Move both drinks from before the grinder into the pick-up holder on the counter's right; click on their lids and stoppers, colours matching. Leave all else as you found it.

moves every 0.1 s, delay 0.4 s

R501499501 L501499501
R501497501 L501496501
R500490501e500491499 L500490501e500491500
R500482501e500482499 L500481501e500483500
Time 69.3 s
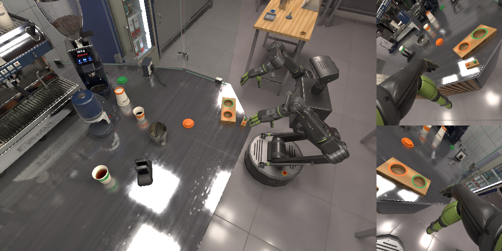C554 R598738502501600500403501525096t515488623i521606624m504606625r487607622l472604602e647712566 L596728417501600500597499474096t515512623i521394624m504394625r487393622l472396602e668717366

R501475501e500477499 L501475501e500478500
R501474501e500477498 L501474501e500477501
R501476501e500478498 L501475501e500478501
R501479501e500480499 L500479501e500480500
R501481501e499481500 L500481501e500482499
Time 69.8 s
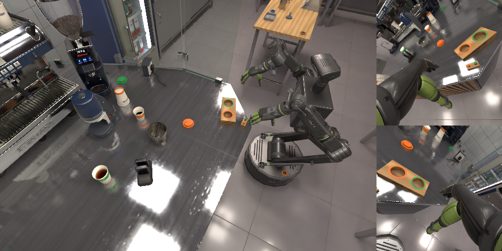C554 R598731502501600500403501525096t515488623i521606624m504606625r487607622l472604602e647706565 L596721417501600500597499474096t515512623i521394624m504394625r487393622l472396602e668710366

R500486501e498482501 L501485501e499485497
hold
hold
R501500501
hold
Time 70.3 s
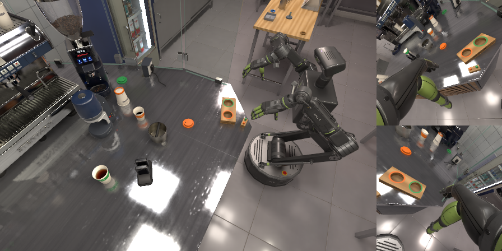C554 R598720502501600500403501525096t515488623i521606624m504606625r487607622l472604602e647695565 L596711417501600500597499474096t515512623i521394624m504394625r487393622l472396602e668699366

hold
R506498512e510493511 L499501490500498500500
R511498525e522486523 L497504477500495500500
R515498538e528489534 L496507465500491500500
R519499545 L495508457499489500500
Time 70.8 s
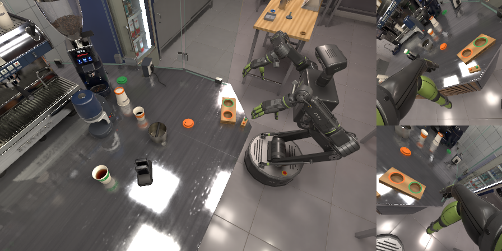C554 R598720502501600500403501525096t515488623i521606624m504606625r487607622l472604602e647694566 L596711417501600500597499474096t515512623i521394624m504394625r487393622l472396602e668699366

R520499549 L494509453499487500500
R520499550500500500500 L493510451499485500500
R520499550 L493511451499483500500
R520499550 L493510451499483500500
R520499550 L493510451499483500500
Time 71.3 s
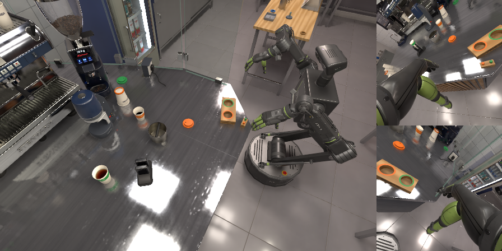C554 R607720522500600500403500525096t515488623i521606624m504606625r487607622l472604602e660693584 L593715397501600501600500490096t515512623i521394624m504394625r487393622l472396602e668710360

R520498550e535516530 L494510451499482500500
R520498550 L494509451499482500500
R520499550 L494509451498482500500
R520500549 L493510451498482500500
R518500546 L492510451499483500500
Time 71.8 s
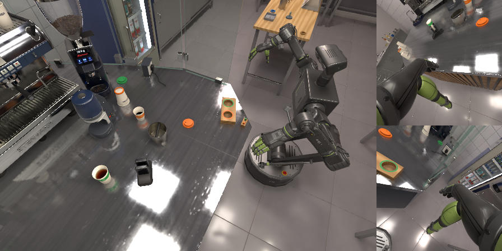C554 R617720548500600500403500525096t515488623i521606624m504606625r487607622l472604602e677702603 L588721371500600501598500522096t515512623i521394624m504394625r487393622l472396602e666721357

R515499538 L493510451499484500500
R511499527 L493509451498484500500
R505499514 L493509451498486500500
R501499505 L493508454499488500500
L495506463499491500500
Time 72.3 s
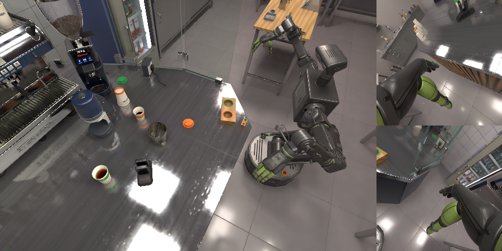C554 R628719572500600500403500525096t515488623i521606624m504606625r487607622l472604602e695713614 L584727344500600501586499551096t515512623i521394624m504394625r487393622l472396602e665724357

L496503474499494501500
L498500487499497501500
hold
hold
hold
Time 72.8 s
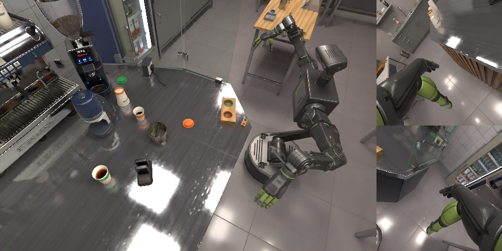C554 R629719576500600500403500525096t515488623i521606624m504606625r487607622l472604602e697715615 L580732323501600501574499567096t515512623i521394624m504394625r487393622l472396602e662718359

R500500501
hold
R500500502
L500498502
hold
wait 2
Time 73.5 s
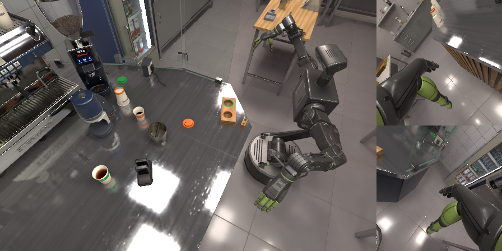C554 R629719576500600500403500525096t515488623i521606624m504606625r487607622l472604602e697715615 L580731322500600500574500568096t515512623i521394624m504394625r487393622l472396602e662718359

hold
B503500495
B509500486
B515500475
B521500465
R497501503500500500500 B527500456
B533499448
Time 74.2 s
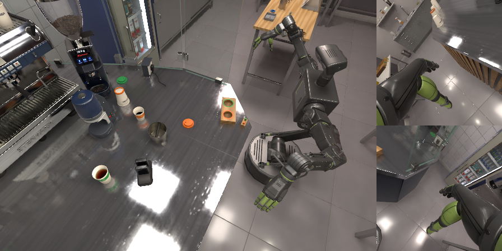C554 R630719577500600500403500526096t515488623i521606624m504606625r487607622l472604602e698715615 L578731323500600500574500567096t515512623i521394624m504394625r487393622l472396602e658718360

B538499441
B541498434
B544498428
B547498424
B549498421
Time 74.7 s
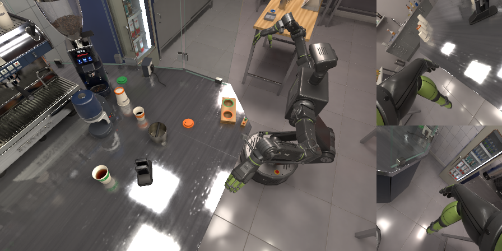C554 R631719592500600500409500541096t515488623i521606624m504606625r487607622l472604602e706715619 L541731349500600500584500554096t515512623i521394624m504394625r487393622l472396602e623718375

B549497419
B550497419
B549497421
B548498423
B545498427
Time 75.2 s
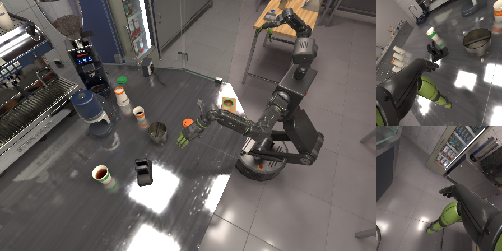C554 R641719616500600500424500565096t515488623i521606624m504606625r487607622l472604602e721715622 L486731409500600500596500529096t515512623i521394624m504394625r487393622l472396602e571718411

B542498432
B538498438
R502499499 B534499445
B528500454
B523500463
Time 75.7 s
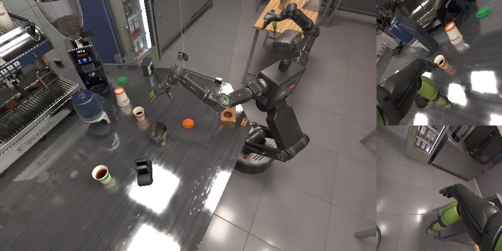C554 R657719639500600500445500584096t515488623i521606624m504606625r487607622l472604602e735715621 L450732484500600500600500500096t515512623i521394624m504394625r487393622l472396602e533718460

B517500472
B511500482
B505500492
hold
hold
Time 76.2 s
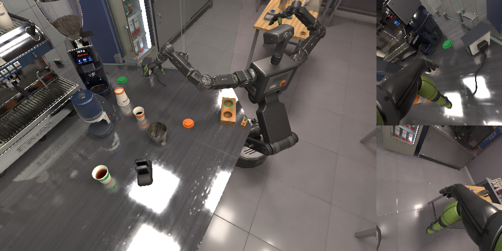C554 R671719650500600500461500592096t515488623i521606624m504606625r487607622l472604602e743715618 L439731535500600500598500482096t515512623i521394624m504394625r487393622l472396602e518718493

hold
hold
hold
Lt503498501i500498499
Lt530479502i501490496m500493499r500498499
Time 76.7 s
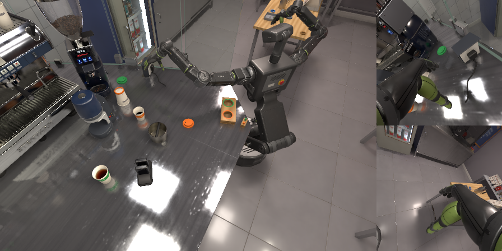C554 R673719650500600500463500593096t515488623i521606624m504606625r487607622l472604602e744715618 L438731540500600500598500480096t515512623i521394624m504394625r487393622l472396602e517718496

Lt556449491i503474485m500482496r499488496l498497498
Lt556421471i505467477m500468489r497480491l494491493
Lt522410454i505472477m500463480r496468480l490485487
Lt490431460m500476485r496475482l490482483
Lm501489491r498485488l493488488
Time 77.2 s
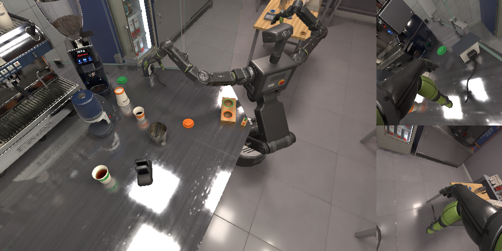C554 R673719650500600500463500593096t515488623i521606624m504606625r487607622l472604602e744715618 L438731541500600500598500480096t532503625i521390623m504390625r487392621l472396602e517718496

Lt485486492m501494494r499494493
Lt492495498l499498497
L497504501500500502500t494497499m500496496
L489515503501501505500t496498500
L483523504501501506500
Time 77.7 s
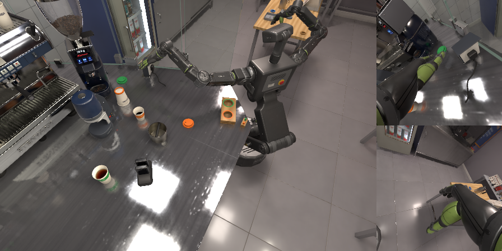C554 R673719650500600500463500593096t515488623i521606624m504606625r487607622l472604602e744715618 L438731541500600500598500480031t563401577i527360602m504351606r483357600l461378587e517718496

L483523505501501507500t499499499e495526500
L484520504501501508500t500499499e500517495
L485519505502502509500e504505490
L485521503502502509500i500497496e506497488
L484522503502501509500e503496492
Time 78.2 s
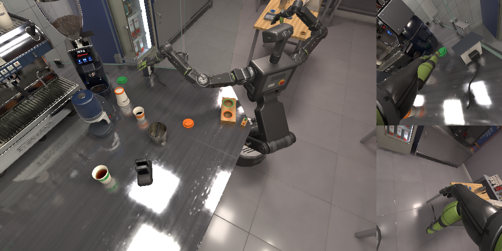C554 R673719650500600500463500593096t515488623i521606624m504606625r487607622l472604602e744715618 L433739541493600501598507479029t556397576i527360601m505346602r483355597l461379587e514727496

L483522504502501509500t501500500e501498496
L482522504502502509500e501499498
L482522503501501509500
L482522504502501509500
L481522506502502508500t498499500
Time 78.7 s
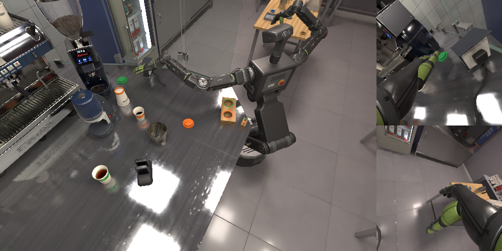C554 R673719650500600500463500593096t515488623i521606624m504606625r487607622l472604602e744715618 L423750544478597506595523477028t556396575i526360601m505346602r483355597l461379587e516728492

L480523505501501508500
L479523506501501508500
L477522507t501500500
L476521508
L481517508
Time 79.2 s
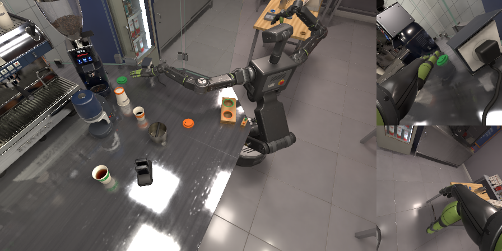C554 R673719650500600500463500593096t515488623i521606624m504606625r487607622l472604602e744715618 L412763547463593510589538476029t557396575i526360601m505346602r483355597l461379587e514732495

L486512507t499500500
L491507504t498499500
L494505503
Lt499500500
hold
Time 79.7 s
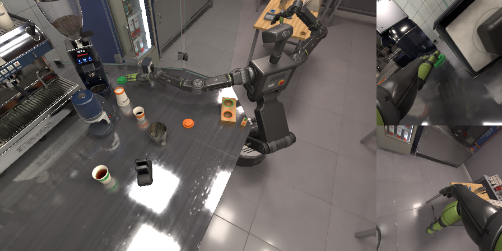C554 R673719651500600500463500593096t515488623i521606624m504606625r487607622l472604602e744715618 L400774551459590511587543476029t558397574i526360601m505346602r483355597l461379587e510745510

hold
Lt500499500
hold
hold
hold
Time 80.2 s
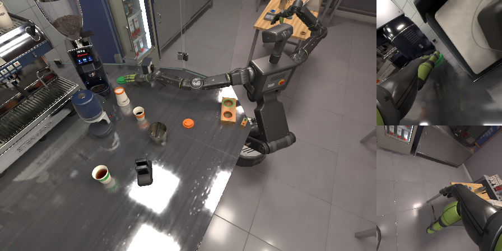C554 R673719651500600500463500593096t515488623i521606624m504606625r487607622l472604602e744715618 L397776552458590511587543476029t556396574i526360601m505346602r483355597l461378587e509747514

Lt501500500
Lt501500500
L502498500
Lt498500500
L501498500t501500500
Lt499500500
hold
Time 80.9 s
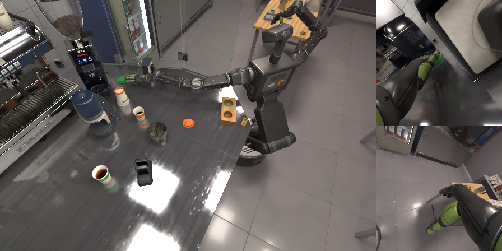C554 R673719651500600500463500593096t515488623i521606624m504606625r487607622l472604602e744715618 L397776552458590511587543476028t557396574i526360601m505346602r483355597l460378587e509747514

L499501501t499500500
L496505503500499500500
L495508505
L497508505
L499507502
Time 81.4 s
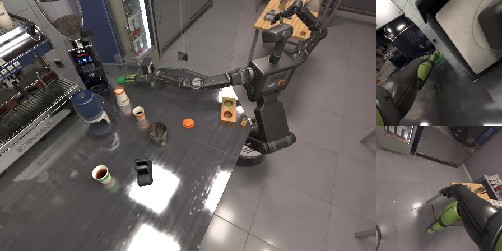C554 R673719651500600500463500593096t515488623i521606624m504606625r487607622l472604602e744715618 L397776552458590511587543476028t555396574i526360601m505346602r483355597l460378587e509747515

L500505500
L501502499
L501500500
hold
hold
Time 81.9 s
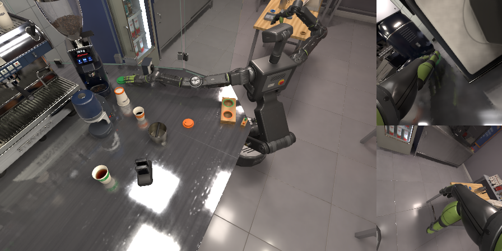C554 R673719651500600500463500593096t515488623i521606624m504606625r487607622l472604602e744715618 L395781554458590511587543477028t555396574i526360601m505346602r483355597l460378586e509748522

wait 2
L501499500
L501500500
L502501500
L505500498
L509499495
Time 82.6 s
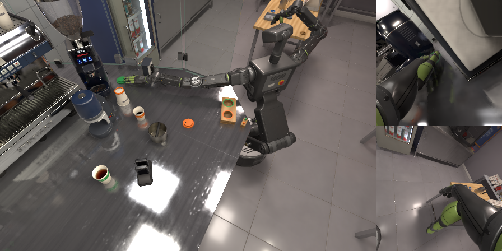C554 R673719651500600500463500593096t515488623i521606624m504606625r487607622l472604602e744715618 L395782553458590511587543477028t555396574i526360601m505346602r483355597l460378586e509749522

L514499492
L519499491
L520499492
L517499494501501500500
L514500496
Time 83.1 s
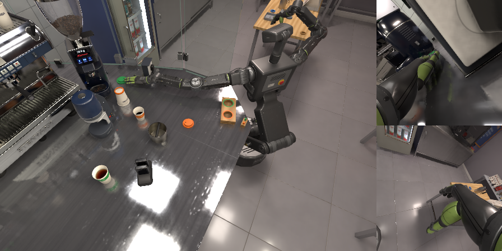C554 R673719651500600500463500593096t515488623i521606624m504606625r487607622l472604602e744715618 L397783552458590511587543477028t555396574i526360601m505346602r483355597l460377586e510748513

L511501496
hold
L503499499
hold
hold
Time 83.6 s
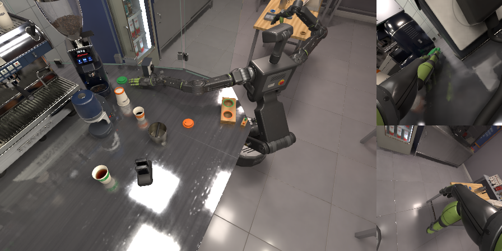C554 R673719650500600500463500593096t515488623i521606624m504606625r487607622l472604602e744715618 L405783548458590511587544477028t555396574i526360601m505346602r483355597l460377586e512738500

hold
Li500497496 B501502500
B502505500
B503507500
hold
hold
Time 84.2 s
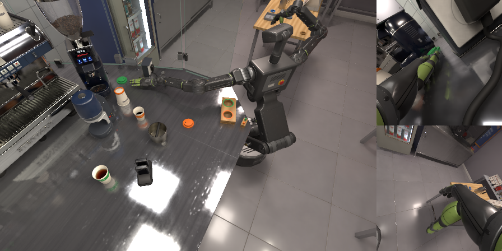C554 R673719650500600500463500593096t515488623i521606624m504606625r487607622l472604602e744715618 L406784548458590511587543477029t555396574i526359601m505346602r483355597l460377586e512737499

hold
hold
hold
hold
hold
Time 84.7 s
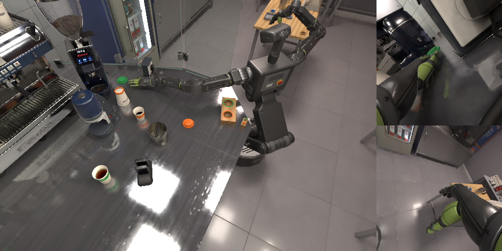C554 R670719651500600500463500593096t515488623i521606624m504606625r487607622l472604602e742715618 L403784548458590511587543477029t555396574i526359601m505346602r483355597l460377586e510737499

hold
hold
hold
L496493507
L489489512
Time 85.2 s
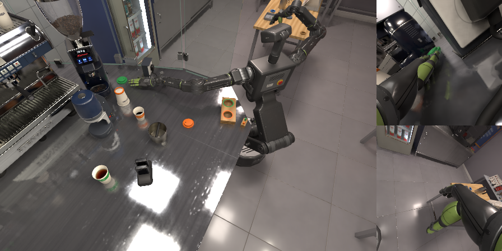C554 R670719651500600500463500593096t515488623i521606624m504606625r487607622l472604602e742715618 L404784548458590511587543477029t555396574i526359601m505346602r483355597l460377586e510737499

L484492512
L481496508
L482498505
L487500503
L492502502
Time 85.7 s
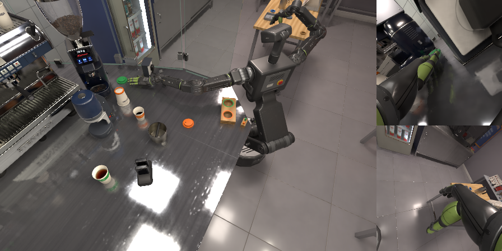C554 R671719650500600500463500593096t515488623i521606624m504606625r487607622l472604602e742715618 L401781551458590511587543477029t555396574i526359600m505346602r483355597l460377586e509744506

L496503501
L499502500
hold
hold
hold
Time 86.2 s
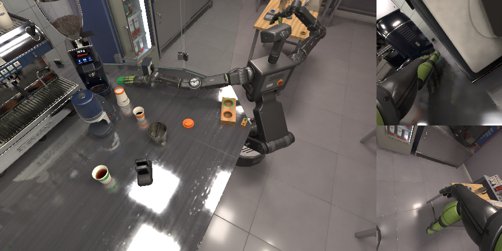C554 R671719651500600500463500593096t515488623i521606624m504606625r487607622l472604602e742715618 L393781554458590512587543476029t555396574i526359600m505346602r483355597l460377586e507750521

L501499500
L501501500
L501502500
L501502500
L501503500m500501501
L501503500
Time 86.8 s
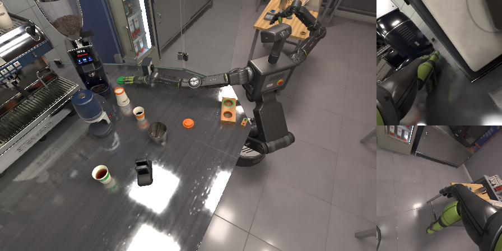C554 R671719651500600500463500593096t515488623i521606624m504606625r487607622l472604602e742715618 L393782553458590512587544476029t555396574i526359600m505346602r483355597l460377586e507750521

L501498500m500502503
hold
Lm500504505
Lm500503503
hold
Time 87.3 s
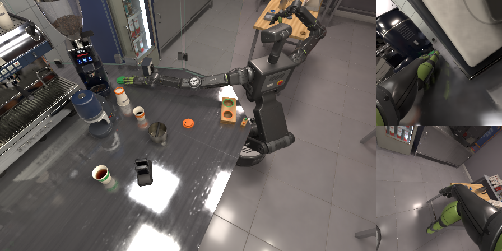C554 R671719651500600500463500593096t515488623i521606624m504606625r487607622l472604602e742715618 L393784553457590512586544477030t555396574i526359600m505344599r483355597l460377586e507750522

Lm500504504
hold
Lm499504505
L503500499
L507500497
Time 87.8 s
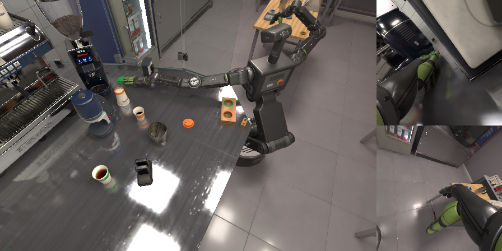C554 R671719651500600500463500593096t515488623i521606624m504606625r487607622l472604602e742715618 L392783553457590512587544476029t555396574i526359600m505346600r483355597l460377586e507750522

L512499493
L520498489m500505506
L526498487m500505506
L532498488501499499500
L536499489501498498500m500503504
L538500489501495497500m500503503
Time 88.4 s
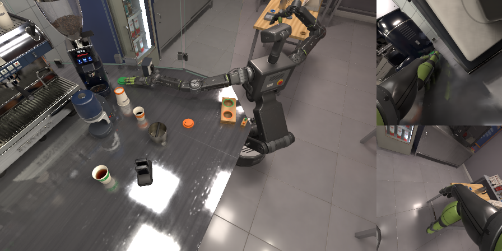C554 R670719651500600500463500593096t515488623i521606624m504606625r487607622l472604602e742715618 L397783550457590511587544477029t555396574i526359600m504346601r483355597l460377586e508748509

L537500489502492496500
L536499489502490496500m500503503
L535499489502489496500
L534499490502489495500m500504504
L532499491501488495500
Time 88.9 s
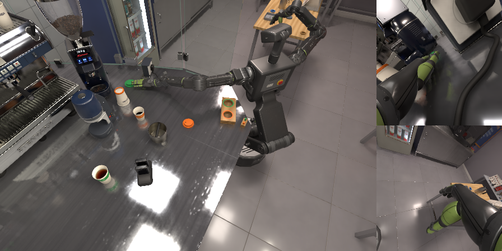C554 R671719651500600500463500593096t515488623i521606624m504606625r487607622l472604602e742715618 L415783543458590508589543483029t555396574i526359600m504346602r483355597l460377586e514723493

L531499491501487495500m499505505
L531499490502487495500m499506506
L529499490502487495500m498506506
L528499490502486495500m498506507
L527499490502486494500
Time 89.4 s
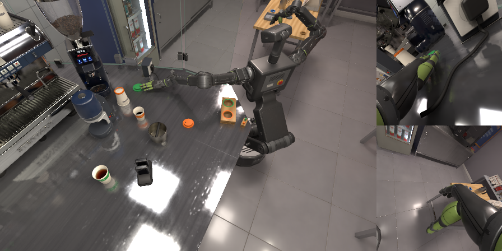C554 R671719651500600500463500593096t515488623i521606624m504606625r487607622l472604602e742715618 L432782537462592502592538504029t555396574i526359600m505345600r483355597l460377586e521713487

L525499489502486494500
L524499489502486494500m497508508
L523500488502485494500m497509509
L522500487502485494500
L522500486502486494500m496508509
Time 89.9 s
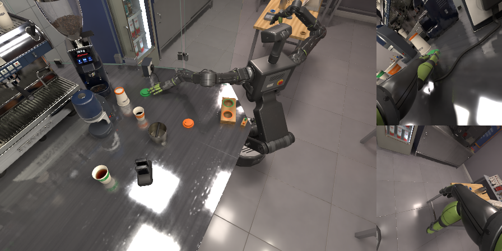C554 R671719651500600500463500593096t515488623i521606624m504606625r487607622l472604602e742715618 L448781530468595496591532527030t555396574i526359600m506344599r483355597l460377586e525707484

L521501485503486494500
L521501484503486494500
L520501483503486494500m495510511
L520501482503486494500
L520501481503487494500m495511512
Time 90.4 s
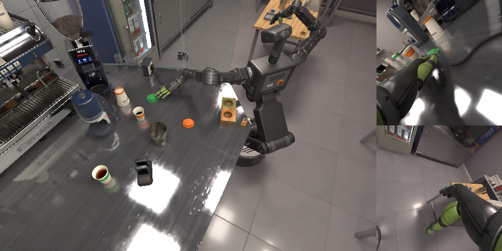C554 R671719651500600500463500593096t515488623i521606624m504606625r487607622l472604602e742715618 L460780522476597490583526550030t555396574i526359600m506344599r483355597l460377586e529703483

L520501481504488494500m495512513
L519502482504489494500m494513513
L518502482504490495500m494513513
L516503485503492495500
L513503488503494496500m494514513
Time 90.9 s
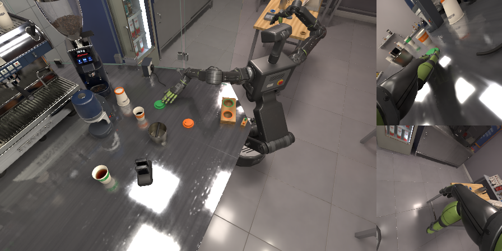C554 R671719651500600500463500593096t515488623i521606624m504606625r487607622l472604602e742715618 L470779511484598487571521567030t555396574i526359600m506344599r483355597l460377586e534699480

L509503492504495496500m494514513
L506503495
Lm494513513
Lm494513513
hold
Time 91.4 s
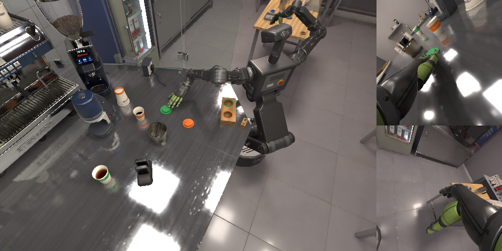C554 R671719651500600500463500593096t515488623i521606624m504606625r487607622l472604602e742715618 L478778503488598486563518575029t555396574i526359600m505346601r483355597l460377586e539696477

hold
R499498500 L500504501
R499494500e500494500 L500500501e500497498
R499487500e500488500 L500493501e500491498
R499482500e500482500 L500486501e500485497
R500478500e500479500 L500480502m498508507e501481497
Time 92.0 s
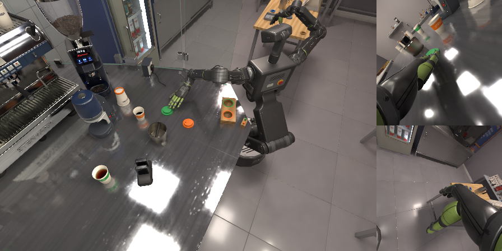C554 R671719651500600500463500593096t515488623i521606624m504606625r487607622l472604602e742715618 L479777502489598485563518576029t555396574i526358600m504347602r483355597l460377586e540695477

R501473501e498476501 L499473503m498503502e502478498
R501474502e498476501 L499472502m504494495e502478499
R500478501e500478500 L500476502i500499499m505491492e500479499
R500478501e500478500 L500477502m505491492e499479500
R500478501e500478500 L500477501i501498497m502493493e499478500
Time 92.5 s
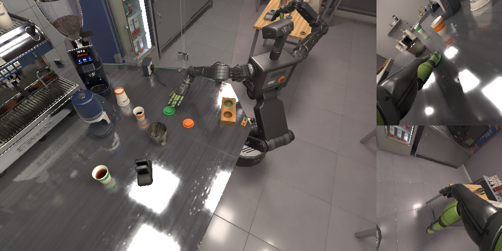C554 R671708650500600500463500593096t515488623i521606624m504606625r487607622l472604602e741705619 L479768502491599488562515577023t555396574i526358599m499359614r483355597l460377586e541686476

R500478501e500478499 L500478500i501499498e499478500
R501477501e500478499 L500477501e500478500
R501479501e501479499 L500479501i500500499m500499498e499479501
R501480501e500479500 L500478500i500499499e499479501
R501479500e500479500 L500478501i500499499m500500499e499479500
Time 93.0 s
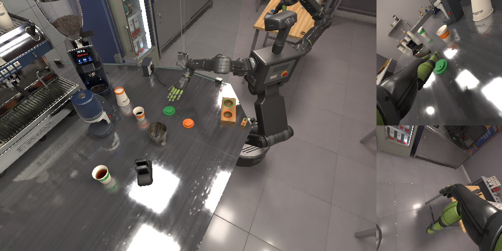C554 R671696651500600500463500593096t515488623i521606624m504606625r487607622l472604602e741693619 L479756502491599489562514577029t555396574i527358600m504347603r483355597l460377586e541674476

R500478500e500478500 L501477501e500479500
R500479501e500479500 L501478500i500498498e500479500
R501479501e500479500 L501479500i500498497e499479500
R501482500e502481499 L500482500i500499498e497480501
R501488500e502485499 L500487501e496484501
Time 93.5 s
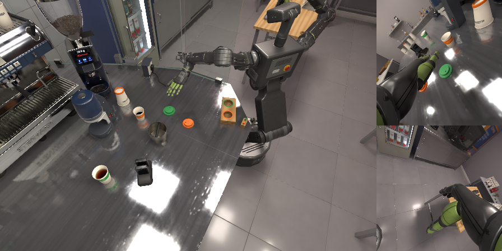C554 R671684650500600500463500593096t515488623i521606624m504606625r487607622l472604602e741681619 L479744503491599489562514577029t555396574i527359600m504347602r483355597l460377586e541662476

R500494501e501493500 Li500499499
L501498500i500499499
hold
Li500498498
R501499499 Li500498497
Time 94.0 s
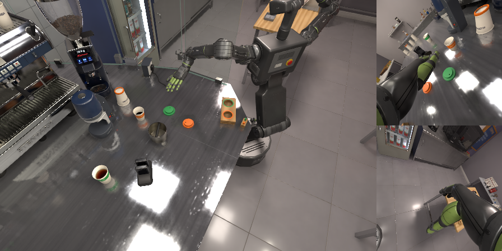C554 R671677651500600500463500593096t515488623i521606624m504606625r487607622l472604602e742672618 L478737503491599489562514577028t555396574i526360601m504347601r483355597l460377586e540653476

Li500498497
Lt506503502i500501500m500501501
Lt521524515i499510509m501509509r500514512l500501501
Lt519553533i498522517m502525518r503559523l503528517
Lt493580545i498529519m502531519r506595498l513568510
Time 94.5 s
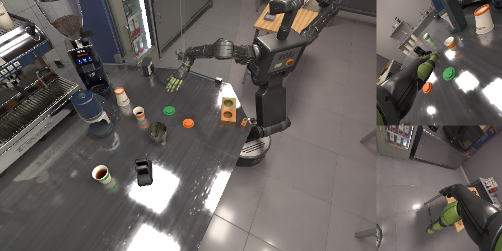C554 R671677651500600500463500593096t515488623i521606624m504606625r487607622l472604602e741672618 L479737503491599489562514577029t555396574i526359600m504347601r483355597l460377586e540654476

Lt449591536m502532514r507585461l518579478
Lt443568518i499512505m501522507r505547448l512555459
Lt460537503i500503501m500515503l507517465
Lt482516497l504501487
Lt493506498r500500496l502500495
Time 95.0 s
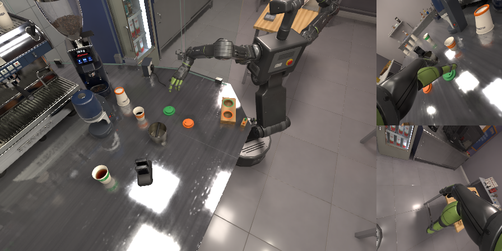C554 R671677651500600500463500593096t515488623i521606624m504606625r487607622l472604602e741672618 L479737503491599489562514577073t559473621i524391623m506379622r488448601l471444597e540654476

Ll502500497 B497500499
Lr500500499 B491500498
R502499499 B483500496
B474500494
B466501493
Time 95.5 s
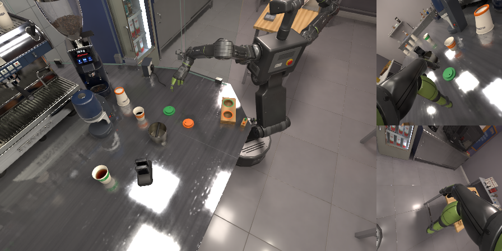C554 R671677651500600500463500593096t515488623i521606624m504606625r487607622l472604602e742672618 L479737503491599489563514577096t516512623i523398625m506393625r490460566l479462561e540654476

B459501491
B453501490
B448501488
B443501487
B440502487
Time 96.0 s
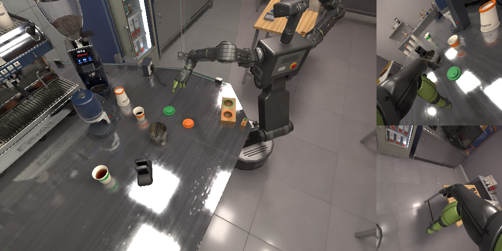C554 R679677636500600500465500594096t515488623i521606624m504606625r487607622l472604602e749673601 L483736492491599489564514575096t515512623i524398625m506393625r490460566l479461560e545653464

B437502486
B436501486
B436501486
B437502486
B439502486
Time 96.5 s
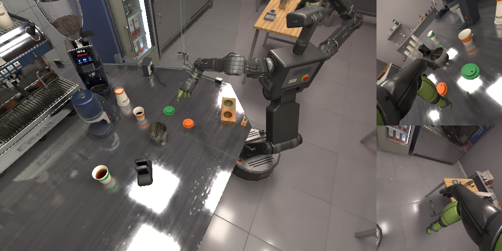C554 R694677605500600500470500595096t515488623i521606624m504606625r487607622l472604602e762673567 L491736471491599489568514572096t515512623i524398625m506393625r490460566l479461560e551653439

B443501487
B447501488
B452501489
B458501491
B465501493
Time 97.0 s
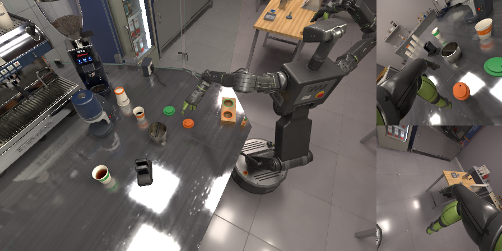C554 R708677569500600500475500597096t515488623i521606624m504606625r487607622l472604602e775673529 L499736446490599490571514569096t515512623i524397625m506393625r490460566l479461560e557654412

B473501494
B481500495
B489500497
B495501499
B494504498
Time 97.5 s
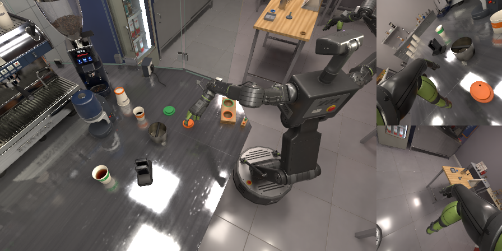C554 R717676546500600500478500598096t515488623i521606624m504606625r487607622l472604602e781673504 L504736430490599491574514566096t515512623i524397625m506393625r490460566l479461560e560654395

B487510496
B478517492
B470523490
B463528488
B458533486
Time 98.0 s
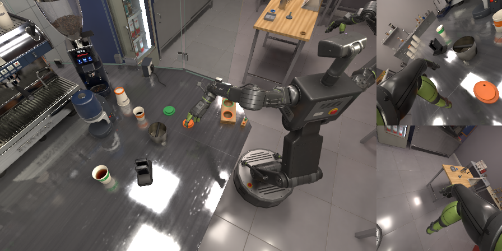C554 R718678543500600499479501598096t515488623i521606624m504606625r487607622l472604602e781673497 L503736429489599490574515565096t515512623i524397625m506393625r490460566l479461560e559653391

B453537483
B450539482
B448541482
B447542481
B446542481
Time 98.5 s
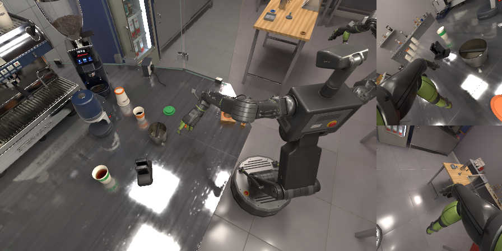C554 R711677515500600500484500599096t515488623i521606624m504606625r487607622l472604602e773673469 L491736412489599491577514562096t515512623i524397625m506393625r490460566l479461560e545653373

B447541482
B450539483
B454536484
B459532485
B465528487
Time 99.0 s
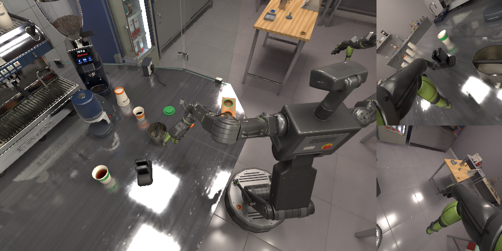C554 R699677480500600500491500600096t515488623i521606624m504606625r487607622l472604602e758673429 L473736392489599492582514556096t515512623i524397625m506393625r490460566l479461560e525654349

B471522490
B479516493
B487510496
hold
hold
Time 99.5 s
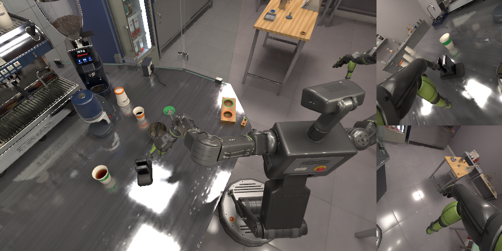C554 R689676454500600500496500600096t515488623i521606624m504606625r487607622l472604602e746673400 L459737378488599493584514552096t515512623i524397625m506393625r490460566l479461560e508653333

hold
hold
hold
hold
hold
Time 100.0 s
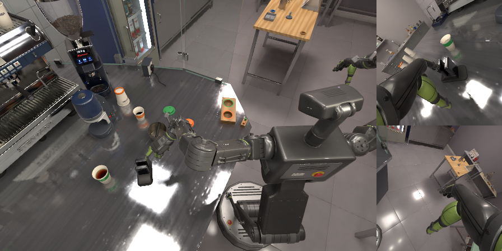C554 R689677451500600500497500600096t515488623i521606624m504606625r487607622l472604602e744673396 L457736377488599492585514551096t515512623i524396625m506393625r490460566l479461560e506653330

hold
hold
hold
hold
hold
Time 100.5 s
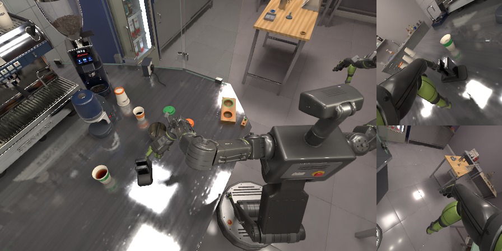C554 R688677450500600500497500600096t515488623i521606624m504606625r487607622l472604602e744673396 L457737376488599493585514551096t515512623i524396625m506393625r490460566l479461560e506653330

L493496496502500501500t500495501i500504500m500505500
L483494491504500502500
L471494485507500503500t500495501m500505500
L461496480510500505500i500496498
L454498476514499506500
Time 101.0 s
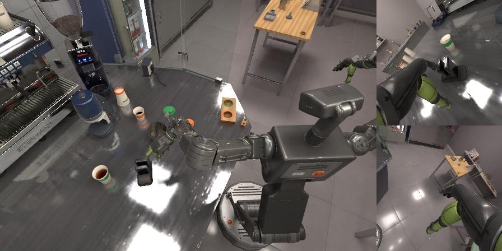C554 R688677450500600500497500600096t515488623i521606624m504606625r487607622l472604602e744673396 L456736376488599494585514551096t515511623i524397625m506394625r490460566l479461560e506653330

L452499474516499507500i501494498m500501500
L452499474516499508500
L452499475517500508500
L452501475517500508500
L452502475517499508500
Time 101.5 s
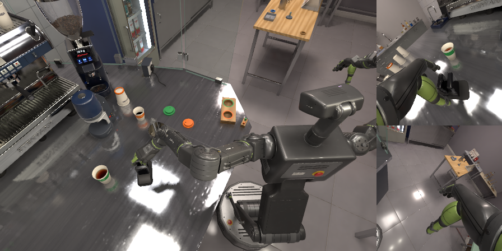C554 R688677450500600500497500600096t515488623i521606624m504606625r487607622l472604602e744673396 L434735367480597514583509555091t515506624i523402627m506399625r490460566l479461560e509658320

L452505476516499508500
L453508477514499507500
L458509480511499505500
L464509484507499504500
L474508489
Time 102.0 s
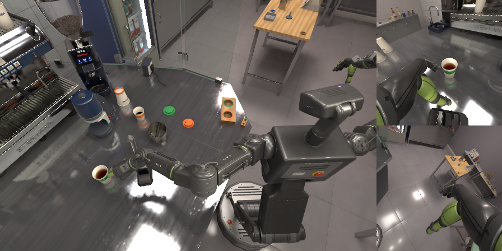C554 R688677450500600500497500600096t515488623i521606624m504606625r487607622l472604602e744673396 L407736355467584543582502557091t515506624i524402627m506400625r490460566l479461560e507671314

L482508493
L490508496
L496507499
L499503500
L500500501
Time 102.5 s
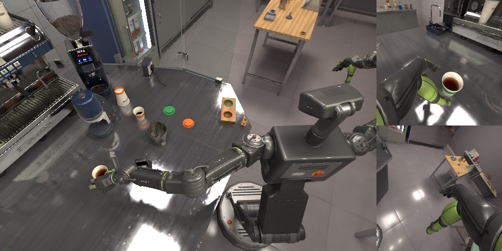C554 R688677450500600500497500600096t515488623i521606624m504606625r487607622l472604602e744673396 L389741347463577552581500558091t515506624i524402627m506400625r490460566l479461560e499685319

hold
hold
hold
hold
hold
L501499501
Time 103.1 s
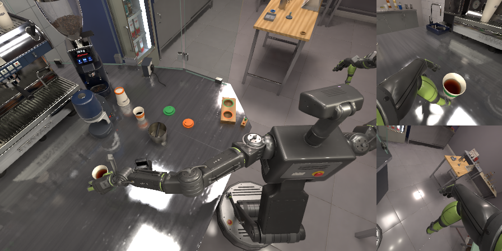C554 R688677450500600500497500600096t515488623i521606624m504606625r487607622l472604602e744673396 L388744347463577552581500558091t515506624i524402627m506400625r490460566l479461560e498688320

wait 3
L497506511
L493514519
L492518520
L493518515
L495518510
L497516507
L498513505
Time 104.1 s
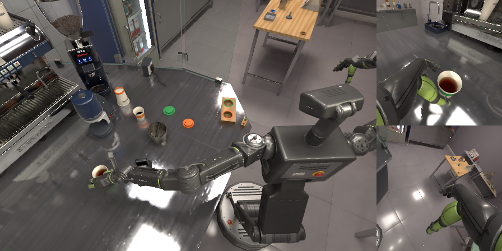C554 R688677450500600500497500600096t515488623i521606624m504606625r487607622l472604602e744673396 L385749353463577552581500558091t515506624i524402627m506400625r490460566l479461560e495691325

L498508504i500495498
L499504503i500494497
Li500496498
hold
Li501496498
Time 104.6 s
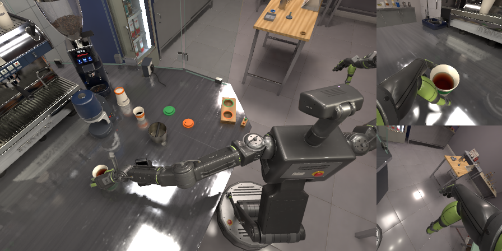C554 R688677450500600500497500600096t515488623i521606624m504606625r487607622l472604602e744673396 L383758357463577552581500558091t515506624i524402627m506400625r490460566l479461560e492697331

Lt500493500i500499498m500505500
Li500499499
Lt499493500m500505500
Lt499493500i500504500m500505500
Lt500493500i500505500m500505500
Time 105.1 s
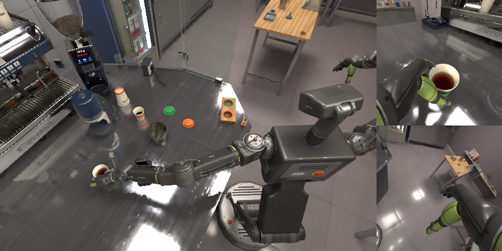C554 R688677450500600500497500600096t515488623i521606624m504606625r487607622l472604602e744673396 L382758357463577552581500559090t516505624i524400626m506401625r490460566l479461560e491697332

Lt500493500m500505500
Lt500494500i500504499m500505500
Lt500500501i500504500m500505500
Li500505500m500505500
Lt500502500i500506500m500505500
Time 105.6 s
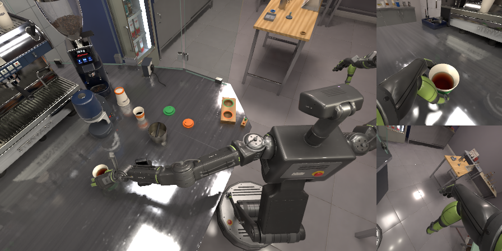C554 R688677450500600500497500600096t515488623i521606624m504606625r487607622l472604602e744673396 L382758357463577552581500558072t515494624i523405626m506409625r490460566l479461560e491697332

Lt500502500i500505500m500501500
Li500505500m500499500
Li500506500
Lt500497500i500502500m500502500l500500499
Lt501492500i500503500m500505500r500500498l500500498
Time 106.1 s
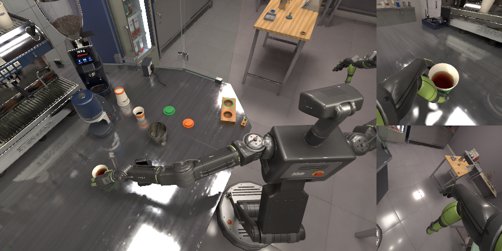C554 R688677450500600500497500600096t515488623i521606624m504606625r487607622l472604602e744673396 L382758357463577552581500559065t515494624i523413625m506415625r490460566l479461560e491697332

Lt501490500r500500497l501500497
Li500504500m500504500
Lt500491500i500506500m500504499r500500497l501500497
Lr500500497
Lm500504499l500500497
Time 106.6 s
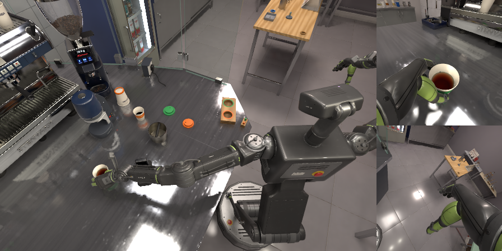C554 R688677450500600500497500600096t515488623i521606624m504606625r487607622l472604602e744673396 L382758357463577552581500559063t515493625i524415625m506417625r490460564l479461558e491697332

Lt501491500r500500497
hold
Lr500499497l500499498
hold
L502497500
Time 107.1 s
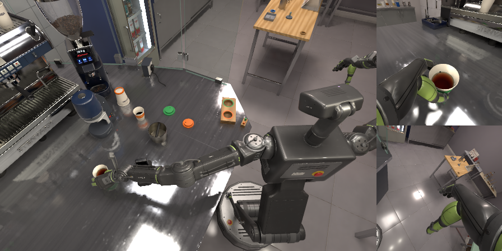C554 R688677450500600500497500600096t515488623i521606624m504606625r487607622l472604602e744673396 L382758357463577552581500559060t515492625i524416625m506418625r490460560l479461554e491697332

L502493500r499499499l500499499
L502488501
L504483503501500501500
L508479505i499506500m500504500r500499499l500499499
L513476508
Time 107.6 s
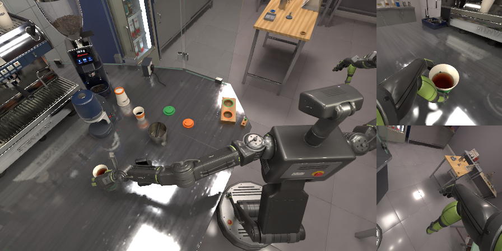C554 R688677450500600500497500600096t515488623i521606624m504606625r487607622l472604602e744673396 L382758357463577552581500559059t515491625i524416625m506418625r490459558l479460552e492696331

L517474512
L522471516
L527469520
L530467522501503500500
L532466523501505499500
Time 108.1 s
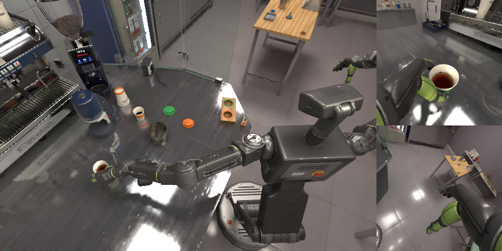C554 R688677450500600500497500600096t515488623i521606624m504606625r487607622l472604602e744673396 L387747360462577552581500559058t515491625i523417626m506419625r490458556l478459551e494686327

L532466523500507499500
L532467524500509500500
L532471524500511500500
L532477524501511499500
L533484524501511499500
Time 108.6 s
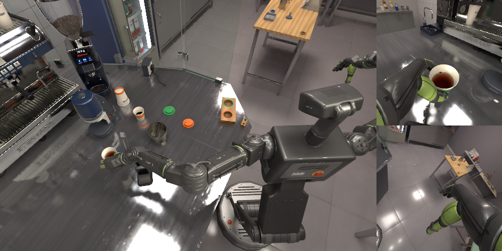C554 R688677450500600500497500600096t515488623i521606624m504606625r487607622l472604602e744673396 L403730371465577554584500554058t515491625i523418626m506420625r490458556l478459551e502674318

L534490525500511500500
L537495528500512500500
L540499530501513500500
L541502531501514499500t501491499r500499499
L542503531500515499500
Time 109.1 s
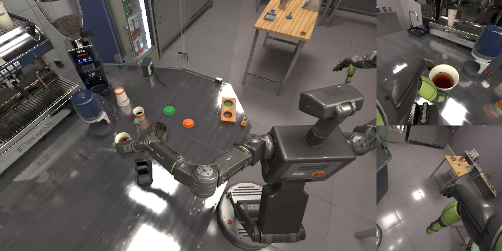C554 R688677450500600500497500600096t515488623i521606624m504606625r487607622l472604602e744673396 L421719384476577560593501537057t514491625i523418626m506420625r490458556l478459551e509668313

L542505531500515500500
L541506531500516500500
L541506532500516500500
L541506532500516500500
L542506532500516499500
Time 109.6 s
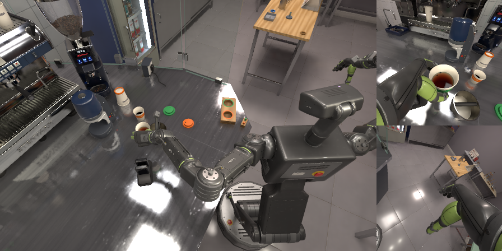C554 R688677450500600500497500600096t515488623i521606624m504606625r487607622l472604602e744672396 L443721400492577564599500512057t514490624i523418626m506420625r490457556l478458551e512668310

L542505532500516499500
L541505532500516500500
L541506531500516500500
L541506532500516500500
L541506532500516500500
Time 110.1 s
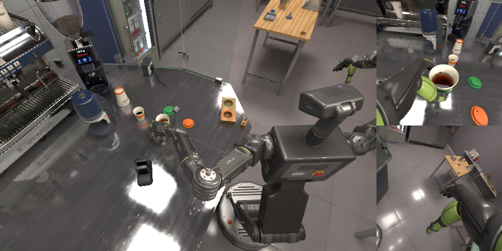C554 R688677450500600500497500600096t515488623i521606624m504606625r487607622l472604602e744673396 L466725417512577563598500482057t514490624i523418626m506420625r490457556l478458551e509669312

L541506532500516500500
L541506532501515499500
L542506532501515499500
L542505531500514500500
L542505531500513500500
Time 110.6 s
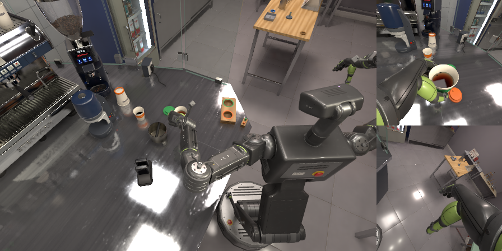C554 R688677450500600500497500600096t515488623i521606624m504606625r487607622l472604602e744673396 L489728434529577557589500454056t514490624i523418626m506420625r490457556l478458551e501673321

L542506532500513500500
L542506532500513500500
L541505532500512500500
L541505531501511500500
L542506531501510500500
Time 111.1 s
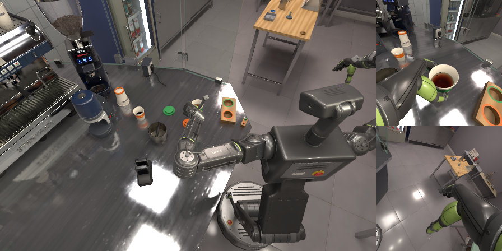C554 R688677450500600500497500600096t515488623i521606624m504606625r487607622l472604602e744673396 L512732450544577547574500432056t514490624i523418626m506420625r490457556l478458551e491681338

L542506530500508500500
L541505529500507500500
L537504526
L534503523
L529504519
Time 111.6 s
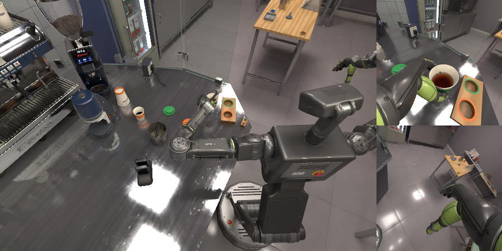C554 R688677451500600500497500600096t515488623i521606624m504606625r487607622l472604602e744673396 L535736467552577537559500419056t514490624i523418626m506420625r490457556l478458551e486696363

L525505516
L519505513
L515506509
L509506505e504505510
L504506502e502502505
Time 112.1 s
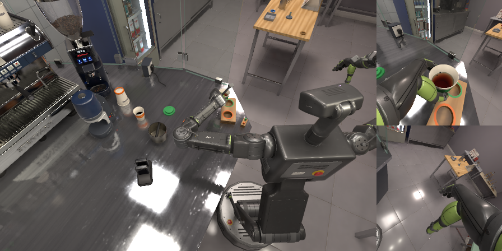C554 R688677451500600500497500600096t515488623i521606624m504606625r487607622l472604602e744673396 L553739479553577536556500417056t514490624i523418626m506420625r490457556l478458551e490708384

L501502500e500500501
hold
hold
hold
Lt502492500i500505499m500503499
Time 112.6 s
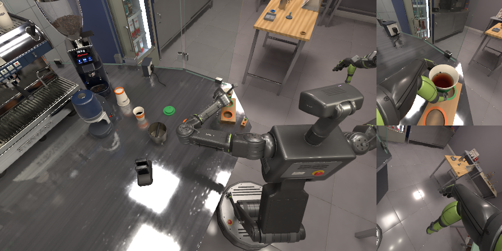C554 R688677451500600500497500600096t515488623i521606624m504606625r487607622l472604602e744672396 L557743483553577536556500417056t514490624i523418626m506420625r490457556l478458551e492711389

hold
hold
hold
hold
L499499497
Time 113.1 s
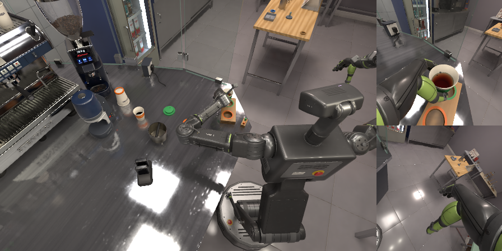C554 R688677451500600500497500600096t515488623i521606624m504606625r487607622l472604602e744672396 L557743483553577536556500417056t515490624i523418625m506420625r490457556l478458551e492711389

hold
hold
hold
L504500501
L507502504
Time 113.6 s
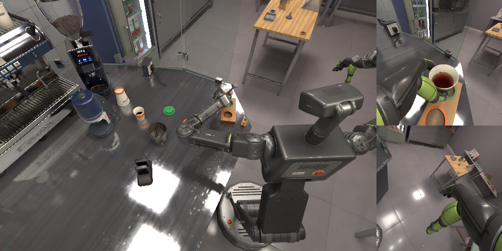C554 R688677451500600500497500600096t515488623i521606624m504606625r487607622l472604602e744672396 L557743482553577536556500417056t515490624i523418625m506420625r490457556l478458551e492711388

L511505506
L512507507
L511508506
L507508504
L504509500
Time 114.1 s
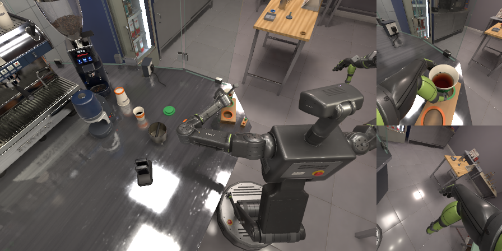C554 R688677451500600500497500600096t515488623i521606624m504606625r487607622l472604602e744672396 L560745484553577536556500417056t515490624i523418625m506420625r490457556l478458551e493713391

L501511499
L500512498
L499512499
L500510499
L500507499
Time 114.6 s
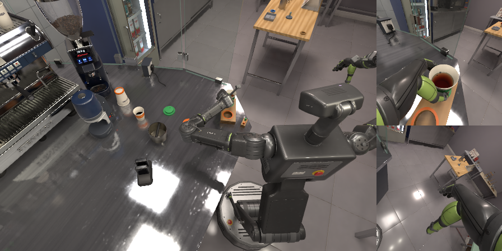C554 R688677451500600500497500600096t515488623i521606624m504606625r487607622l472604602e744672396 L563750486553577536556500417056t515490624i523418625m506420625r490457556l478458551e496717395

hold
hold
hold
Lt500496500i500503500m500501500
Lt500501500i500501500m500501500
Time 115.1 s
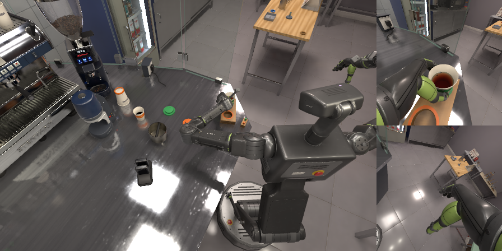C554 R688677451500600500497500600096t515488623i521606624m504606625r487607622l472604602e744672396 L563755486553577536556500417056t516490624i524418625m506420625r490457556l478458551e496719394

Lt500502500i500498500m500498500
L500500499t500504500i500496500m500496500
Lt500510500i500489500m500487500r500501502l500501501
Lt500514499i500486500m500485500r500503503l501503503
Lt500510500i500490500m500488500r500502506l501502505
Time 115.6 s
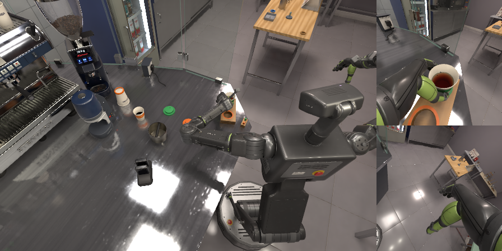C554 R688677451500600500497500600096t515488623i521606624m504606625r487607622l472604602e744672396 L563755486553577536556500417058t516492624i524417625m506420625r490457556l478458551e496719394

Lt500504500r500501504
Lr500500503
Lr500500502l500500502
L500491499r500500502
L500479499r500500502l500500502
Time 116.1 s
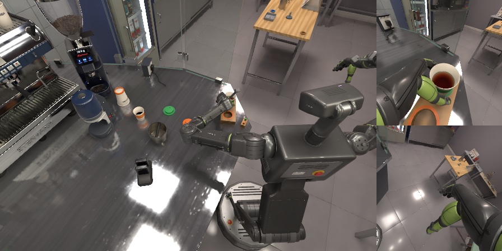C554 R688677451500600500497500600096t515488623i521606624m504606625r487607622l472604602e744672396 L563756486553577536556500417087t515505624i524403625m506404625r490460561l479461555e496719394

L497468498r500500502l500500502
L493462497r500500502e494480499
L484464495r500500502l500500502e491480491
L470474492500499500500e487482478
L459486488500496500500e486482470
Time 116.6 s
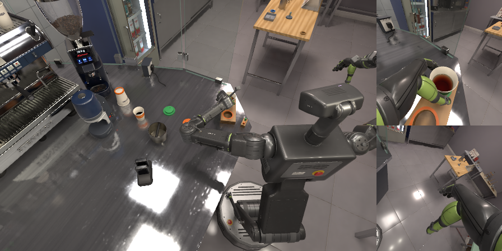C554 R688677451500600500497500600096t515488623i521606624m504606625r487607622l472604602e744672396 L563748486553577536556500417086t515504624i524403625m506403625r490460564l478461558e496716394

L451494486500494500500
L448498485500493500500
L447500486500492500500
L448501486500492500500
L449501485501491500500
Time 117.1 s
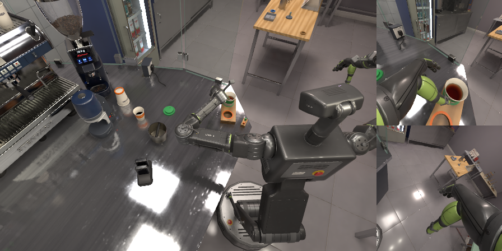C554 R688677451500600500497500600096t515488623i521606624m504606625r487607622l472604602e744673396 L545737482551577539560500420086t516504624i524403625m506403625r490460566l478461560e489706382

L449501485501490500500
L449501485500489500500
L448501485500489500500
L449501485500489500500
L449501485500489500500
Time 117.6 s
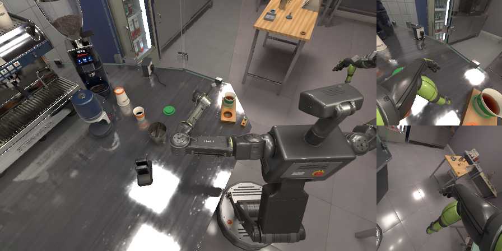C554 R688677451500600500497500600096t515488623i521606624m504606625r487607622l472604602e744673396 L517738475544576547572500431086t516504624i524403625m506403625r490460566l478461560e486696364

L449500485500489500500
L449500485500489501500
L450501486500489501500
L450501486500489500500
L449501486500490500500
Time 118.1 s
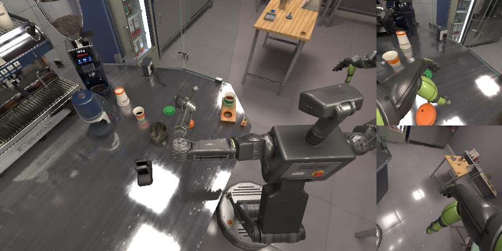C554 R688677451500600500497500600096t515488623i521606624m504606625r487607622l472604602e744673396 L488739469534576555585500447086t516504624i524403625m506403625r490460566l478461560e486689354

L449500485500490501500e500502498
L449500485500490501500
L450500486500491500500
L450501486500492500500
L449500486500492501500
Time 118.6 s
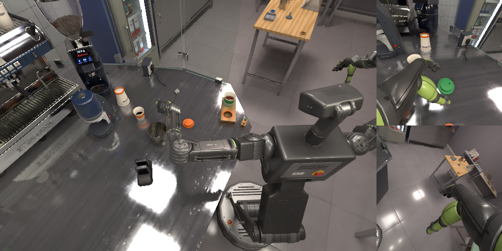C554 R688677451500600500497500600096t515488623i521606624m504606625r487607622l472604602e744673396 L459740462523576561594500465086t516504624i524403625m506403625r490460566l478461560e487687351

L449500486500493501500
L452501486
L459501488500498501500
L467502490
L477504493
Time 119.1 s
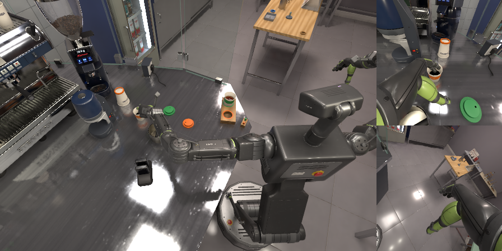C554 R688677451500600500497500600096t515488623i521606624m504606625r487607622l472604602e744673396 L431741456514576563598500479086t516504624i524403625m506403625r490460566l478461560e486690355

L486505495
L493506497
L497504498
L499501498
hold
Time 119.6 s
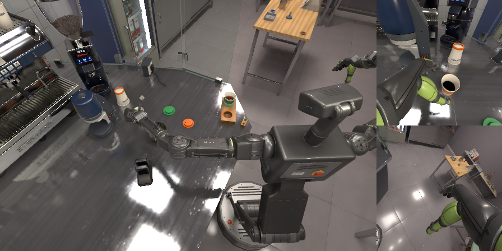C554 R688677451500600500497500600096t515488623i521606624m504606625r487607622l472604602e744673396 L414744452513576564598500480086t516504624i524403625m506403625r490460566l478461560e486696362

hold
hold
hold
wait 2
L502498500
hold
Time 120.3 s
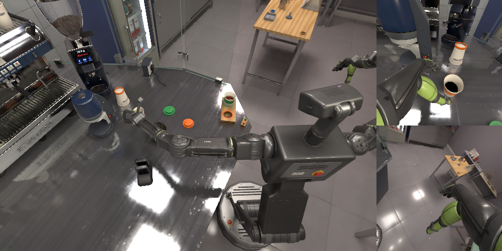C554 R688677451500600500497500600096t515488623i521606624m504606625r487607622l472604602e744673396 L413745451513576564598500480086t516504624i524403625m506403625r490460566l478461560e486697364

L502498499
L502498499
hold
L501499500t499499500i500501500m500501500
L503506509
L506514518
L507518520t500499500
L504519516
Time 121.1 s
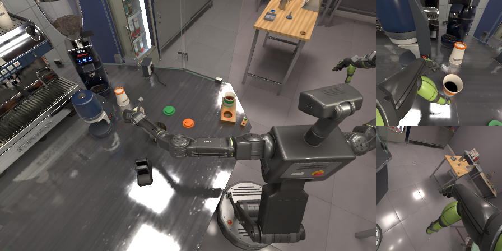C554 R688677451500600500497500600096t515488623i521606624m504606625r487607622l472604602e744673396 L413745452513576564598500480086t516504624i524403625m506403625r490460566l478461560e486697364

L503518512
L503517508
L503513504
L502509503
hold
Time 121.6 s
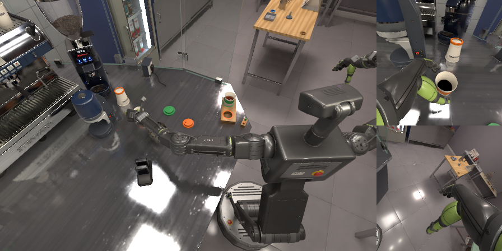C554 R688677451500600500497500600096t515488623i521606624m504606625r487607622l472604602e744673396 L415754460513576564598500480084t515502624i524404625m506404625r490460566l478461560e487704372

hold
L501498499
hold
Lt500496500i500506500m500506500
hold
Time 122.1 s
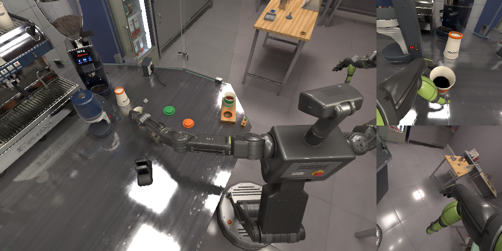C554 R688677451500600500497500600096t515488623i521606624m504606625r487607622l472604602e744673396 L416760463513576564598500480084t515502624i524404625m506404625r490460566l478461560e487707375

Lt500496500i500506500
Lt500496500i500506500m500505500
Lt500496500i500506500m500505500
Lt500496500i500506500m500505500
Lt500496500i500506500m500505500
Lt500496500i500506500m500505500
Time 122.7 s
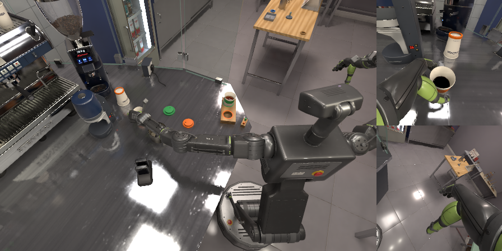C554 R688677451500600500497500600096t515488623i521606624m504606625r487607622l472604602e744673396 L416760463513576564598500480072t515498625i524411625m506410625r490460566l478461560e488707375

Lt500496500i500505500m500505500
Lt500501500i499500500m500505500
Lt500501500m500505500
Lm500505500
Lt500498500i500501500m501500500
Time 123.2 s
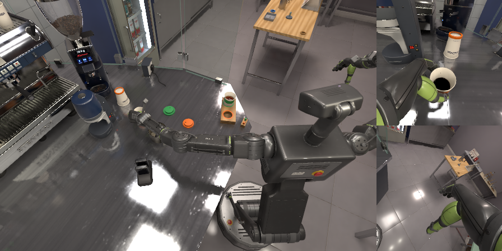C554 R688677451500600500497500600096t515488623i521606624m504606625r487607622l472604602e744673396 L416760463513576564598500480059t515493624i524419625m506419625r490460566l478461560e488707375

Lt500493500i500503500m500501500r500500499l501500498
Lt500492500r500500497
Li500504500m500503499l501500497
Lt501493500i500504500m500504499r500500497
Lm500505499r500500497l500500497
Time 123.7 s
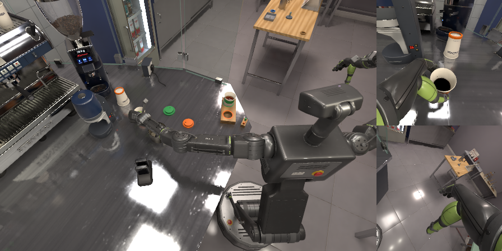C554 R688677451500600500497500600096t515488623i521606624m504606625r487607622l472604602e744673396 L416760463513576564598500480058t515493624i523419625m506421625r490460566l478461560e488707375

Li500504500r500500497
Lr500500497l500500498
hold
Lm500503500r500499498l500499498
hold
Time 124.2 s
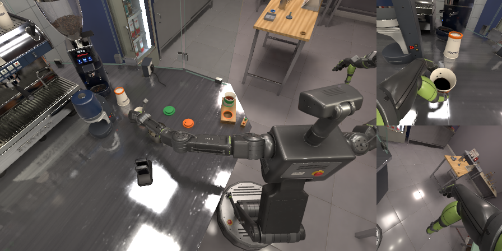C554 R688677451500600500497500600096t515488623i521606624m504606625r487607622l472604602e744673396 L416760463513576564598500480055t515491625i523421625m506423625r490460561l479461555e488707375

hold
L501494499
L502489499
L505485499
L510485499
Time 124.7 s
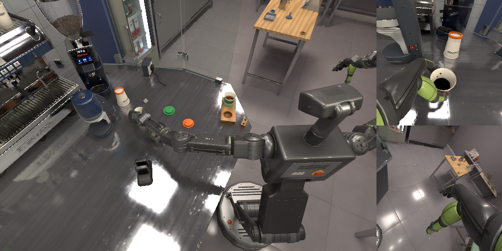C554 R688677451500600500497500600096t515488623i521606624m504606625r487607622l472604602e744673396 L416760463512576564598500480054t515491625i523421625m506423625r491459558l479460553e488707375

L517486499
L524486499t500492500i500504500m500504499r499499500l500499500
L531489498500501500500
L536491499500503499500
L542492499500507499500
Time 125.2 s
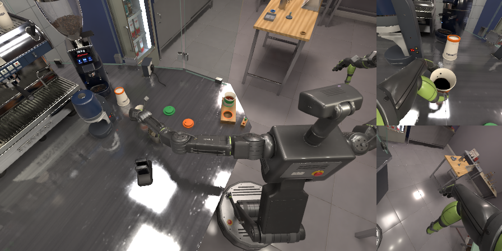C554 R688677451500600500497500600096t515488623i521606624m504606625r487607622l472604602e744673396 L420754463512576564598501480053t515491625i523421626m506423625r491459558l479460553e486702370

L547492499500510499500
L550493498500512500500
L551493499500514500500e502490481
L552494499500516499500
L552494499501517499500
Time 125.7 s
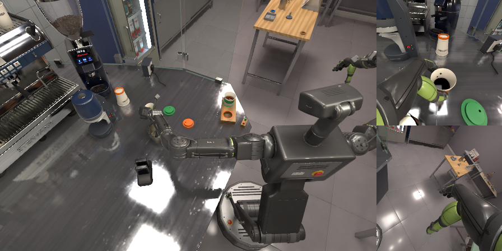C554 R688677451500600500497500600096t515488623i521606624m504606625r487607622l472604602e744673396 L440750462518576562596500472052t515490625i524422626m506424625r490458558l478459553e486693358

L552495499500518500500
L552495500500519500500
L552495500500519499500
L552494501500519499500
L552494500500519500500
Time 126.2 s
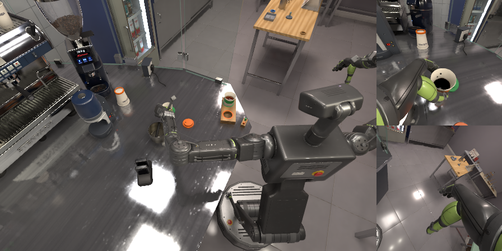C554 R688677451500600500497500600096t515488623i521606624m504606625r487607622l472604602e744673396 L467747461534576554584501446052t515490625i524422626m506424625r490458558l478459553e487688350

L552495500500518500500t502493499
L552495500500518499500
L552495501500517499500
L552494501500516500500
L553495501500516500500
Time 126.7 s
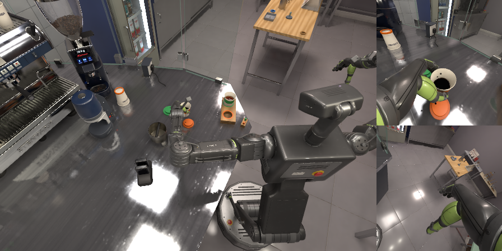C554 R688677451500600500497500600096t515488623i521606624m504606625r487607622l472604602e744673396 L496745460551577539561500421052t515490625i524422626m506424625r490458558l478459553e487687349

L551495500500514500500
L549495500500512499500
L545496499500509499500t500494500i500504499
L541496499501507500500
L535497499
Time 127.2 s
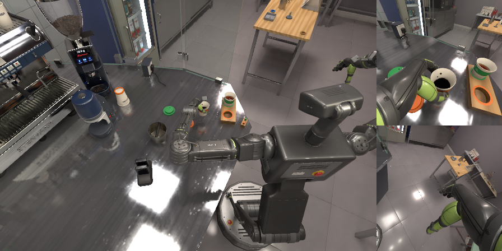C554 R688677451500600500497500600096t515488623i521606624m504606625r487607622l472604602e744673396 L524743459560577522535500406052t516489624i524422626m506424625r490458558l478459553e486690353

L530498499500501499500
L524501498
L518503499
L511504499
L505505498
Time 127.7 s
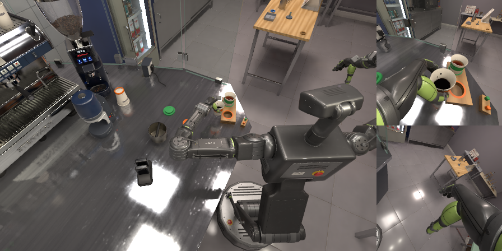C554 R688677451500600500497500600096t515488623i521606624m504606625r487607622l472604602e744673396 L544742459563576516525500403052t516490624i524423625m506424625r490458558l478459553e486694360

L502503498
hold
hold
hold
hold
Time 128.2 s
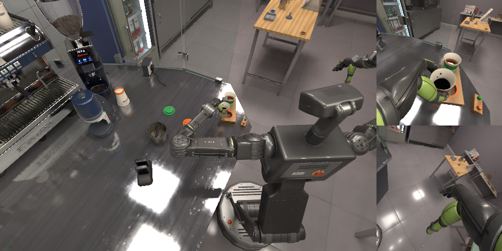C554 R688677451500600500497500600096t515488623i521606624m504606625r487607622l472604602e744673396 L550745459563576516525500403052t516490624i524423625m506424625r490458558l478459553e486696363

hold
hold
L499500499
hold
hold
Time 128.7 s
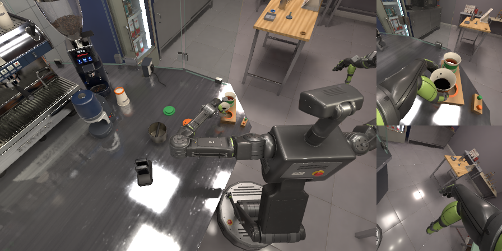C554 R688677451500600500497500600096t515488623i521606624m504606625r487607622l472604602e744673396 L550745459563576516525500403052t516490624i524423625m506424625r490458558l478459553e486696363

hold
L505500500
L511502502
L516506505
L518508506
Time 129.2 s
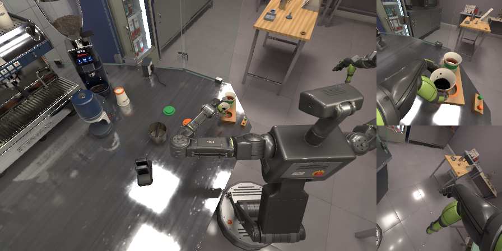C554 R688677451500600500497500600096t515488623i521606624m504606625r487607622l472604602e744673396 L549745459563576516525500403052t516490624i524423625m506424625r490458558l478459553e486696363

L517509505
L514508504
L508509502e501504510
L503511500
L501512499
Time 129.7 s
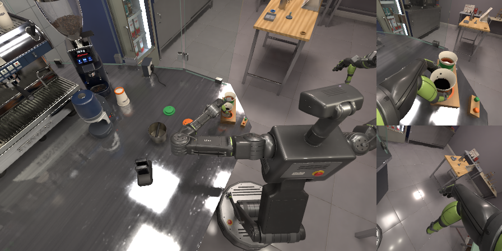C554 R688677451500600500497500600096t515488623i521606624m504606625r487607622l472604602e744673396 L557749461563576516525500403052t516490624i524423625m506424625r490458558l478459553e486701370

L501515498
L500512499
L500508499
L500504499
hold
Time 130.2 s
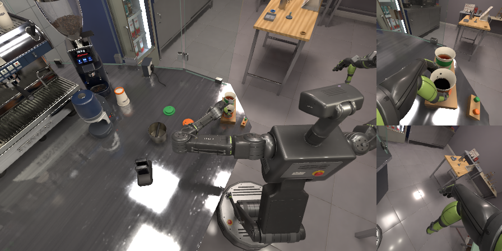C554 R688677451500600500497500600096t515488623i521606624m504606625r487607622l472604602e744673396 L559756462563576516525500403052t516490624i524423625m506424625r490458558l478459553e487704373

hold
L500500499t500496500i500501500m500501500
Lt499500500i499500500m500501500
Lt500502500i500498500m500498500
Lt500504500i500496500m500496500
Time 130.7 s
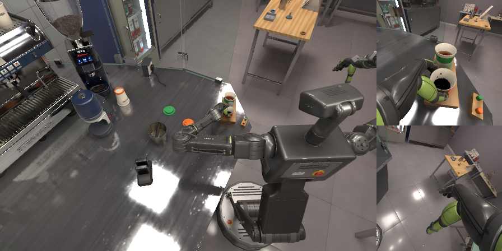C554 R688677451500600500497500600096t515488623i521606624m504606625r487607622l472604602e744673396 L559758462563576516525500403052t516490624i524423625m506425625r490458558l478459553e487705373

Lt500510500i500487500m500485500r500500502l500500501
Lt500512500i500486500m500484500r500501505
Lt499506500l501503503
Lt499500500r500501505l501502503
Lr500501503l501501503
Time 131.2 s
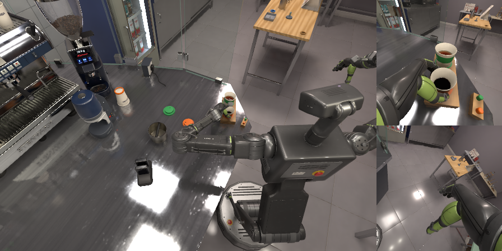C554 R688677451500600500497500600096t515488623i521606624m504606625r487607622l472604602e744673396 L559758462563576516525500403062t516495624i524418625m506419625r490458559l478459553e487705373

Lr500500502l500500502
L500492499r500500501l500500502
L500480499r500500501l500500502
L500467500500500501500
L500458500
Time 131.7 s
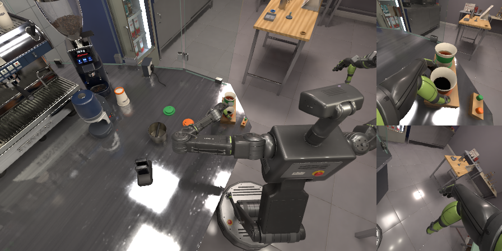C554 R688677451500600500497500600096t515488623i521606624m504606625r487607622l472604602e744672396 L559758462563576516525500403078t515500624i524407625m506407625r490460565l479461557e487705373

L498458500500500502500
L496467500499500503500
L491480501499500503500
L484493502499500503500
L473501503499500505500
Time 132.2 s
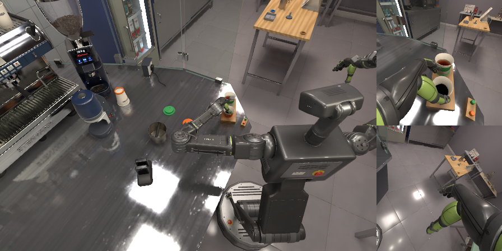C554 R688677451500600500497500600096t515488623i521606624m504606625r487607622l472604602e744672396 L558742462561577516525500403078t515500624i524407625m506407625r490460566l479461559e486700371

L462504505498500508500
L454506506497500510500
L451508507497500511500
L450509507497500513500
L450508507497500514500
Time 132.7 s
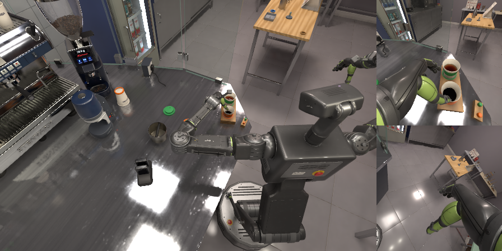C554 R688677451500600500497500600096t515488623i521606624m504606625r487607622l472604602e744673396 L547738464554583514525500403078t515500624i524407625m506407625r490460566l479461559e486698368

L450508507496500514500
L451508507496500513500
L451508507496500513500
L451508507497500514500
L451508507497500513500
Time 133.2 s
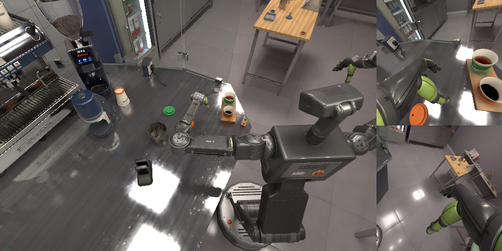C554 R688677451500600500497500600096t515488623i521606624m504606625r487607622l472604602e744673396 L519744469534594509525500403078t515500624i524407625m506407625r490460566l479461559e486698368

L451508507497499512500
L451508507498499511500
L450508506498500510500e501502514
L454508506498500508500
L461507505499500505500
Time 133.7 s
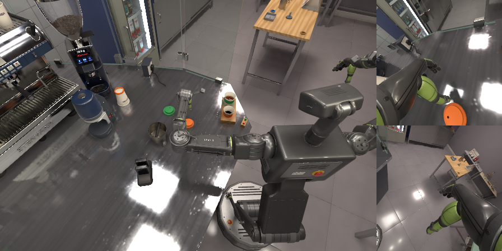C554 R688677451500600500497500600096t515488623i521606624m504606625r487607622l472604602e744673396 L491749474511599502524500403078t515500624i524407625m506407625r490460566l479461559e487700373

L470508503
L478507502
L486507501
L494507501
L498504500
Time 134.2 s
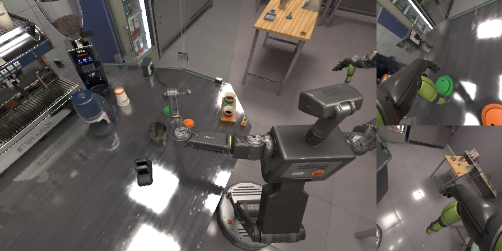C554 R688677451500600500497500600096t515488623i521606624m504606625r487607622l472604602e744673396 L468754478501600499524499403078t515500624i524407625m506407625r490460566l479461559e488702380

L500501499
hold
hold
hold
hold
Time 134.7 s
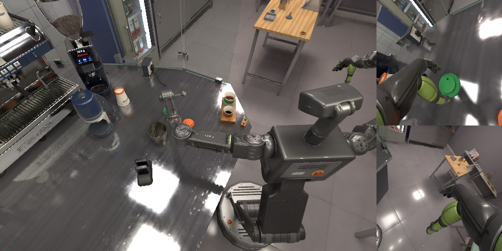C554 R688677451500600500497500600096t515488623i521606624m504606625r487607622l472604602e744673396 L463758478500600500524500403078t515500624i524407625m506407625r490460566l479461559e489704382

hold
hold
L502498499
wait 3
L501507499t500498500i500502500m500502500
L501516499t500492500i500505500m500504500r500500498l500500499
L501518500t500497500i500502500m500502500r501500500l501500500
L501514500t500491500i500505500m500505500r500500498l500500499
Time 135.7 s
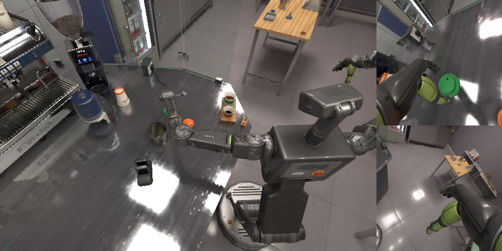C554 R688677451500600500497500600096t515488623i521606624m504606625r487607622l472604602e744673396 L464758478500600500524500403078t515500624i524407625m506407625r490460566l479461559e489704382

L501510499t500502500i500499500m500499500r500500501l500500501
L500507499m500499500l500500501
L501503499
L501500499500500501500
hold
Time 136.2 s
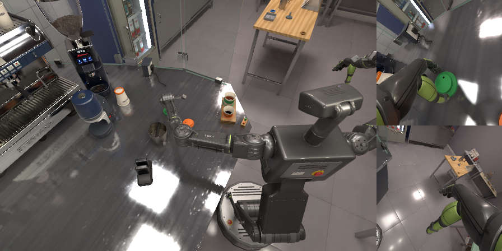C554 R688677451500600500497500600096t515488623i521606624m504606625r487607622l472604602e744673396 L464765479500600500524500403067t515493625i524412625m506411625r490460565l479461559e489706383

L501498499
Lt500496500i500506500m500505500
hold
Lt500496500i500506500m500505500
Lt500496500i500506500m500505500
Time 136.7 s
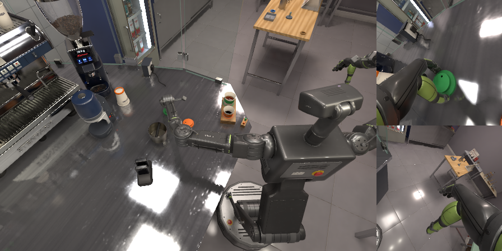C554 R688677451500600500497500600096t515488623i521606624m504606625r487607622l472604602e744673396 L463767479500600500524500403072t515496625i524410625m506409625r490460566l479461560e489707383

Lt500496500i500505500m500505500
Lt500496500i500505500m500505500
Lt500496500i500505500m500505500
Lt500496500i500505500m500505500
Lt500501500i500499500m500505500
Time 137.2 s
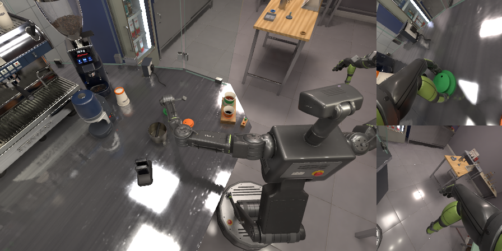C554 R688677451500600500497500600096t515488623i521606624m504606625r487607622l472604602e744673396 L463767479500600500524500403060t515491625i524418625m506416625r490460566l479461560e489707383

Lt500496500i500501500m500501500
Lt501489499i499504500m500503499r500500498l500500498
Lt501482498i499508499m500505498r500500497l501500497
Lm500507498
L501497499t501483498i499510499m500509498r500500497l501499497
L504488499r500500497
L509479500l500500498
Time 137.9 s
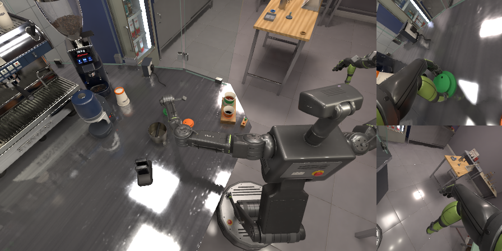C554 R688677451500600500497500600096t515488623i521606624m504606625r487607622l472604602e744673396 L463767479500600500525500403053t515489624i524422625m506421625r490460565l479461559e489707383

L522475501r500500497l500500498
L537475503
L547477504t500483498i499507499r500499497l500499498
L550480505
L552482505500500499500
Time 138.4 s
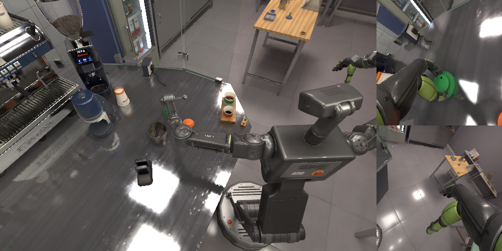C554 R688677451500600500497500600096t515488623i521606624m504606625r487607622l472604602e744673396 L466762479499600500525500403050t515488624i524424625m506421625r490460561l479460555e489704381

L553483505r500499498l500499498
L552483505
L551482505e504498515
L552483504r499499499
L552482504
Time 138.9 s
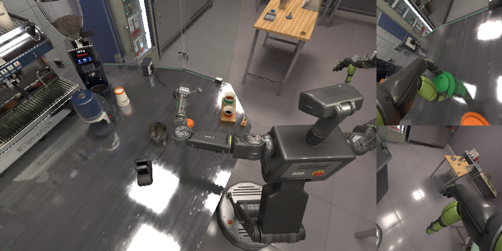C554 R688677451500600500497500600096t515488623i521606624m504606625r487607622l472604602e744673396 L491751481499600500525500403050t515488624i524424625m506421625r490459558l479459552e489703382

L552483504
L552482505
L552483505
L552483504e517497533
L551483504e519495533
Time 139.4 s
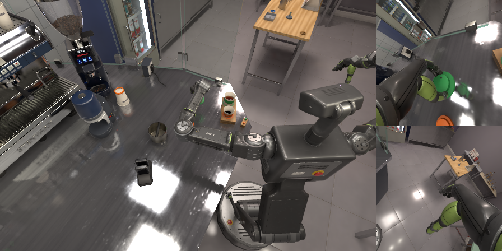C554 R688677451500600500497500600096t515488623i521606624m504606625r487607622l472604602e744672396 L519742483499600500525500403050t515488624i524424625m506421625r490458556l478458551e492703392

L550483504501500499500
L545485503
L538489503
L528493502
L520498501
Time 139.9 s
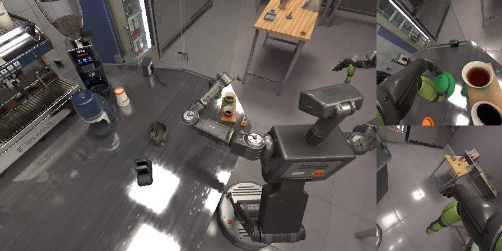C554 R688677451500600500497500600096t515488623i521606624m504606625r487607622l472604602e744672396 L547734486499600500525500403050t515488624i524424625m506421625r490458556l478458551e502702409

L512502500
L506505499
hold
hold
hold
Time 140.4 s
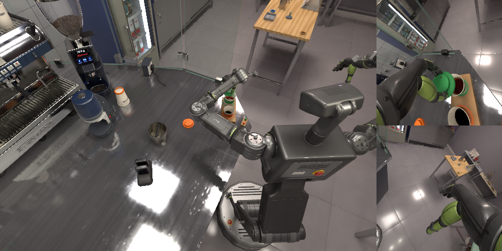C554 R688677451500600500497500600096t515488623i521606624m504606625r487607622l472604602e744672396 L563730487500600500525500403050t515488624i524424625m506421625r490458556l478458551e510702418

L500499499
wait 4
L499499499
L498500499
hold
hold
hold
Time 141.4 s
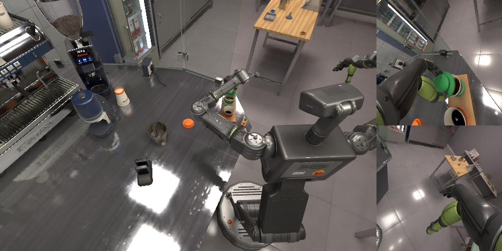C554 R688677451500600500497500600096t515488623i521606624m504606625r487607622l472604602e744672396 L564732487500600500525500403050t515488624i524424625m506421625r490458556l478458551e510703418

L502509500
L504519501
L504521500e502507501
L502518500e501505500
L501513499
L500510499
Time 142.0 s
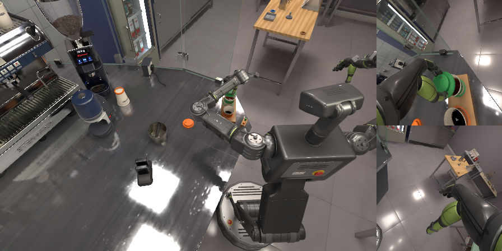C554 R688677451500600500497500600096t515488623i521606624m504606625r487607622l472604602e744672396 L565735487500600500525500403050t515488624i524424625m506421625r490458556l478458551e510705418

L499508499
L499510498
hold
hold
L498504499
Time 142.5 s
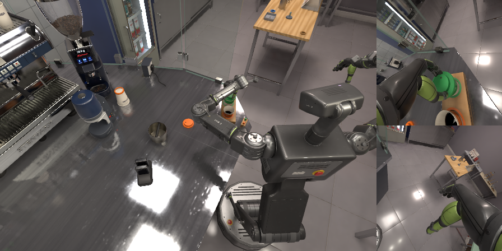C554 R688677451500600500497500600096t515488623i521606624m504606625r487607622l472604602e744672396 L566742488500600501525501403050t515488624i524424625m506421625r490458556l478458551e510707418

L499499498
L499498498
hold
hold
hold
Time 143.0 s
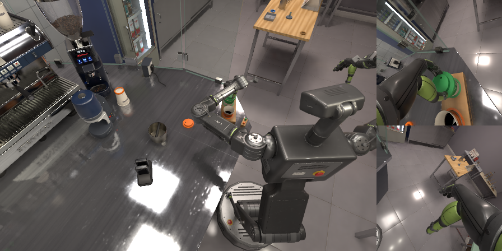C554 R689677451500600500497500600096t515488623i521606624m504606625r487607622l472604602e744672396 L566742488500600500525500403050t514488624i524424625m506421625r490458556l478458551e510707418

Lt501487499i500505499m500507499r500499500
Lt500496500i500502500m500502500
Lt500501500i500499500m500499500r500501500
Lt500503500i499497500m500497500r500501500
Lt500505500i499495500m500495500
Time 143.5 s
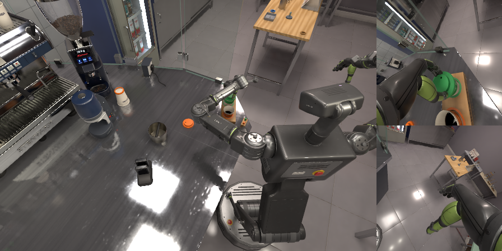C554 R688677451500600500497500600096t515488623i521606624m504606625r487607622l472604602e744672396 L566742488500600500525500403050t515488624i524424625m506421625r490458556l478458551e510707418

Lt500511500i500485500m500488500r500500503l500500503
Lt500507500i500486500m500491500r500501503l500501503
Li500492500r500501507l501502506
L499498499r500500504l500501504
L498489498t500499500r500500503l500500503
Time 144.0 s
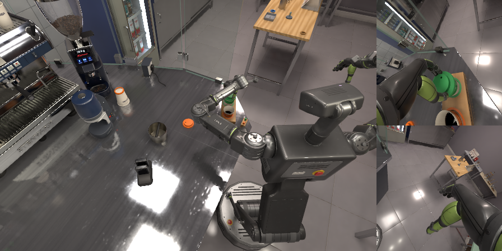C554 R688677451500600500497500600096t515488623i521606624m504606625r487607622l472604602e744672396 L566742488500600500525500403059t515492624i523419626m506417625r490458556l478459551e510707418

L494480496i500501500r500500502l500500502
L482479489r500500502
L469483482r500500502
L459491477r500500502l501500501
L453498474
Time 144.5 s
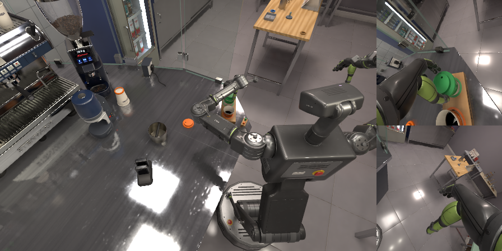C554 R688677451500600500497500600096t515488623i521606624m504606625r487607622l472604602e744672396 L565739487500600500525500403074t515497624i523409626m506409625r490459563l478460557e510705418

L451505472e471496452
L452510473l500501501e476494452
L454514474e479494450
L455517474e483494449
L455517474
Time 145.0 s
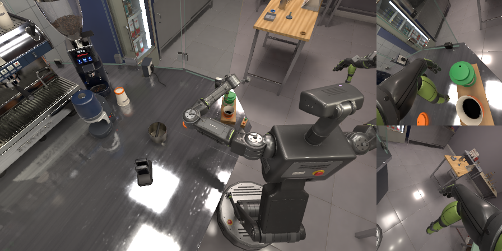C554 R688677451500600500497500600096t515488623i521606624m504606625r487607622l472604602e744672396 L546734477500600501525501403073t515497624i523409626m506409625r490459565l479460559e495703398

L455518474499500501500
L455519474
L455518475
L460517477
L467515480
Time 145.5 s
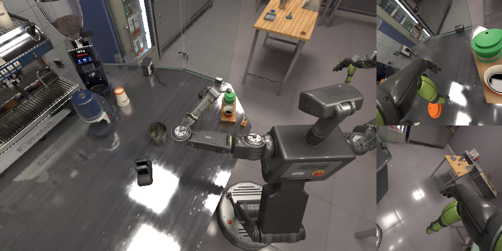C554 R688677451500600500497500600096t515488623i521606624m504606625r487607622l472604602e744673396 L521743464500600500525500403073t515497624i523409626m506409625r490459566l478461560e486699371

L477513485
L484511490
L491509494
L496508496
L499504498
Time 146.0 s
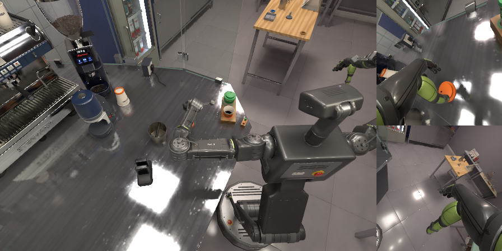C554 R688677451500600500497500600096t515488623i521606624m504606625r487607622l472604602e744673396 L499753453500600500525500403073t515497624i523409626m506409625r490459566l478461560e486693355

hold
hold
hold
hold
hold
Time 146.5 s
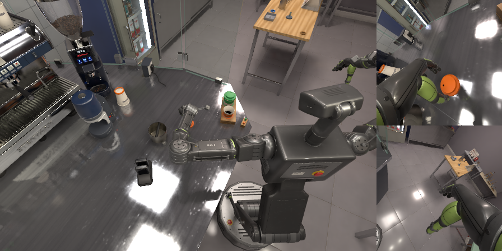C554 R688677451500600500497500600096t515488623i521606624m504606625r487607622l472604602e744673396 L496757451500600500525500403073t515497624i523409626m506409625r490459566l478461560e486692354

hold
L502498500
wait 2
L501499499
hold
L501501499
L501508499
L501516498
L500518498
L500516499
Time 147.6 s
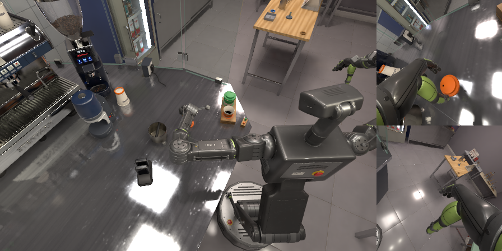C554 R688677451500600500497500600096t515488623i521606624m504606625r487607622l472604602e744673396 L496757451500600500525500403073t515497624i523409626m506409625r490459566l478461560e486692354

L501512499
L501508499
L501503499
hold
L501499499
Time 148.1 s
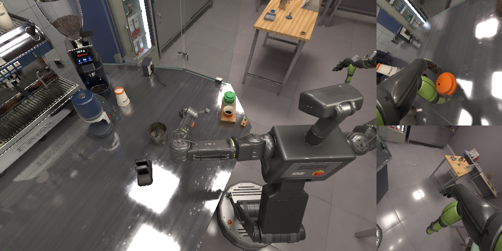C554 R688677451500600500497500600096t515488623i521606624m504606625r487607622l472604602e744673396 L496766451500600500525500403073t515497624i523409626m506409625r490459566l478461560e486693356

hold
Lt500495500i500503500m500505500
hold
Li500504500m500505500
Lt500496500i500504500m500505500
Lt500496500i500504500m500505500
Lt500496500i500504500m500505500
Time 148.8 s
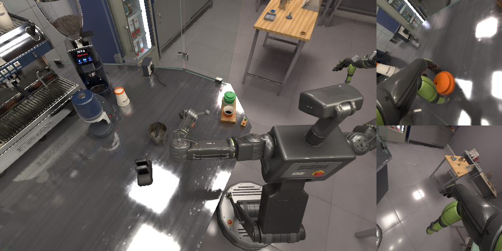C554 R688677451500600500497500600096t515488623i521606624m504606625r487607622l472604602e744673396 L496767451500600500525500403069t515495624i523411626m506411625r490459566l478461560e486693357

Lt500496500i500504500m500505500
Lt500496500i500504500m500505500
Lt500501500i500504500m501500500
Li500505500m500499500
Li500505500
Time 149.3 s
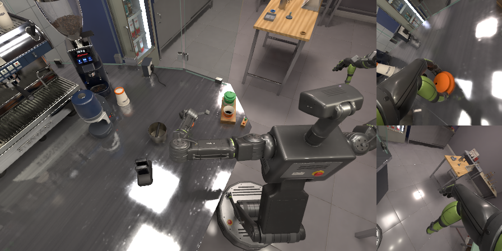C554 R688677451500600500497500600096t515488623i521606624m504606625r487607622l472604602e744673396 L496767451500600500525500403057t515489624i523416626m506419625r490459566l478461560e486693357

Lt500499500i500501500m500501500
Lt501491499i500502499m500504499r500500499l500500499
Lt501485499i500504499m500507499r500500497l501500497
Lt501482498i499507499m500508498
Lt501484498i499508499r500500497l501499497
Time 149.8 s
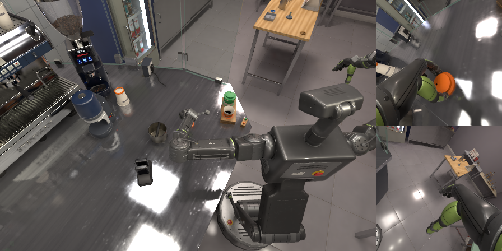C554 R688677451500600500497500600096t515488623i521606624m504606625r487607622l472604602e744673396 L496767451500600500525500403055t515491624i524422626m506419625r490459566l478461560e486693357

Lt501484498i499510499m500509498r500500497l501499497
hold
Lr500500497l500500498
Lr500499497l500500498
hold
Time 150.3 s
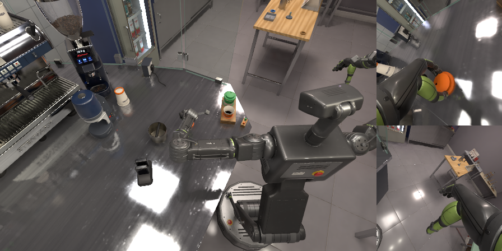C554 R688677451500600500497500600096t515488623i521606624m504606625r487607622l472604602e744673396 L496767451500600500525500403051t515487624i524421625m506421625r490459562l479460556e486693357

Lr500499497l500499498
L501497499
L504488500
L509477501500501500500r499499499l500499499
L521473503500506500500
L531474505500511500500
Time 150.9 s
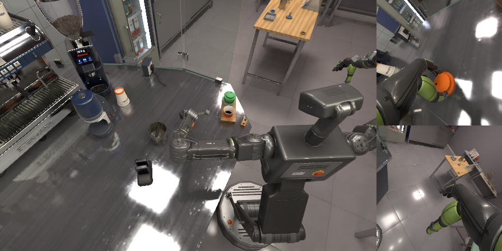C554 R688677451500600500497500600096t515488623i521606624m504606625r487607622l472604602e744673396 L496767451500600500525500403051t515487624i524422625m506421625r490459557l479460552e486693357

L535478506500515500500
L533482506500518500500
L530485505500519500500
L528486505500519499500
L527487504500519499500
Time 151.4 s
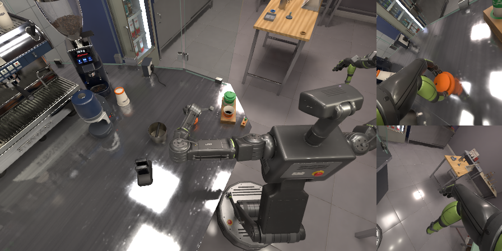C554 R688677451500600500497500600096t515488623i521606624m504606625r487607622l472604602e744673396 L506756452500600500514500401051t515487624i524422625m506421625r490458556l478459551e486693357

L526488504500519500500
L525488504500519500500
L526487505500519500500
L526488504500519500500
L526488504500519499500
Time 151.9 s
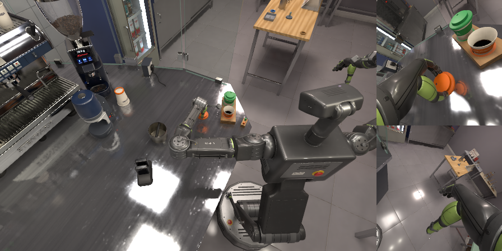C554 R688677451500600500497500600096t515488623i521606624m504606625r487607622l472604602e744673396 L522749455500600500478500402051t515487624i524422625m506421625r489458556l478459551e486696363

L526488504500519499500
L528487504500519500500e502503523
L530487504500519500500
L532486506500518500500
L533488506500516500500
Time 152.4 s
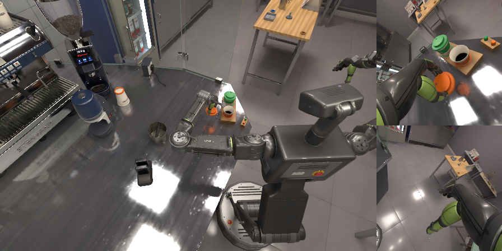C554 R688677451500600500497500600096t515488623i521606624m504606625r487607622l472604602e744673396 L535743458500600500445500416051t515487624i524422625m506421625r489458556l478459551e486699373

L533489505500513500500
L528492504500507500500
L521496503
L513502501
L507505499500500499500
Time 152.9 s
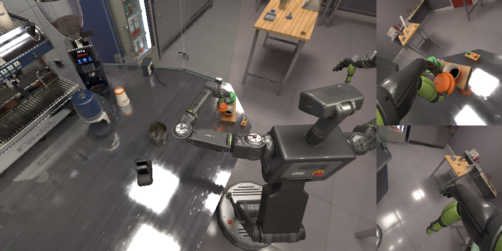C554 R688677451500600500497500600096t515488623i521606624m504606625r487607622l472604602e744673396 L552737461499600500421500439051t515487624i524422625m506421625r489458556l478459551e490702388

L503504499
hold
hold
hold
hold
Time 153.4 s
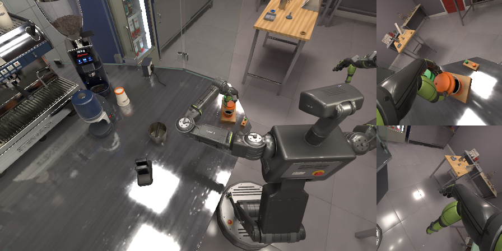C554 R688677451500600500497500600096t515488623i521606624m504606625r487607622l472604602e744673396 L560737462500600500418500442051t515487624i524422625m506421625r489458556l478459551e492703393

hold
Lt500483498r500499499
L499499498
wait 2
L500499499
hold
L500501499
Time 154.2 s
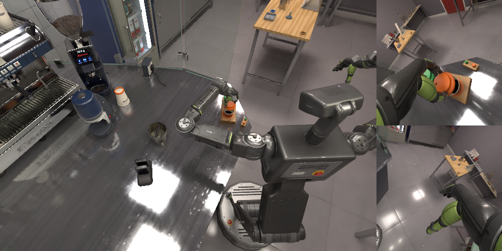C554 R688677451500600500497500600096t515488623i521606624m504606625r487607622l472604602e744673396 L560737462500600500418500442051t515487624i524422625m506421625r490457556l478459551e492703393

L502509499
L503518498
L503521498
L502519498
L501514498
L500510499
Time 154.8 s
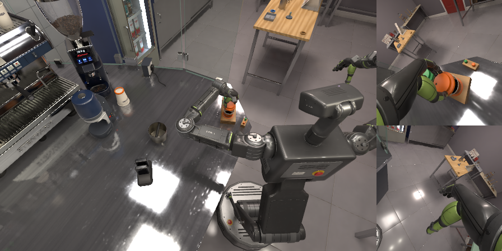C554 R688677451500600500497500600096t515488623i521606624m504606625r487607622l472604602e744673396 L561741462500600500418500442051t514487624i524422625m506421625r490457556l478459551e492704392

L500509499
L499511499500500501500
L499511499
L499510499
L499505499
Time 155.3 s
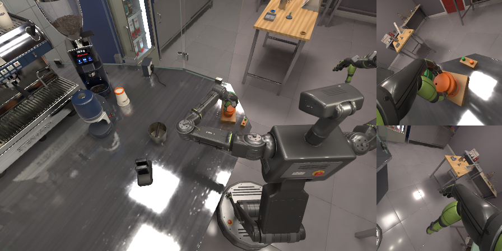C554 R688677450500600500497500600096t515488623i521606624m504606625r487607622l472604602e744672396 L562747461501600501419501442051t514488624i524423625m506422625r490457556l478459551e492706392

L499501499
L499500499
hold
hold
L500499498500500500500
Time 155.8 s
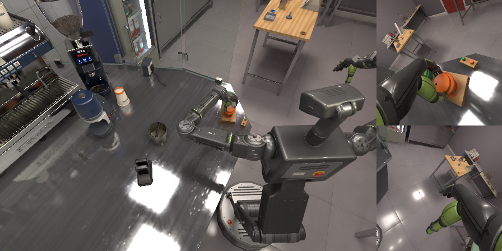C554 R688677451500600500497500600096t515488623i521606624m504606625r487607622l472604602e744673396 L562747462500600501419501442051t514488624i524423625m506422625r490457556l478459551e492706392

hold
L500499499
hold
Lt502485499i499507499m500507499
Lt501494500i500503500m500503500
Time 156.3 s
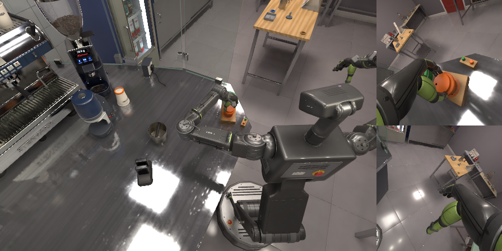C554 R688677451500600500497500600096t515488623i521606624m504606625r487607622l472604602e744673396 L561747462501600500418501442051t514488624i524423625m506422625r490457556l478459551e492706392

Lt500501500i500499500m500499500
Lt500503500i500497500m500497500
Lt500504500i500495500m500495500
Lt501506500i500491500m500492500r500502504l500500502
Lt501503500i500493500m500492500r500501504l500501503
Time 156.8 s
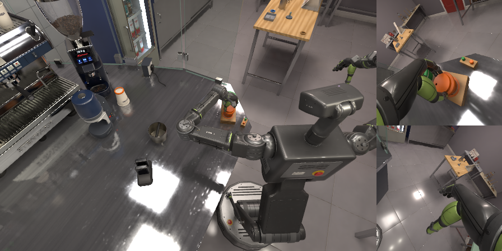C554 R688677451500600500497500600096t515488623i521606624m504606625r487607622l472604602e744673396 L561747462500600500418500442053t514489624i524422625m506421625r490457556l478459551e492706392

Lm500493500r500502507l501502506
L500498499m500498500
L501491499m500501500r500500504l500500503
L503481498500501501500r500500502l500500502
L513479495500505501500r500500502l500500502
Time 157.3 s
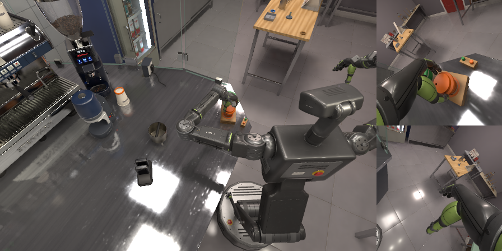C554 R688677451500600500497500600096t515488623i521606624m504606625r487607622l472604602e744673396 L561747461500600500418500442067t515494624i524413625m506412625r490459560l478460554e492706392

L524483491500510500500l501501502
L531489489500515500500r500500502
L534495488500518500500
L535501488500518500500
L534506488500518500500
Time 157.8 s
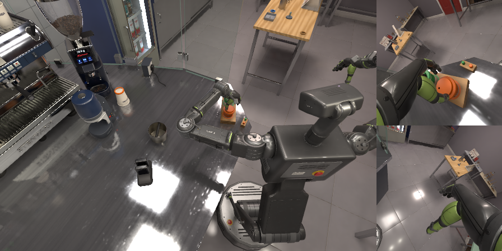C554 R688677451500600500497500600096t515488623i521606624m504606625r487607622l472604602e744673396 L567740460500600500414500449067t515494624i524413625m506412625r490459565l478461559e494705396

L528513489500516500500
L522519491500514500500
L515520493500509499500
L509519495500505499500e505507504
L503515497500502500500e502504501
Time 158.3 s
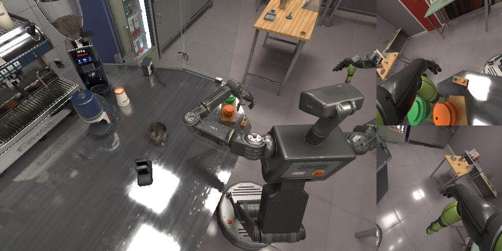C554 R688677451500600500497500600096t515488623i521606624m504606625r487607622l472604602e744673396 L584742454499600501402499479067t515494624i524413625m506412625r490459566l479461559e501709407

L501510499e502504501
L500505499e501503500
hold
hold
hold
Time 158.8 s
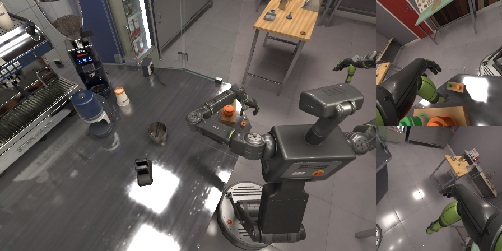C554 R688677451500600500497500600096t515488623i521606624m504606625r487607622l472604602e744673396 L589751452499600500401500488067t515494624i524413625m506412625r490459566l479461559e504713409

hold
L498509499t500490500i500510500m500510500
L497518499t500488500i500512500m500512500
L497520498t500488500i500512500m500512500
L498516499t500490500i500511500m500512500
L499512499t500491500i500505500m500505500
L500508498t500498500i500505500m500505500
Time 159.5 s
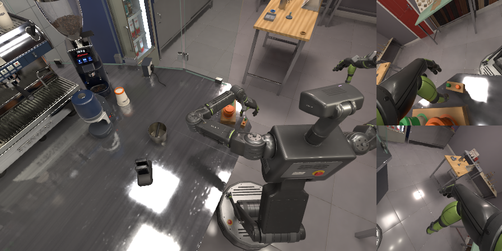C554 R688677451500600500497500600096t515488623i521606624m504606625r487607622l472604602e744672396 L589754452500600500401500488058t515490624i524418625m506417625r490459566l479461559e503715408

L500504499t500497500
Lt500498499i499503499m500503499
Lt501493499i499504499m500504499r500500498l500500498
Lt500498500i500501500m500501500r500501500l500499500
Lt500497501i500502501m500503501l500500501
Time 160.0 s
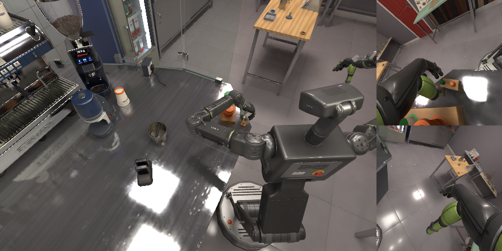C554 R688677451500600500497500600096t515488623i521606624m504606625r487607622l472604602e744672396 L588762452500600500401500488032t515477625i524430625m506430625r490459566l479461559e503717407

Lt500498501i500503501m500504501r500500501l500500501
Lt500496500i500505500m500505500
Lt500494500i500506500m500506500
Lt500494500i500506500m500506500
Lt500495500i500505500m500505500
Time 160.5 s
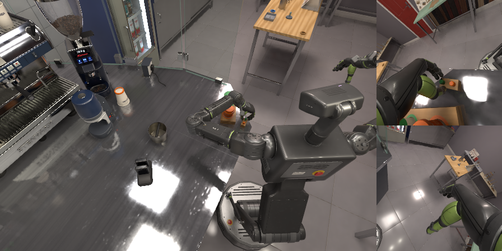C554 R688677451500600500497500600096t515488623i521606624m504606625r487607622l472604602e744672396 L588762452500600500401500488023t515472625i523434626m506435626r490460566l478461560e504717407

Lt500495500i500506500m500506500
Lt500495500i500506500m500506500
Lt500499500i500501500m500506500
Lt500494498i499503499m500502499
Lt501488496i499504498m499503497r500500497l501500498
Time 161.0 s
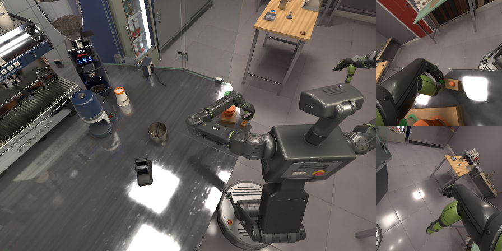C554 R688677451500600500497500600096t515488623i521606624m504606625r487607622l472604602e744672396 L588762452500600500401500488008t515466625i524442626m506443626r490460566l478461560e504717407

hold
Li499505498r500500497l501499497
L500497499t501491497m500504498r500500497
L500487499t501491497i499506498l501500498
L499474500r500500497l500500498
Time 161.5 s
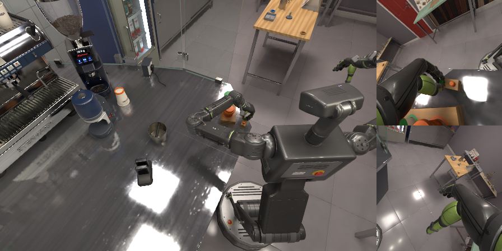C554 R688677451500600500497500600096t515488623i521606624m504606625r487607622l472604602e744672396 L588762452500600500401500488005t515464625i524444626m506445625r490460564l479461558e504717407

L495464506500498500500r500500497l500500498
L491459513500496500500t501490497l500500498e500481507
L486460523500494500500i498507498r500499497l500499498
L481464531500493500500i498507497m500504498l500499498
L479467535500492500500l500499498
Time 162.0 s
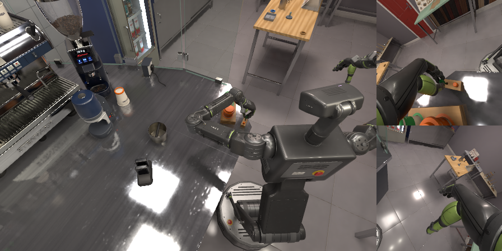C554 R688677451500600500497500600096t515488623i521606624m504606625r487607622l472604602e744672396 L587752453500600501401500487004t515463624i525444626m506445625r490460560l479460555e503714408

L478470536500491500500t502489496r500499499
L476475538500491500500r500499499l500499499
L476480539500492500500
L478488535500494501500t502488496i498507497m500505497r499499499
L481494530500496501500i498508497r499499499e511493512
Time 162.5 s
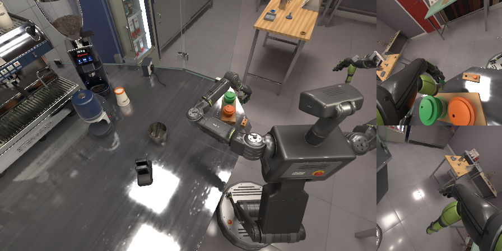C554 R688677451500600500497500600096t515488623i521606624m504606625r487607622l472604602e744673396 L578734470500600500404500474004t515463624i524444625m506445625r490459557l478459552e505706413

L486500523e509495509
L490503515m499505498
L494506508
L497507503
L499504500
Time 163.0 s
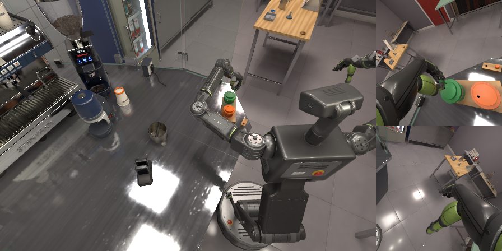C554 R688677451500600500497500600096t515488623i521606624m504606625r487607622l472604602e744673396 L568728488500600499407500464004t515463624i524444625m507445625r490457556l478458551e511702419

hold
hold
hold
hold
L499500499501500500500
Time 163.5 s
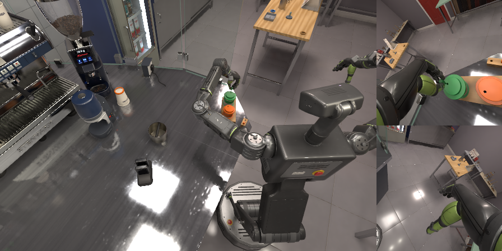C554 R688677451500600500497500600096t515488623i521606624m504606625r487607622l472604602e744672396 L566731491500600500406500465004t515463624i524444625m506445625r489457556l478458551e512703420

L499501499501500499500
L500502498501500498500
L500503498501500498500
L499504499501500498500
L499504499
L500504499
L500505499
L500505499
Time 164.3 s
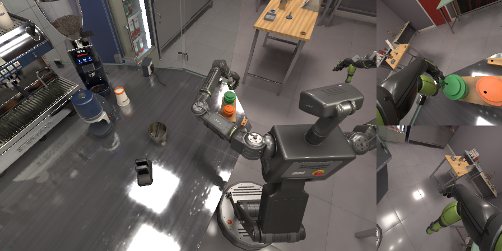C554 R688677451500600500497500600096t515488623i521606624m504606625r487607622l472604602e744672396 L566732491502600501407502465004t515463624i524444625m506445625r489457556l478458551e511704419

L500505499
L500504499
L500504498
L500505498
L500505499
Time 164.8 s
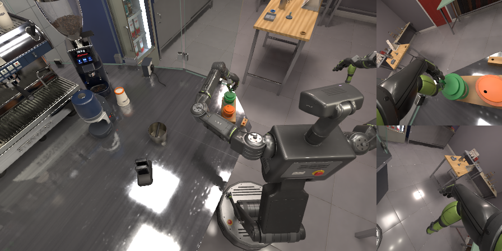C554 R688677451500600500497500600096t515488623i521606624m504606625r487607622l472604602e744672396 L566735491503600502407503465004t515463624i524444625m506445625r489457556l478458551e510706418

L499505499
L500505499
L500505498
L500499499
hold
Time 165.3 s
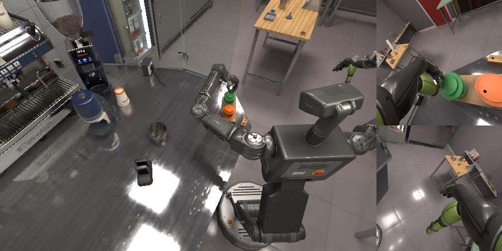C554 R688677451500600500497500600096t515488623i521606624m504606625r487607622l472604602e744672396 L566738491503600502407503465004t515463624i524444625m506445625r489457556l478458551e510707418

hold
L499499498
hold
hold
Lt503490497i498507498m500503499
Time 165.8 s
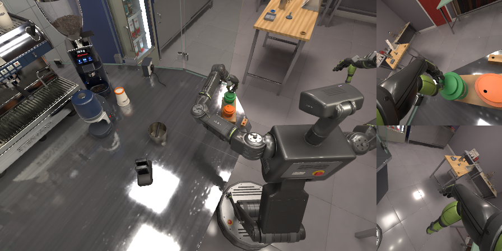C554 R688677451500600500497500600096t515488623i521606624m504606625r487607622l472604602e744673396 L566739491503600502407503465003t515463624i524444625m506445625r489457556l478458551e511707418

Lt501496499i499503499m500501499
Lt500501500i500499500m500499500
Lt500503500i500497500m500497500
Lt500505500i500495500m500495500
Lt500512500i501488499m500487500r500502503l500500502
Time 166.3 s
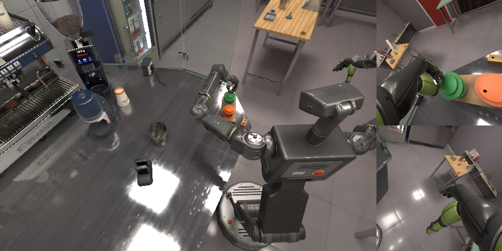C554 R688677451500600500497500600096t515488623i521606624m504606625r487607622l472604602e744672396 L566739491503600502407503465004t515463624i524444625m506445625r489457556l478458551e510707418

Lt500509500i500488499m500485500r500502506l501502505
Li499493500m500491500r501502506l500501503
Lm501498500r500500503l501502505
Lr500500502l501501504
L500497499i500501500r500500502l501501503
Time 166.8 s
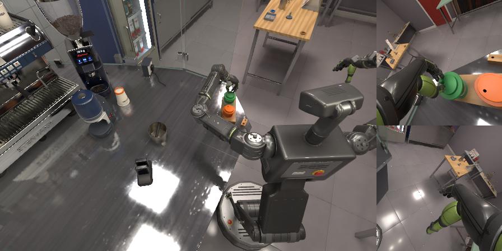C554 R688677451500600500497500600096t515488623i521606624m504606625r487607622l472604602e744672396 L566739491503600502407503465026t515473624i525433625m506433625r490459559l478459553e510707418

L501487498r500501503l500500502
L501476497r500500502
L504476489r500500502l500500501
L509483479
L513494467
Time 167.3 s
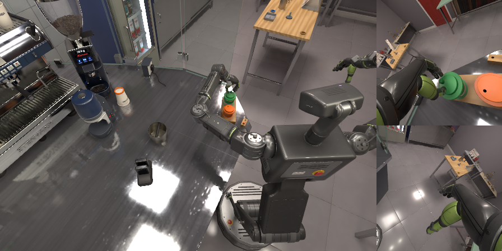C554 R688677451500600500497500600096t515488623i521606624m504606625r487607622l472604602e744672396 L566737491503600502407503465029t515475624i524431625m507431625r490460564l479461558e510707418

L517504457499500501500
L519512452499501501500e484503480
L520517451
L520520451499501500500
L520522452
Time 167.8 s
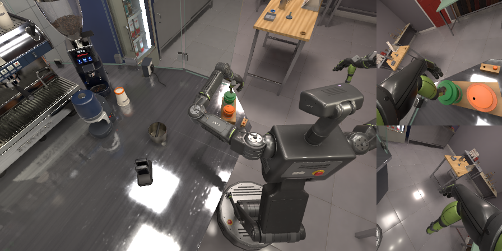C554 R688677451500600500497500600096t515488623i521606624m504606625r487607622l472604602e744672396 L571731478502600502407502465029t515475624i524431625m507431625r490460566l478461559e505705413

L517522458499501500500
L514522465
L510520475
L507517483
L503513490
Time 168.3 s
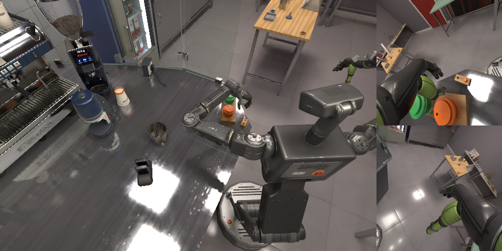C554 R688677451500600500497500600096t515488623i521606624m504606625r487607622l472604602e744672396 L581742452500600501406500466029t515475624i524431625m507431625r490460566l478461559e498708403

L501510495
hold
L500501499500500501500
hold
hold
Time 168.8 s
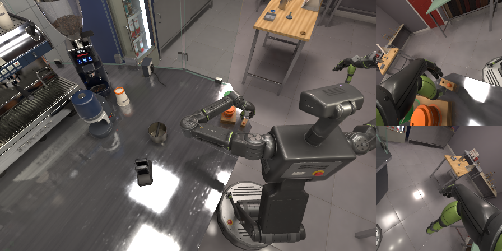C554 R688677451500600500497500600096t515488623i521606624m504606625r487607622l472604602e744672396 L585751444500600500406500466029t515475624i524431625m507431625r490460566l478461559e497712399

hold
L498508499
L497517499
L498519498
L499516499e499502498
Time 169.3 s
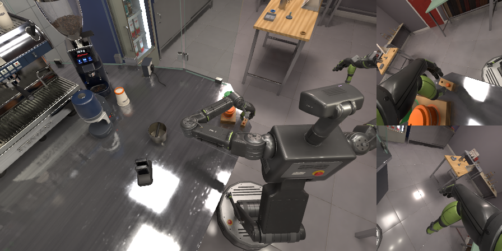C554 R688677451500600500497500600096t515488623i521606624m504606625r487607622l472604602e744672396 L585752444499600500406500466029t515475624i524431625m507431625r490460566l478461559e497712400

L499512499
L499508499
hold
hold
L500499499
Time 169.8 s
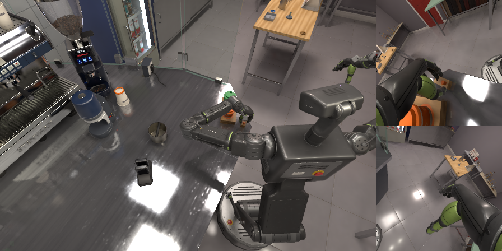C554 R688677451500600500497500600096t515488623i521606624m504606625r487607622l472604602e744673396 L584760444500600500406500466029t515475624i524431625m507431625r490460566l478461559e497714398

hold
Lt500496500i500505500m500504500
hold
Lt500496500m500504500
Lt500497500i500505500m500504500
Lt500497500i500505500m500504500
Lt500497500i500505500m500504500
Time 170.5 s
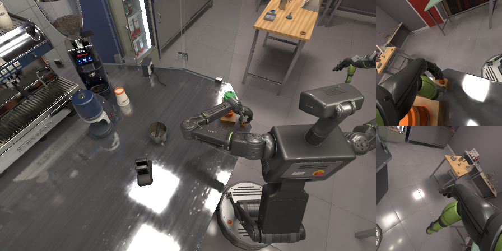C554 R688677451500600500497500600096t515488623i521606624m504606625r487607622l472604602e744673396 L584762444500600500406500466023t515472624i524435625m507434625r490460566l478461559e497714398

Lt500497500i500505500m500504500
Lt500497500i500505500m500504500
Lt500496500i500505500m500504500
Lt500496500i500505500m500504500
Lt500501500i500501499m500504500
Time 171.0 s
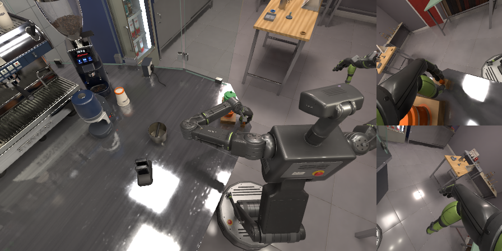C554 R688677451500600500497500600096t515488623i521606624m504606625r487607622l472604602e744673396 L584762444500600500406500466013t515468624i524441625m507439625r490460566l478461559e497714398

Lt500499500i499502499m499500500
Lt501493498i499504499m499502499r500500499l500500499
Lt501487496i499505498m499503498r500500497l501500497
Lt501490497i499505498
Li499506498m500504498r500500497
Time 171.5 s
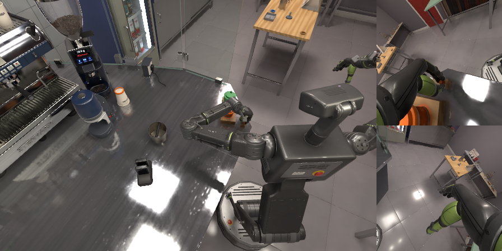C554 R688677451500600500497500600096t515488623i521606624m504606625r487607622l472604602e744673396 L584762444500600500406500466008t515467625i524445625m507444625r490460566l478461559e497714398

Lr500500497l501500498
Ll501500498
Lt501491497r500500497l500500498
Li498505498m500505498r500500497l500500498
Ll500500498
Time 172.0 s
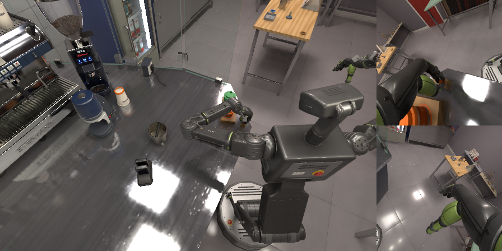C554 R688677451500600500497500600096t515488623i521606624m504606625r487607622l472604602e744673396 L584762444500600500406500466004t515464624i524446625m506444625r490460562l479461556e497714398

Lr500499498l500499498
Ll500499498
Lt501490497r500499499
L500497499i499506498r500499499l500499499
L500487499
L499475500t500489497r499499499l500499499
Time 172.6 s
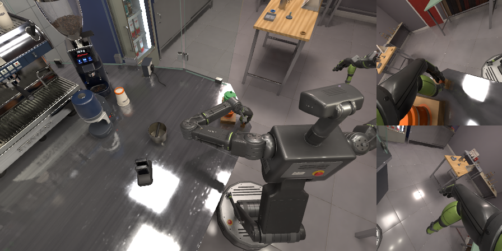C554 R688677451500600500497500600096t515488623i521606624m504606625r487607622l472604602e744673396 L584762444500600500406500466004t515464624i524447625m506444625r490460558l479460552e497714398

L494465504i498506498r499499499
L489459509
L482458514t501491497i498505498r500498499
L476460519t501492498m500504498
L470467523
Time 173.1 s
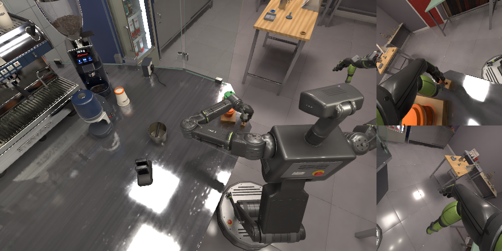C554 R688677451500600500497500600096t515488623i521606624m504606625r487607622l472604602e744673396 L583752445500600500406500466004t515464624i524447626m506444625r490458556l478459551e496711399

L467475526
L468486525t501491497
L472495521t501490497m500505498
L479501516
L486504511t501490497
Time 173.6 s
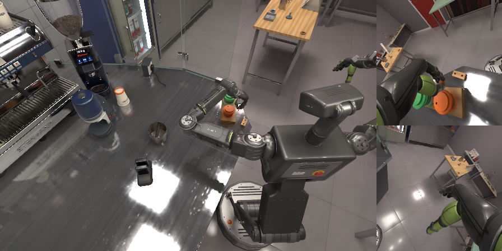C554 R688677451500600500497500600096t515488623i521606624m504606625r487607622l472604602e744673396 L570734456500600500406500466004t515464624i524447625m506444625r490457556l478458551e495705399

L492506505
L496506501
L498504500
hold
hold
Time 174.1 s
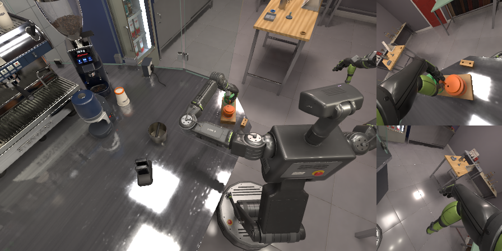C554 R688677451500600500497500600096t515488623i521606624m504606625r487607622l472604602e744673396 L560734465500600500406500466004t515464624i524447626m507444625r490457556l478458551e496705399

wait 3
L500501499
L500503499
L500504499
L500504499
L500504499
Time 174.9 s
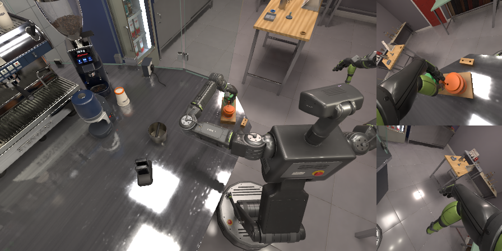C554 R688677451500600500497500600096t515488623i521606624m504606625r487607622l472604602e744673396 L559736465500600500406500466004t515464624i524447626m507444625r490457556l478458551e496706399

L500505498
L500505498
L500504499e500499500
L501504499e500499500
L500504499
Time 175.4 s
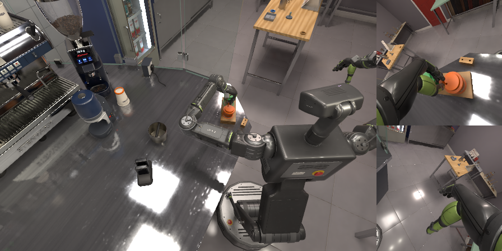C554 R688677451500600500497500600096t515488623i521606624m504606625r487607622l472604602e744673396 L559739465500600500406500466004t515464624i524447626m507444625r490457556l478458551e496707399

L500506499
L500505499
L500505499
L500505499
L500505499
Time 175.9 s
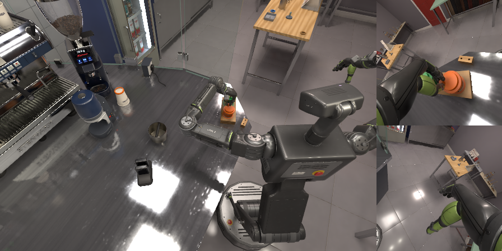C554 R688677451500600500497500600096t515488623i521606624m504606625r487607622l472604602e744672396 L559742465500600500406500466004t515464624i524447626m507444625r490457556l478458551e495707398

L500505498t502489496m499506497
L500499499t502488496i498506498
hold
hold
hold
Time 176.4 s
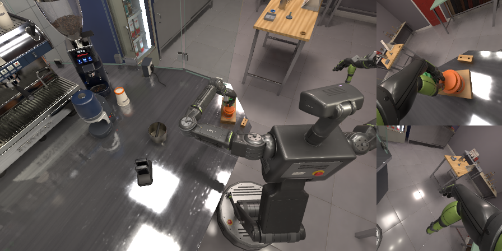C554 R688677450500600500497500600096t515488623i521606624m504606625r487607622l472604602e744672396 L559744465500600501406500466004t515464624i524447625m506444625r490457556l478458551e495708398

hold
hold
Lt501492497i499504498m500504498
Lt500498499i500501499m500501499
Lt500501500i500499500m500499500
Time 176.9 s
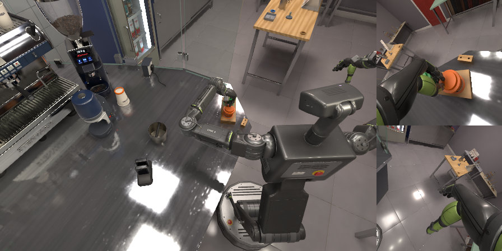C554 R688677451500600500497500600096t515488623i521606624m504606625r487607622l472604602e744672396 L559744465500600500406500466004t515464624i523447626m506444625r490457556l478458551e495708398

Lt500503500i500496500m500496500
Lt500505500i500493500m500494500
Lt500509500i500486500m500491500r500501502l500501501
Lt500505500i500490500m500494501r500502506l501502505
Li500495500r500502504l500501504
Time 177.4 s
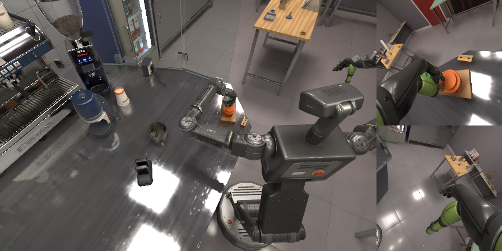C554 R688677451500600500497500600096t515488623i521606624m504606625r487607622l472604602e744672396 L559744465500600500406500466007t515466624i524445625m506443625r490457556l478458551e495708398

L500496498r500502506l501501506
L500488498i500501500m501500500r500501505
L503478499r500501505l501501504
L513471498r500500502l500500502
L523468497r500500501
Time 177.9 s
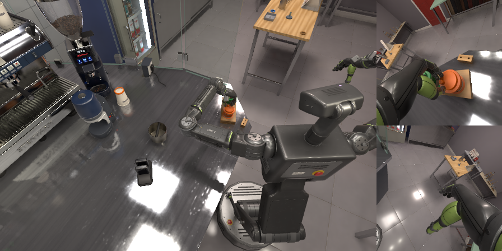C554 R688677451500600500497500600096t515488623i521606624m504606625r487607622l472604602e744672396 L559743465500600500406500466024t515472624i524434625m506434625r490459561l478460555e495707398

L532468496r500500501
L538470495
L540472494
L539473494e518487525
L538474495500500499500e519485524
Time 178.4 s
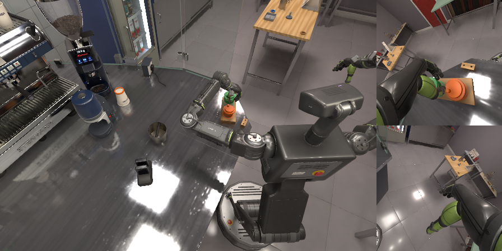C554 R688677451500600500497500600096t515488623i521606624m504606625r487607622l472604602e744672396 L568729464500600500406500466023t515472624i524434625m507435625r490460565l478461559e498704404

L535476495
L527482495
L519487496
L509493498
hold
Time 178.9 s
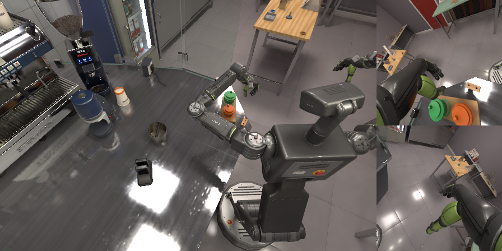C554 R688677451500600500497500600096t515488623i521606624m504606625r487607622l472604602e744672395 L588715462500600500406500466023t515472624i524434625m507435625r490460566l478461559e508697417

hold
hold
hold
hold
L499499499
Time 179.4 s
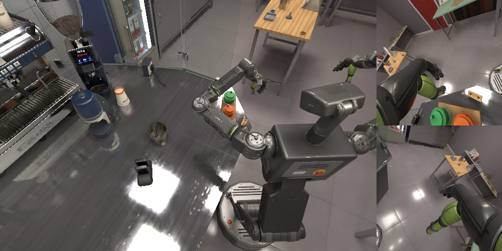C554 R688677451500600500497500600096t515488623i521606624m504606625r487607622l472604602e744672395 L594712461500600500406500466023t515472624i524434625m507435625r490460566l478461559e511696420

hold
hold
hold
hold
hold
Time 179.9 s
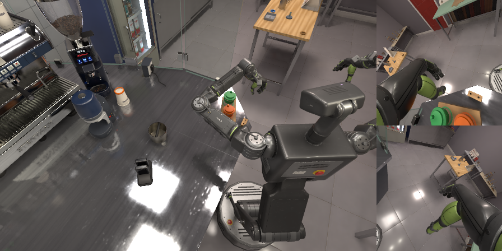C554 R688677451500600500497500600096t515488623i521606624m504606625r487607622l472604602e744672395 L593712461500600500406500466023t515472624i524434625m507435625r490460566l478461559e511696420

hold
hold
hold
hold
hold
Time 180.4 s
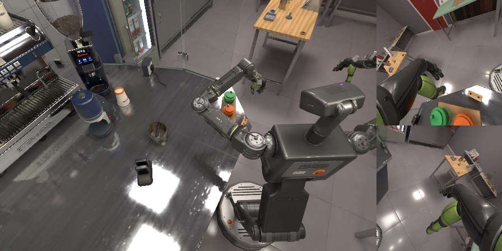C554 R688677451500600500497500600096t515488623i521606624m504606625r487607622l472604602e744672395 L593712461500600500406500466023t515472624i524434625m507435625r490460566l478461559e511696420

done
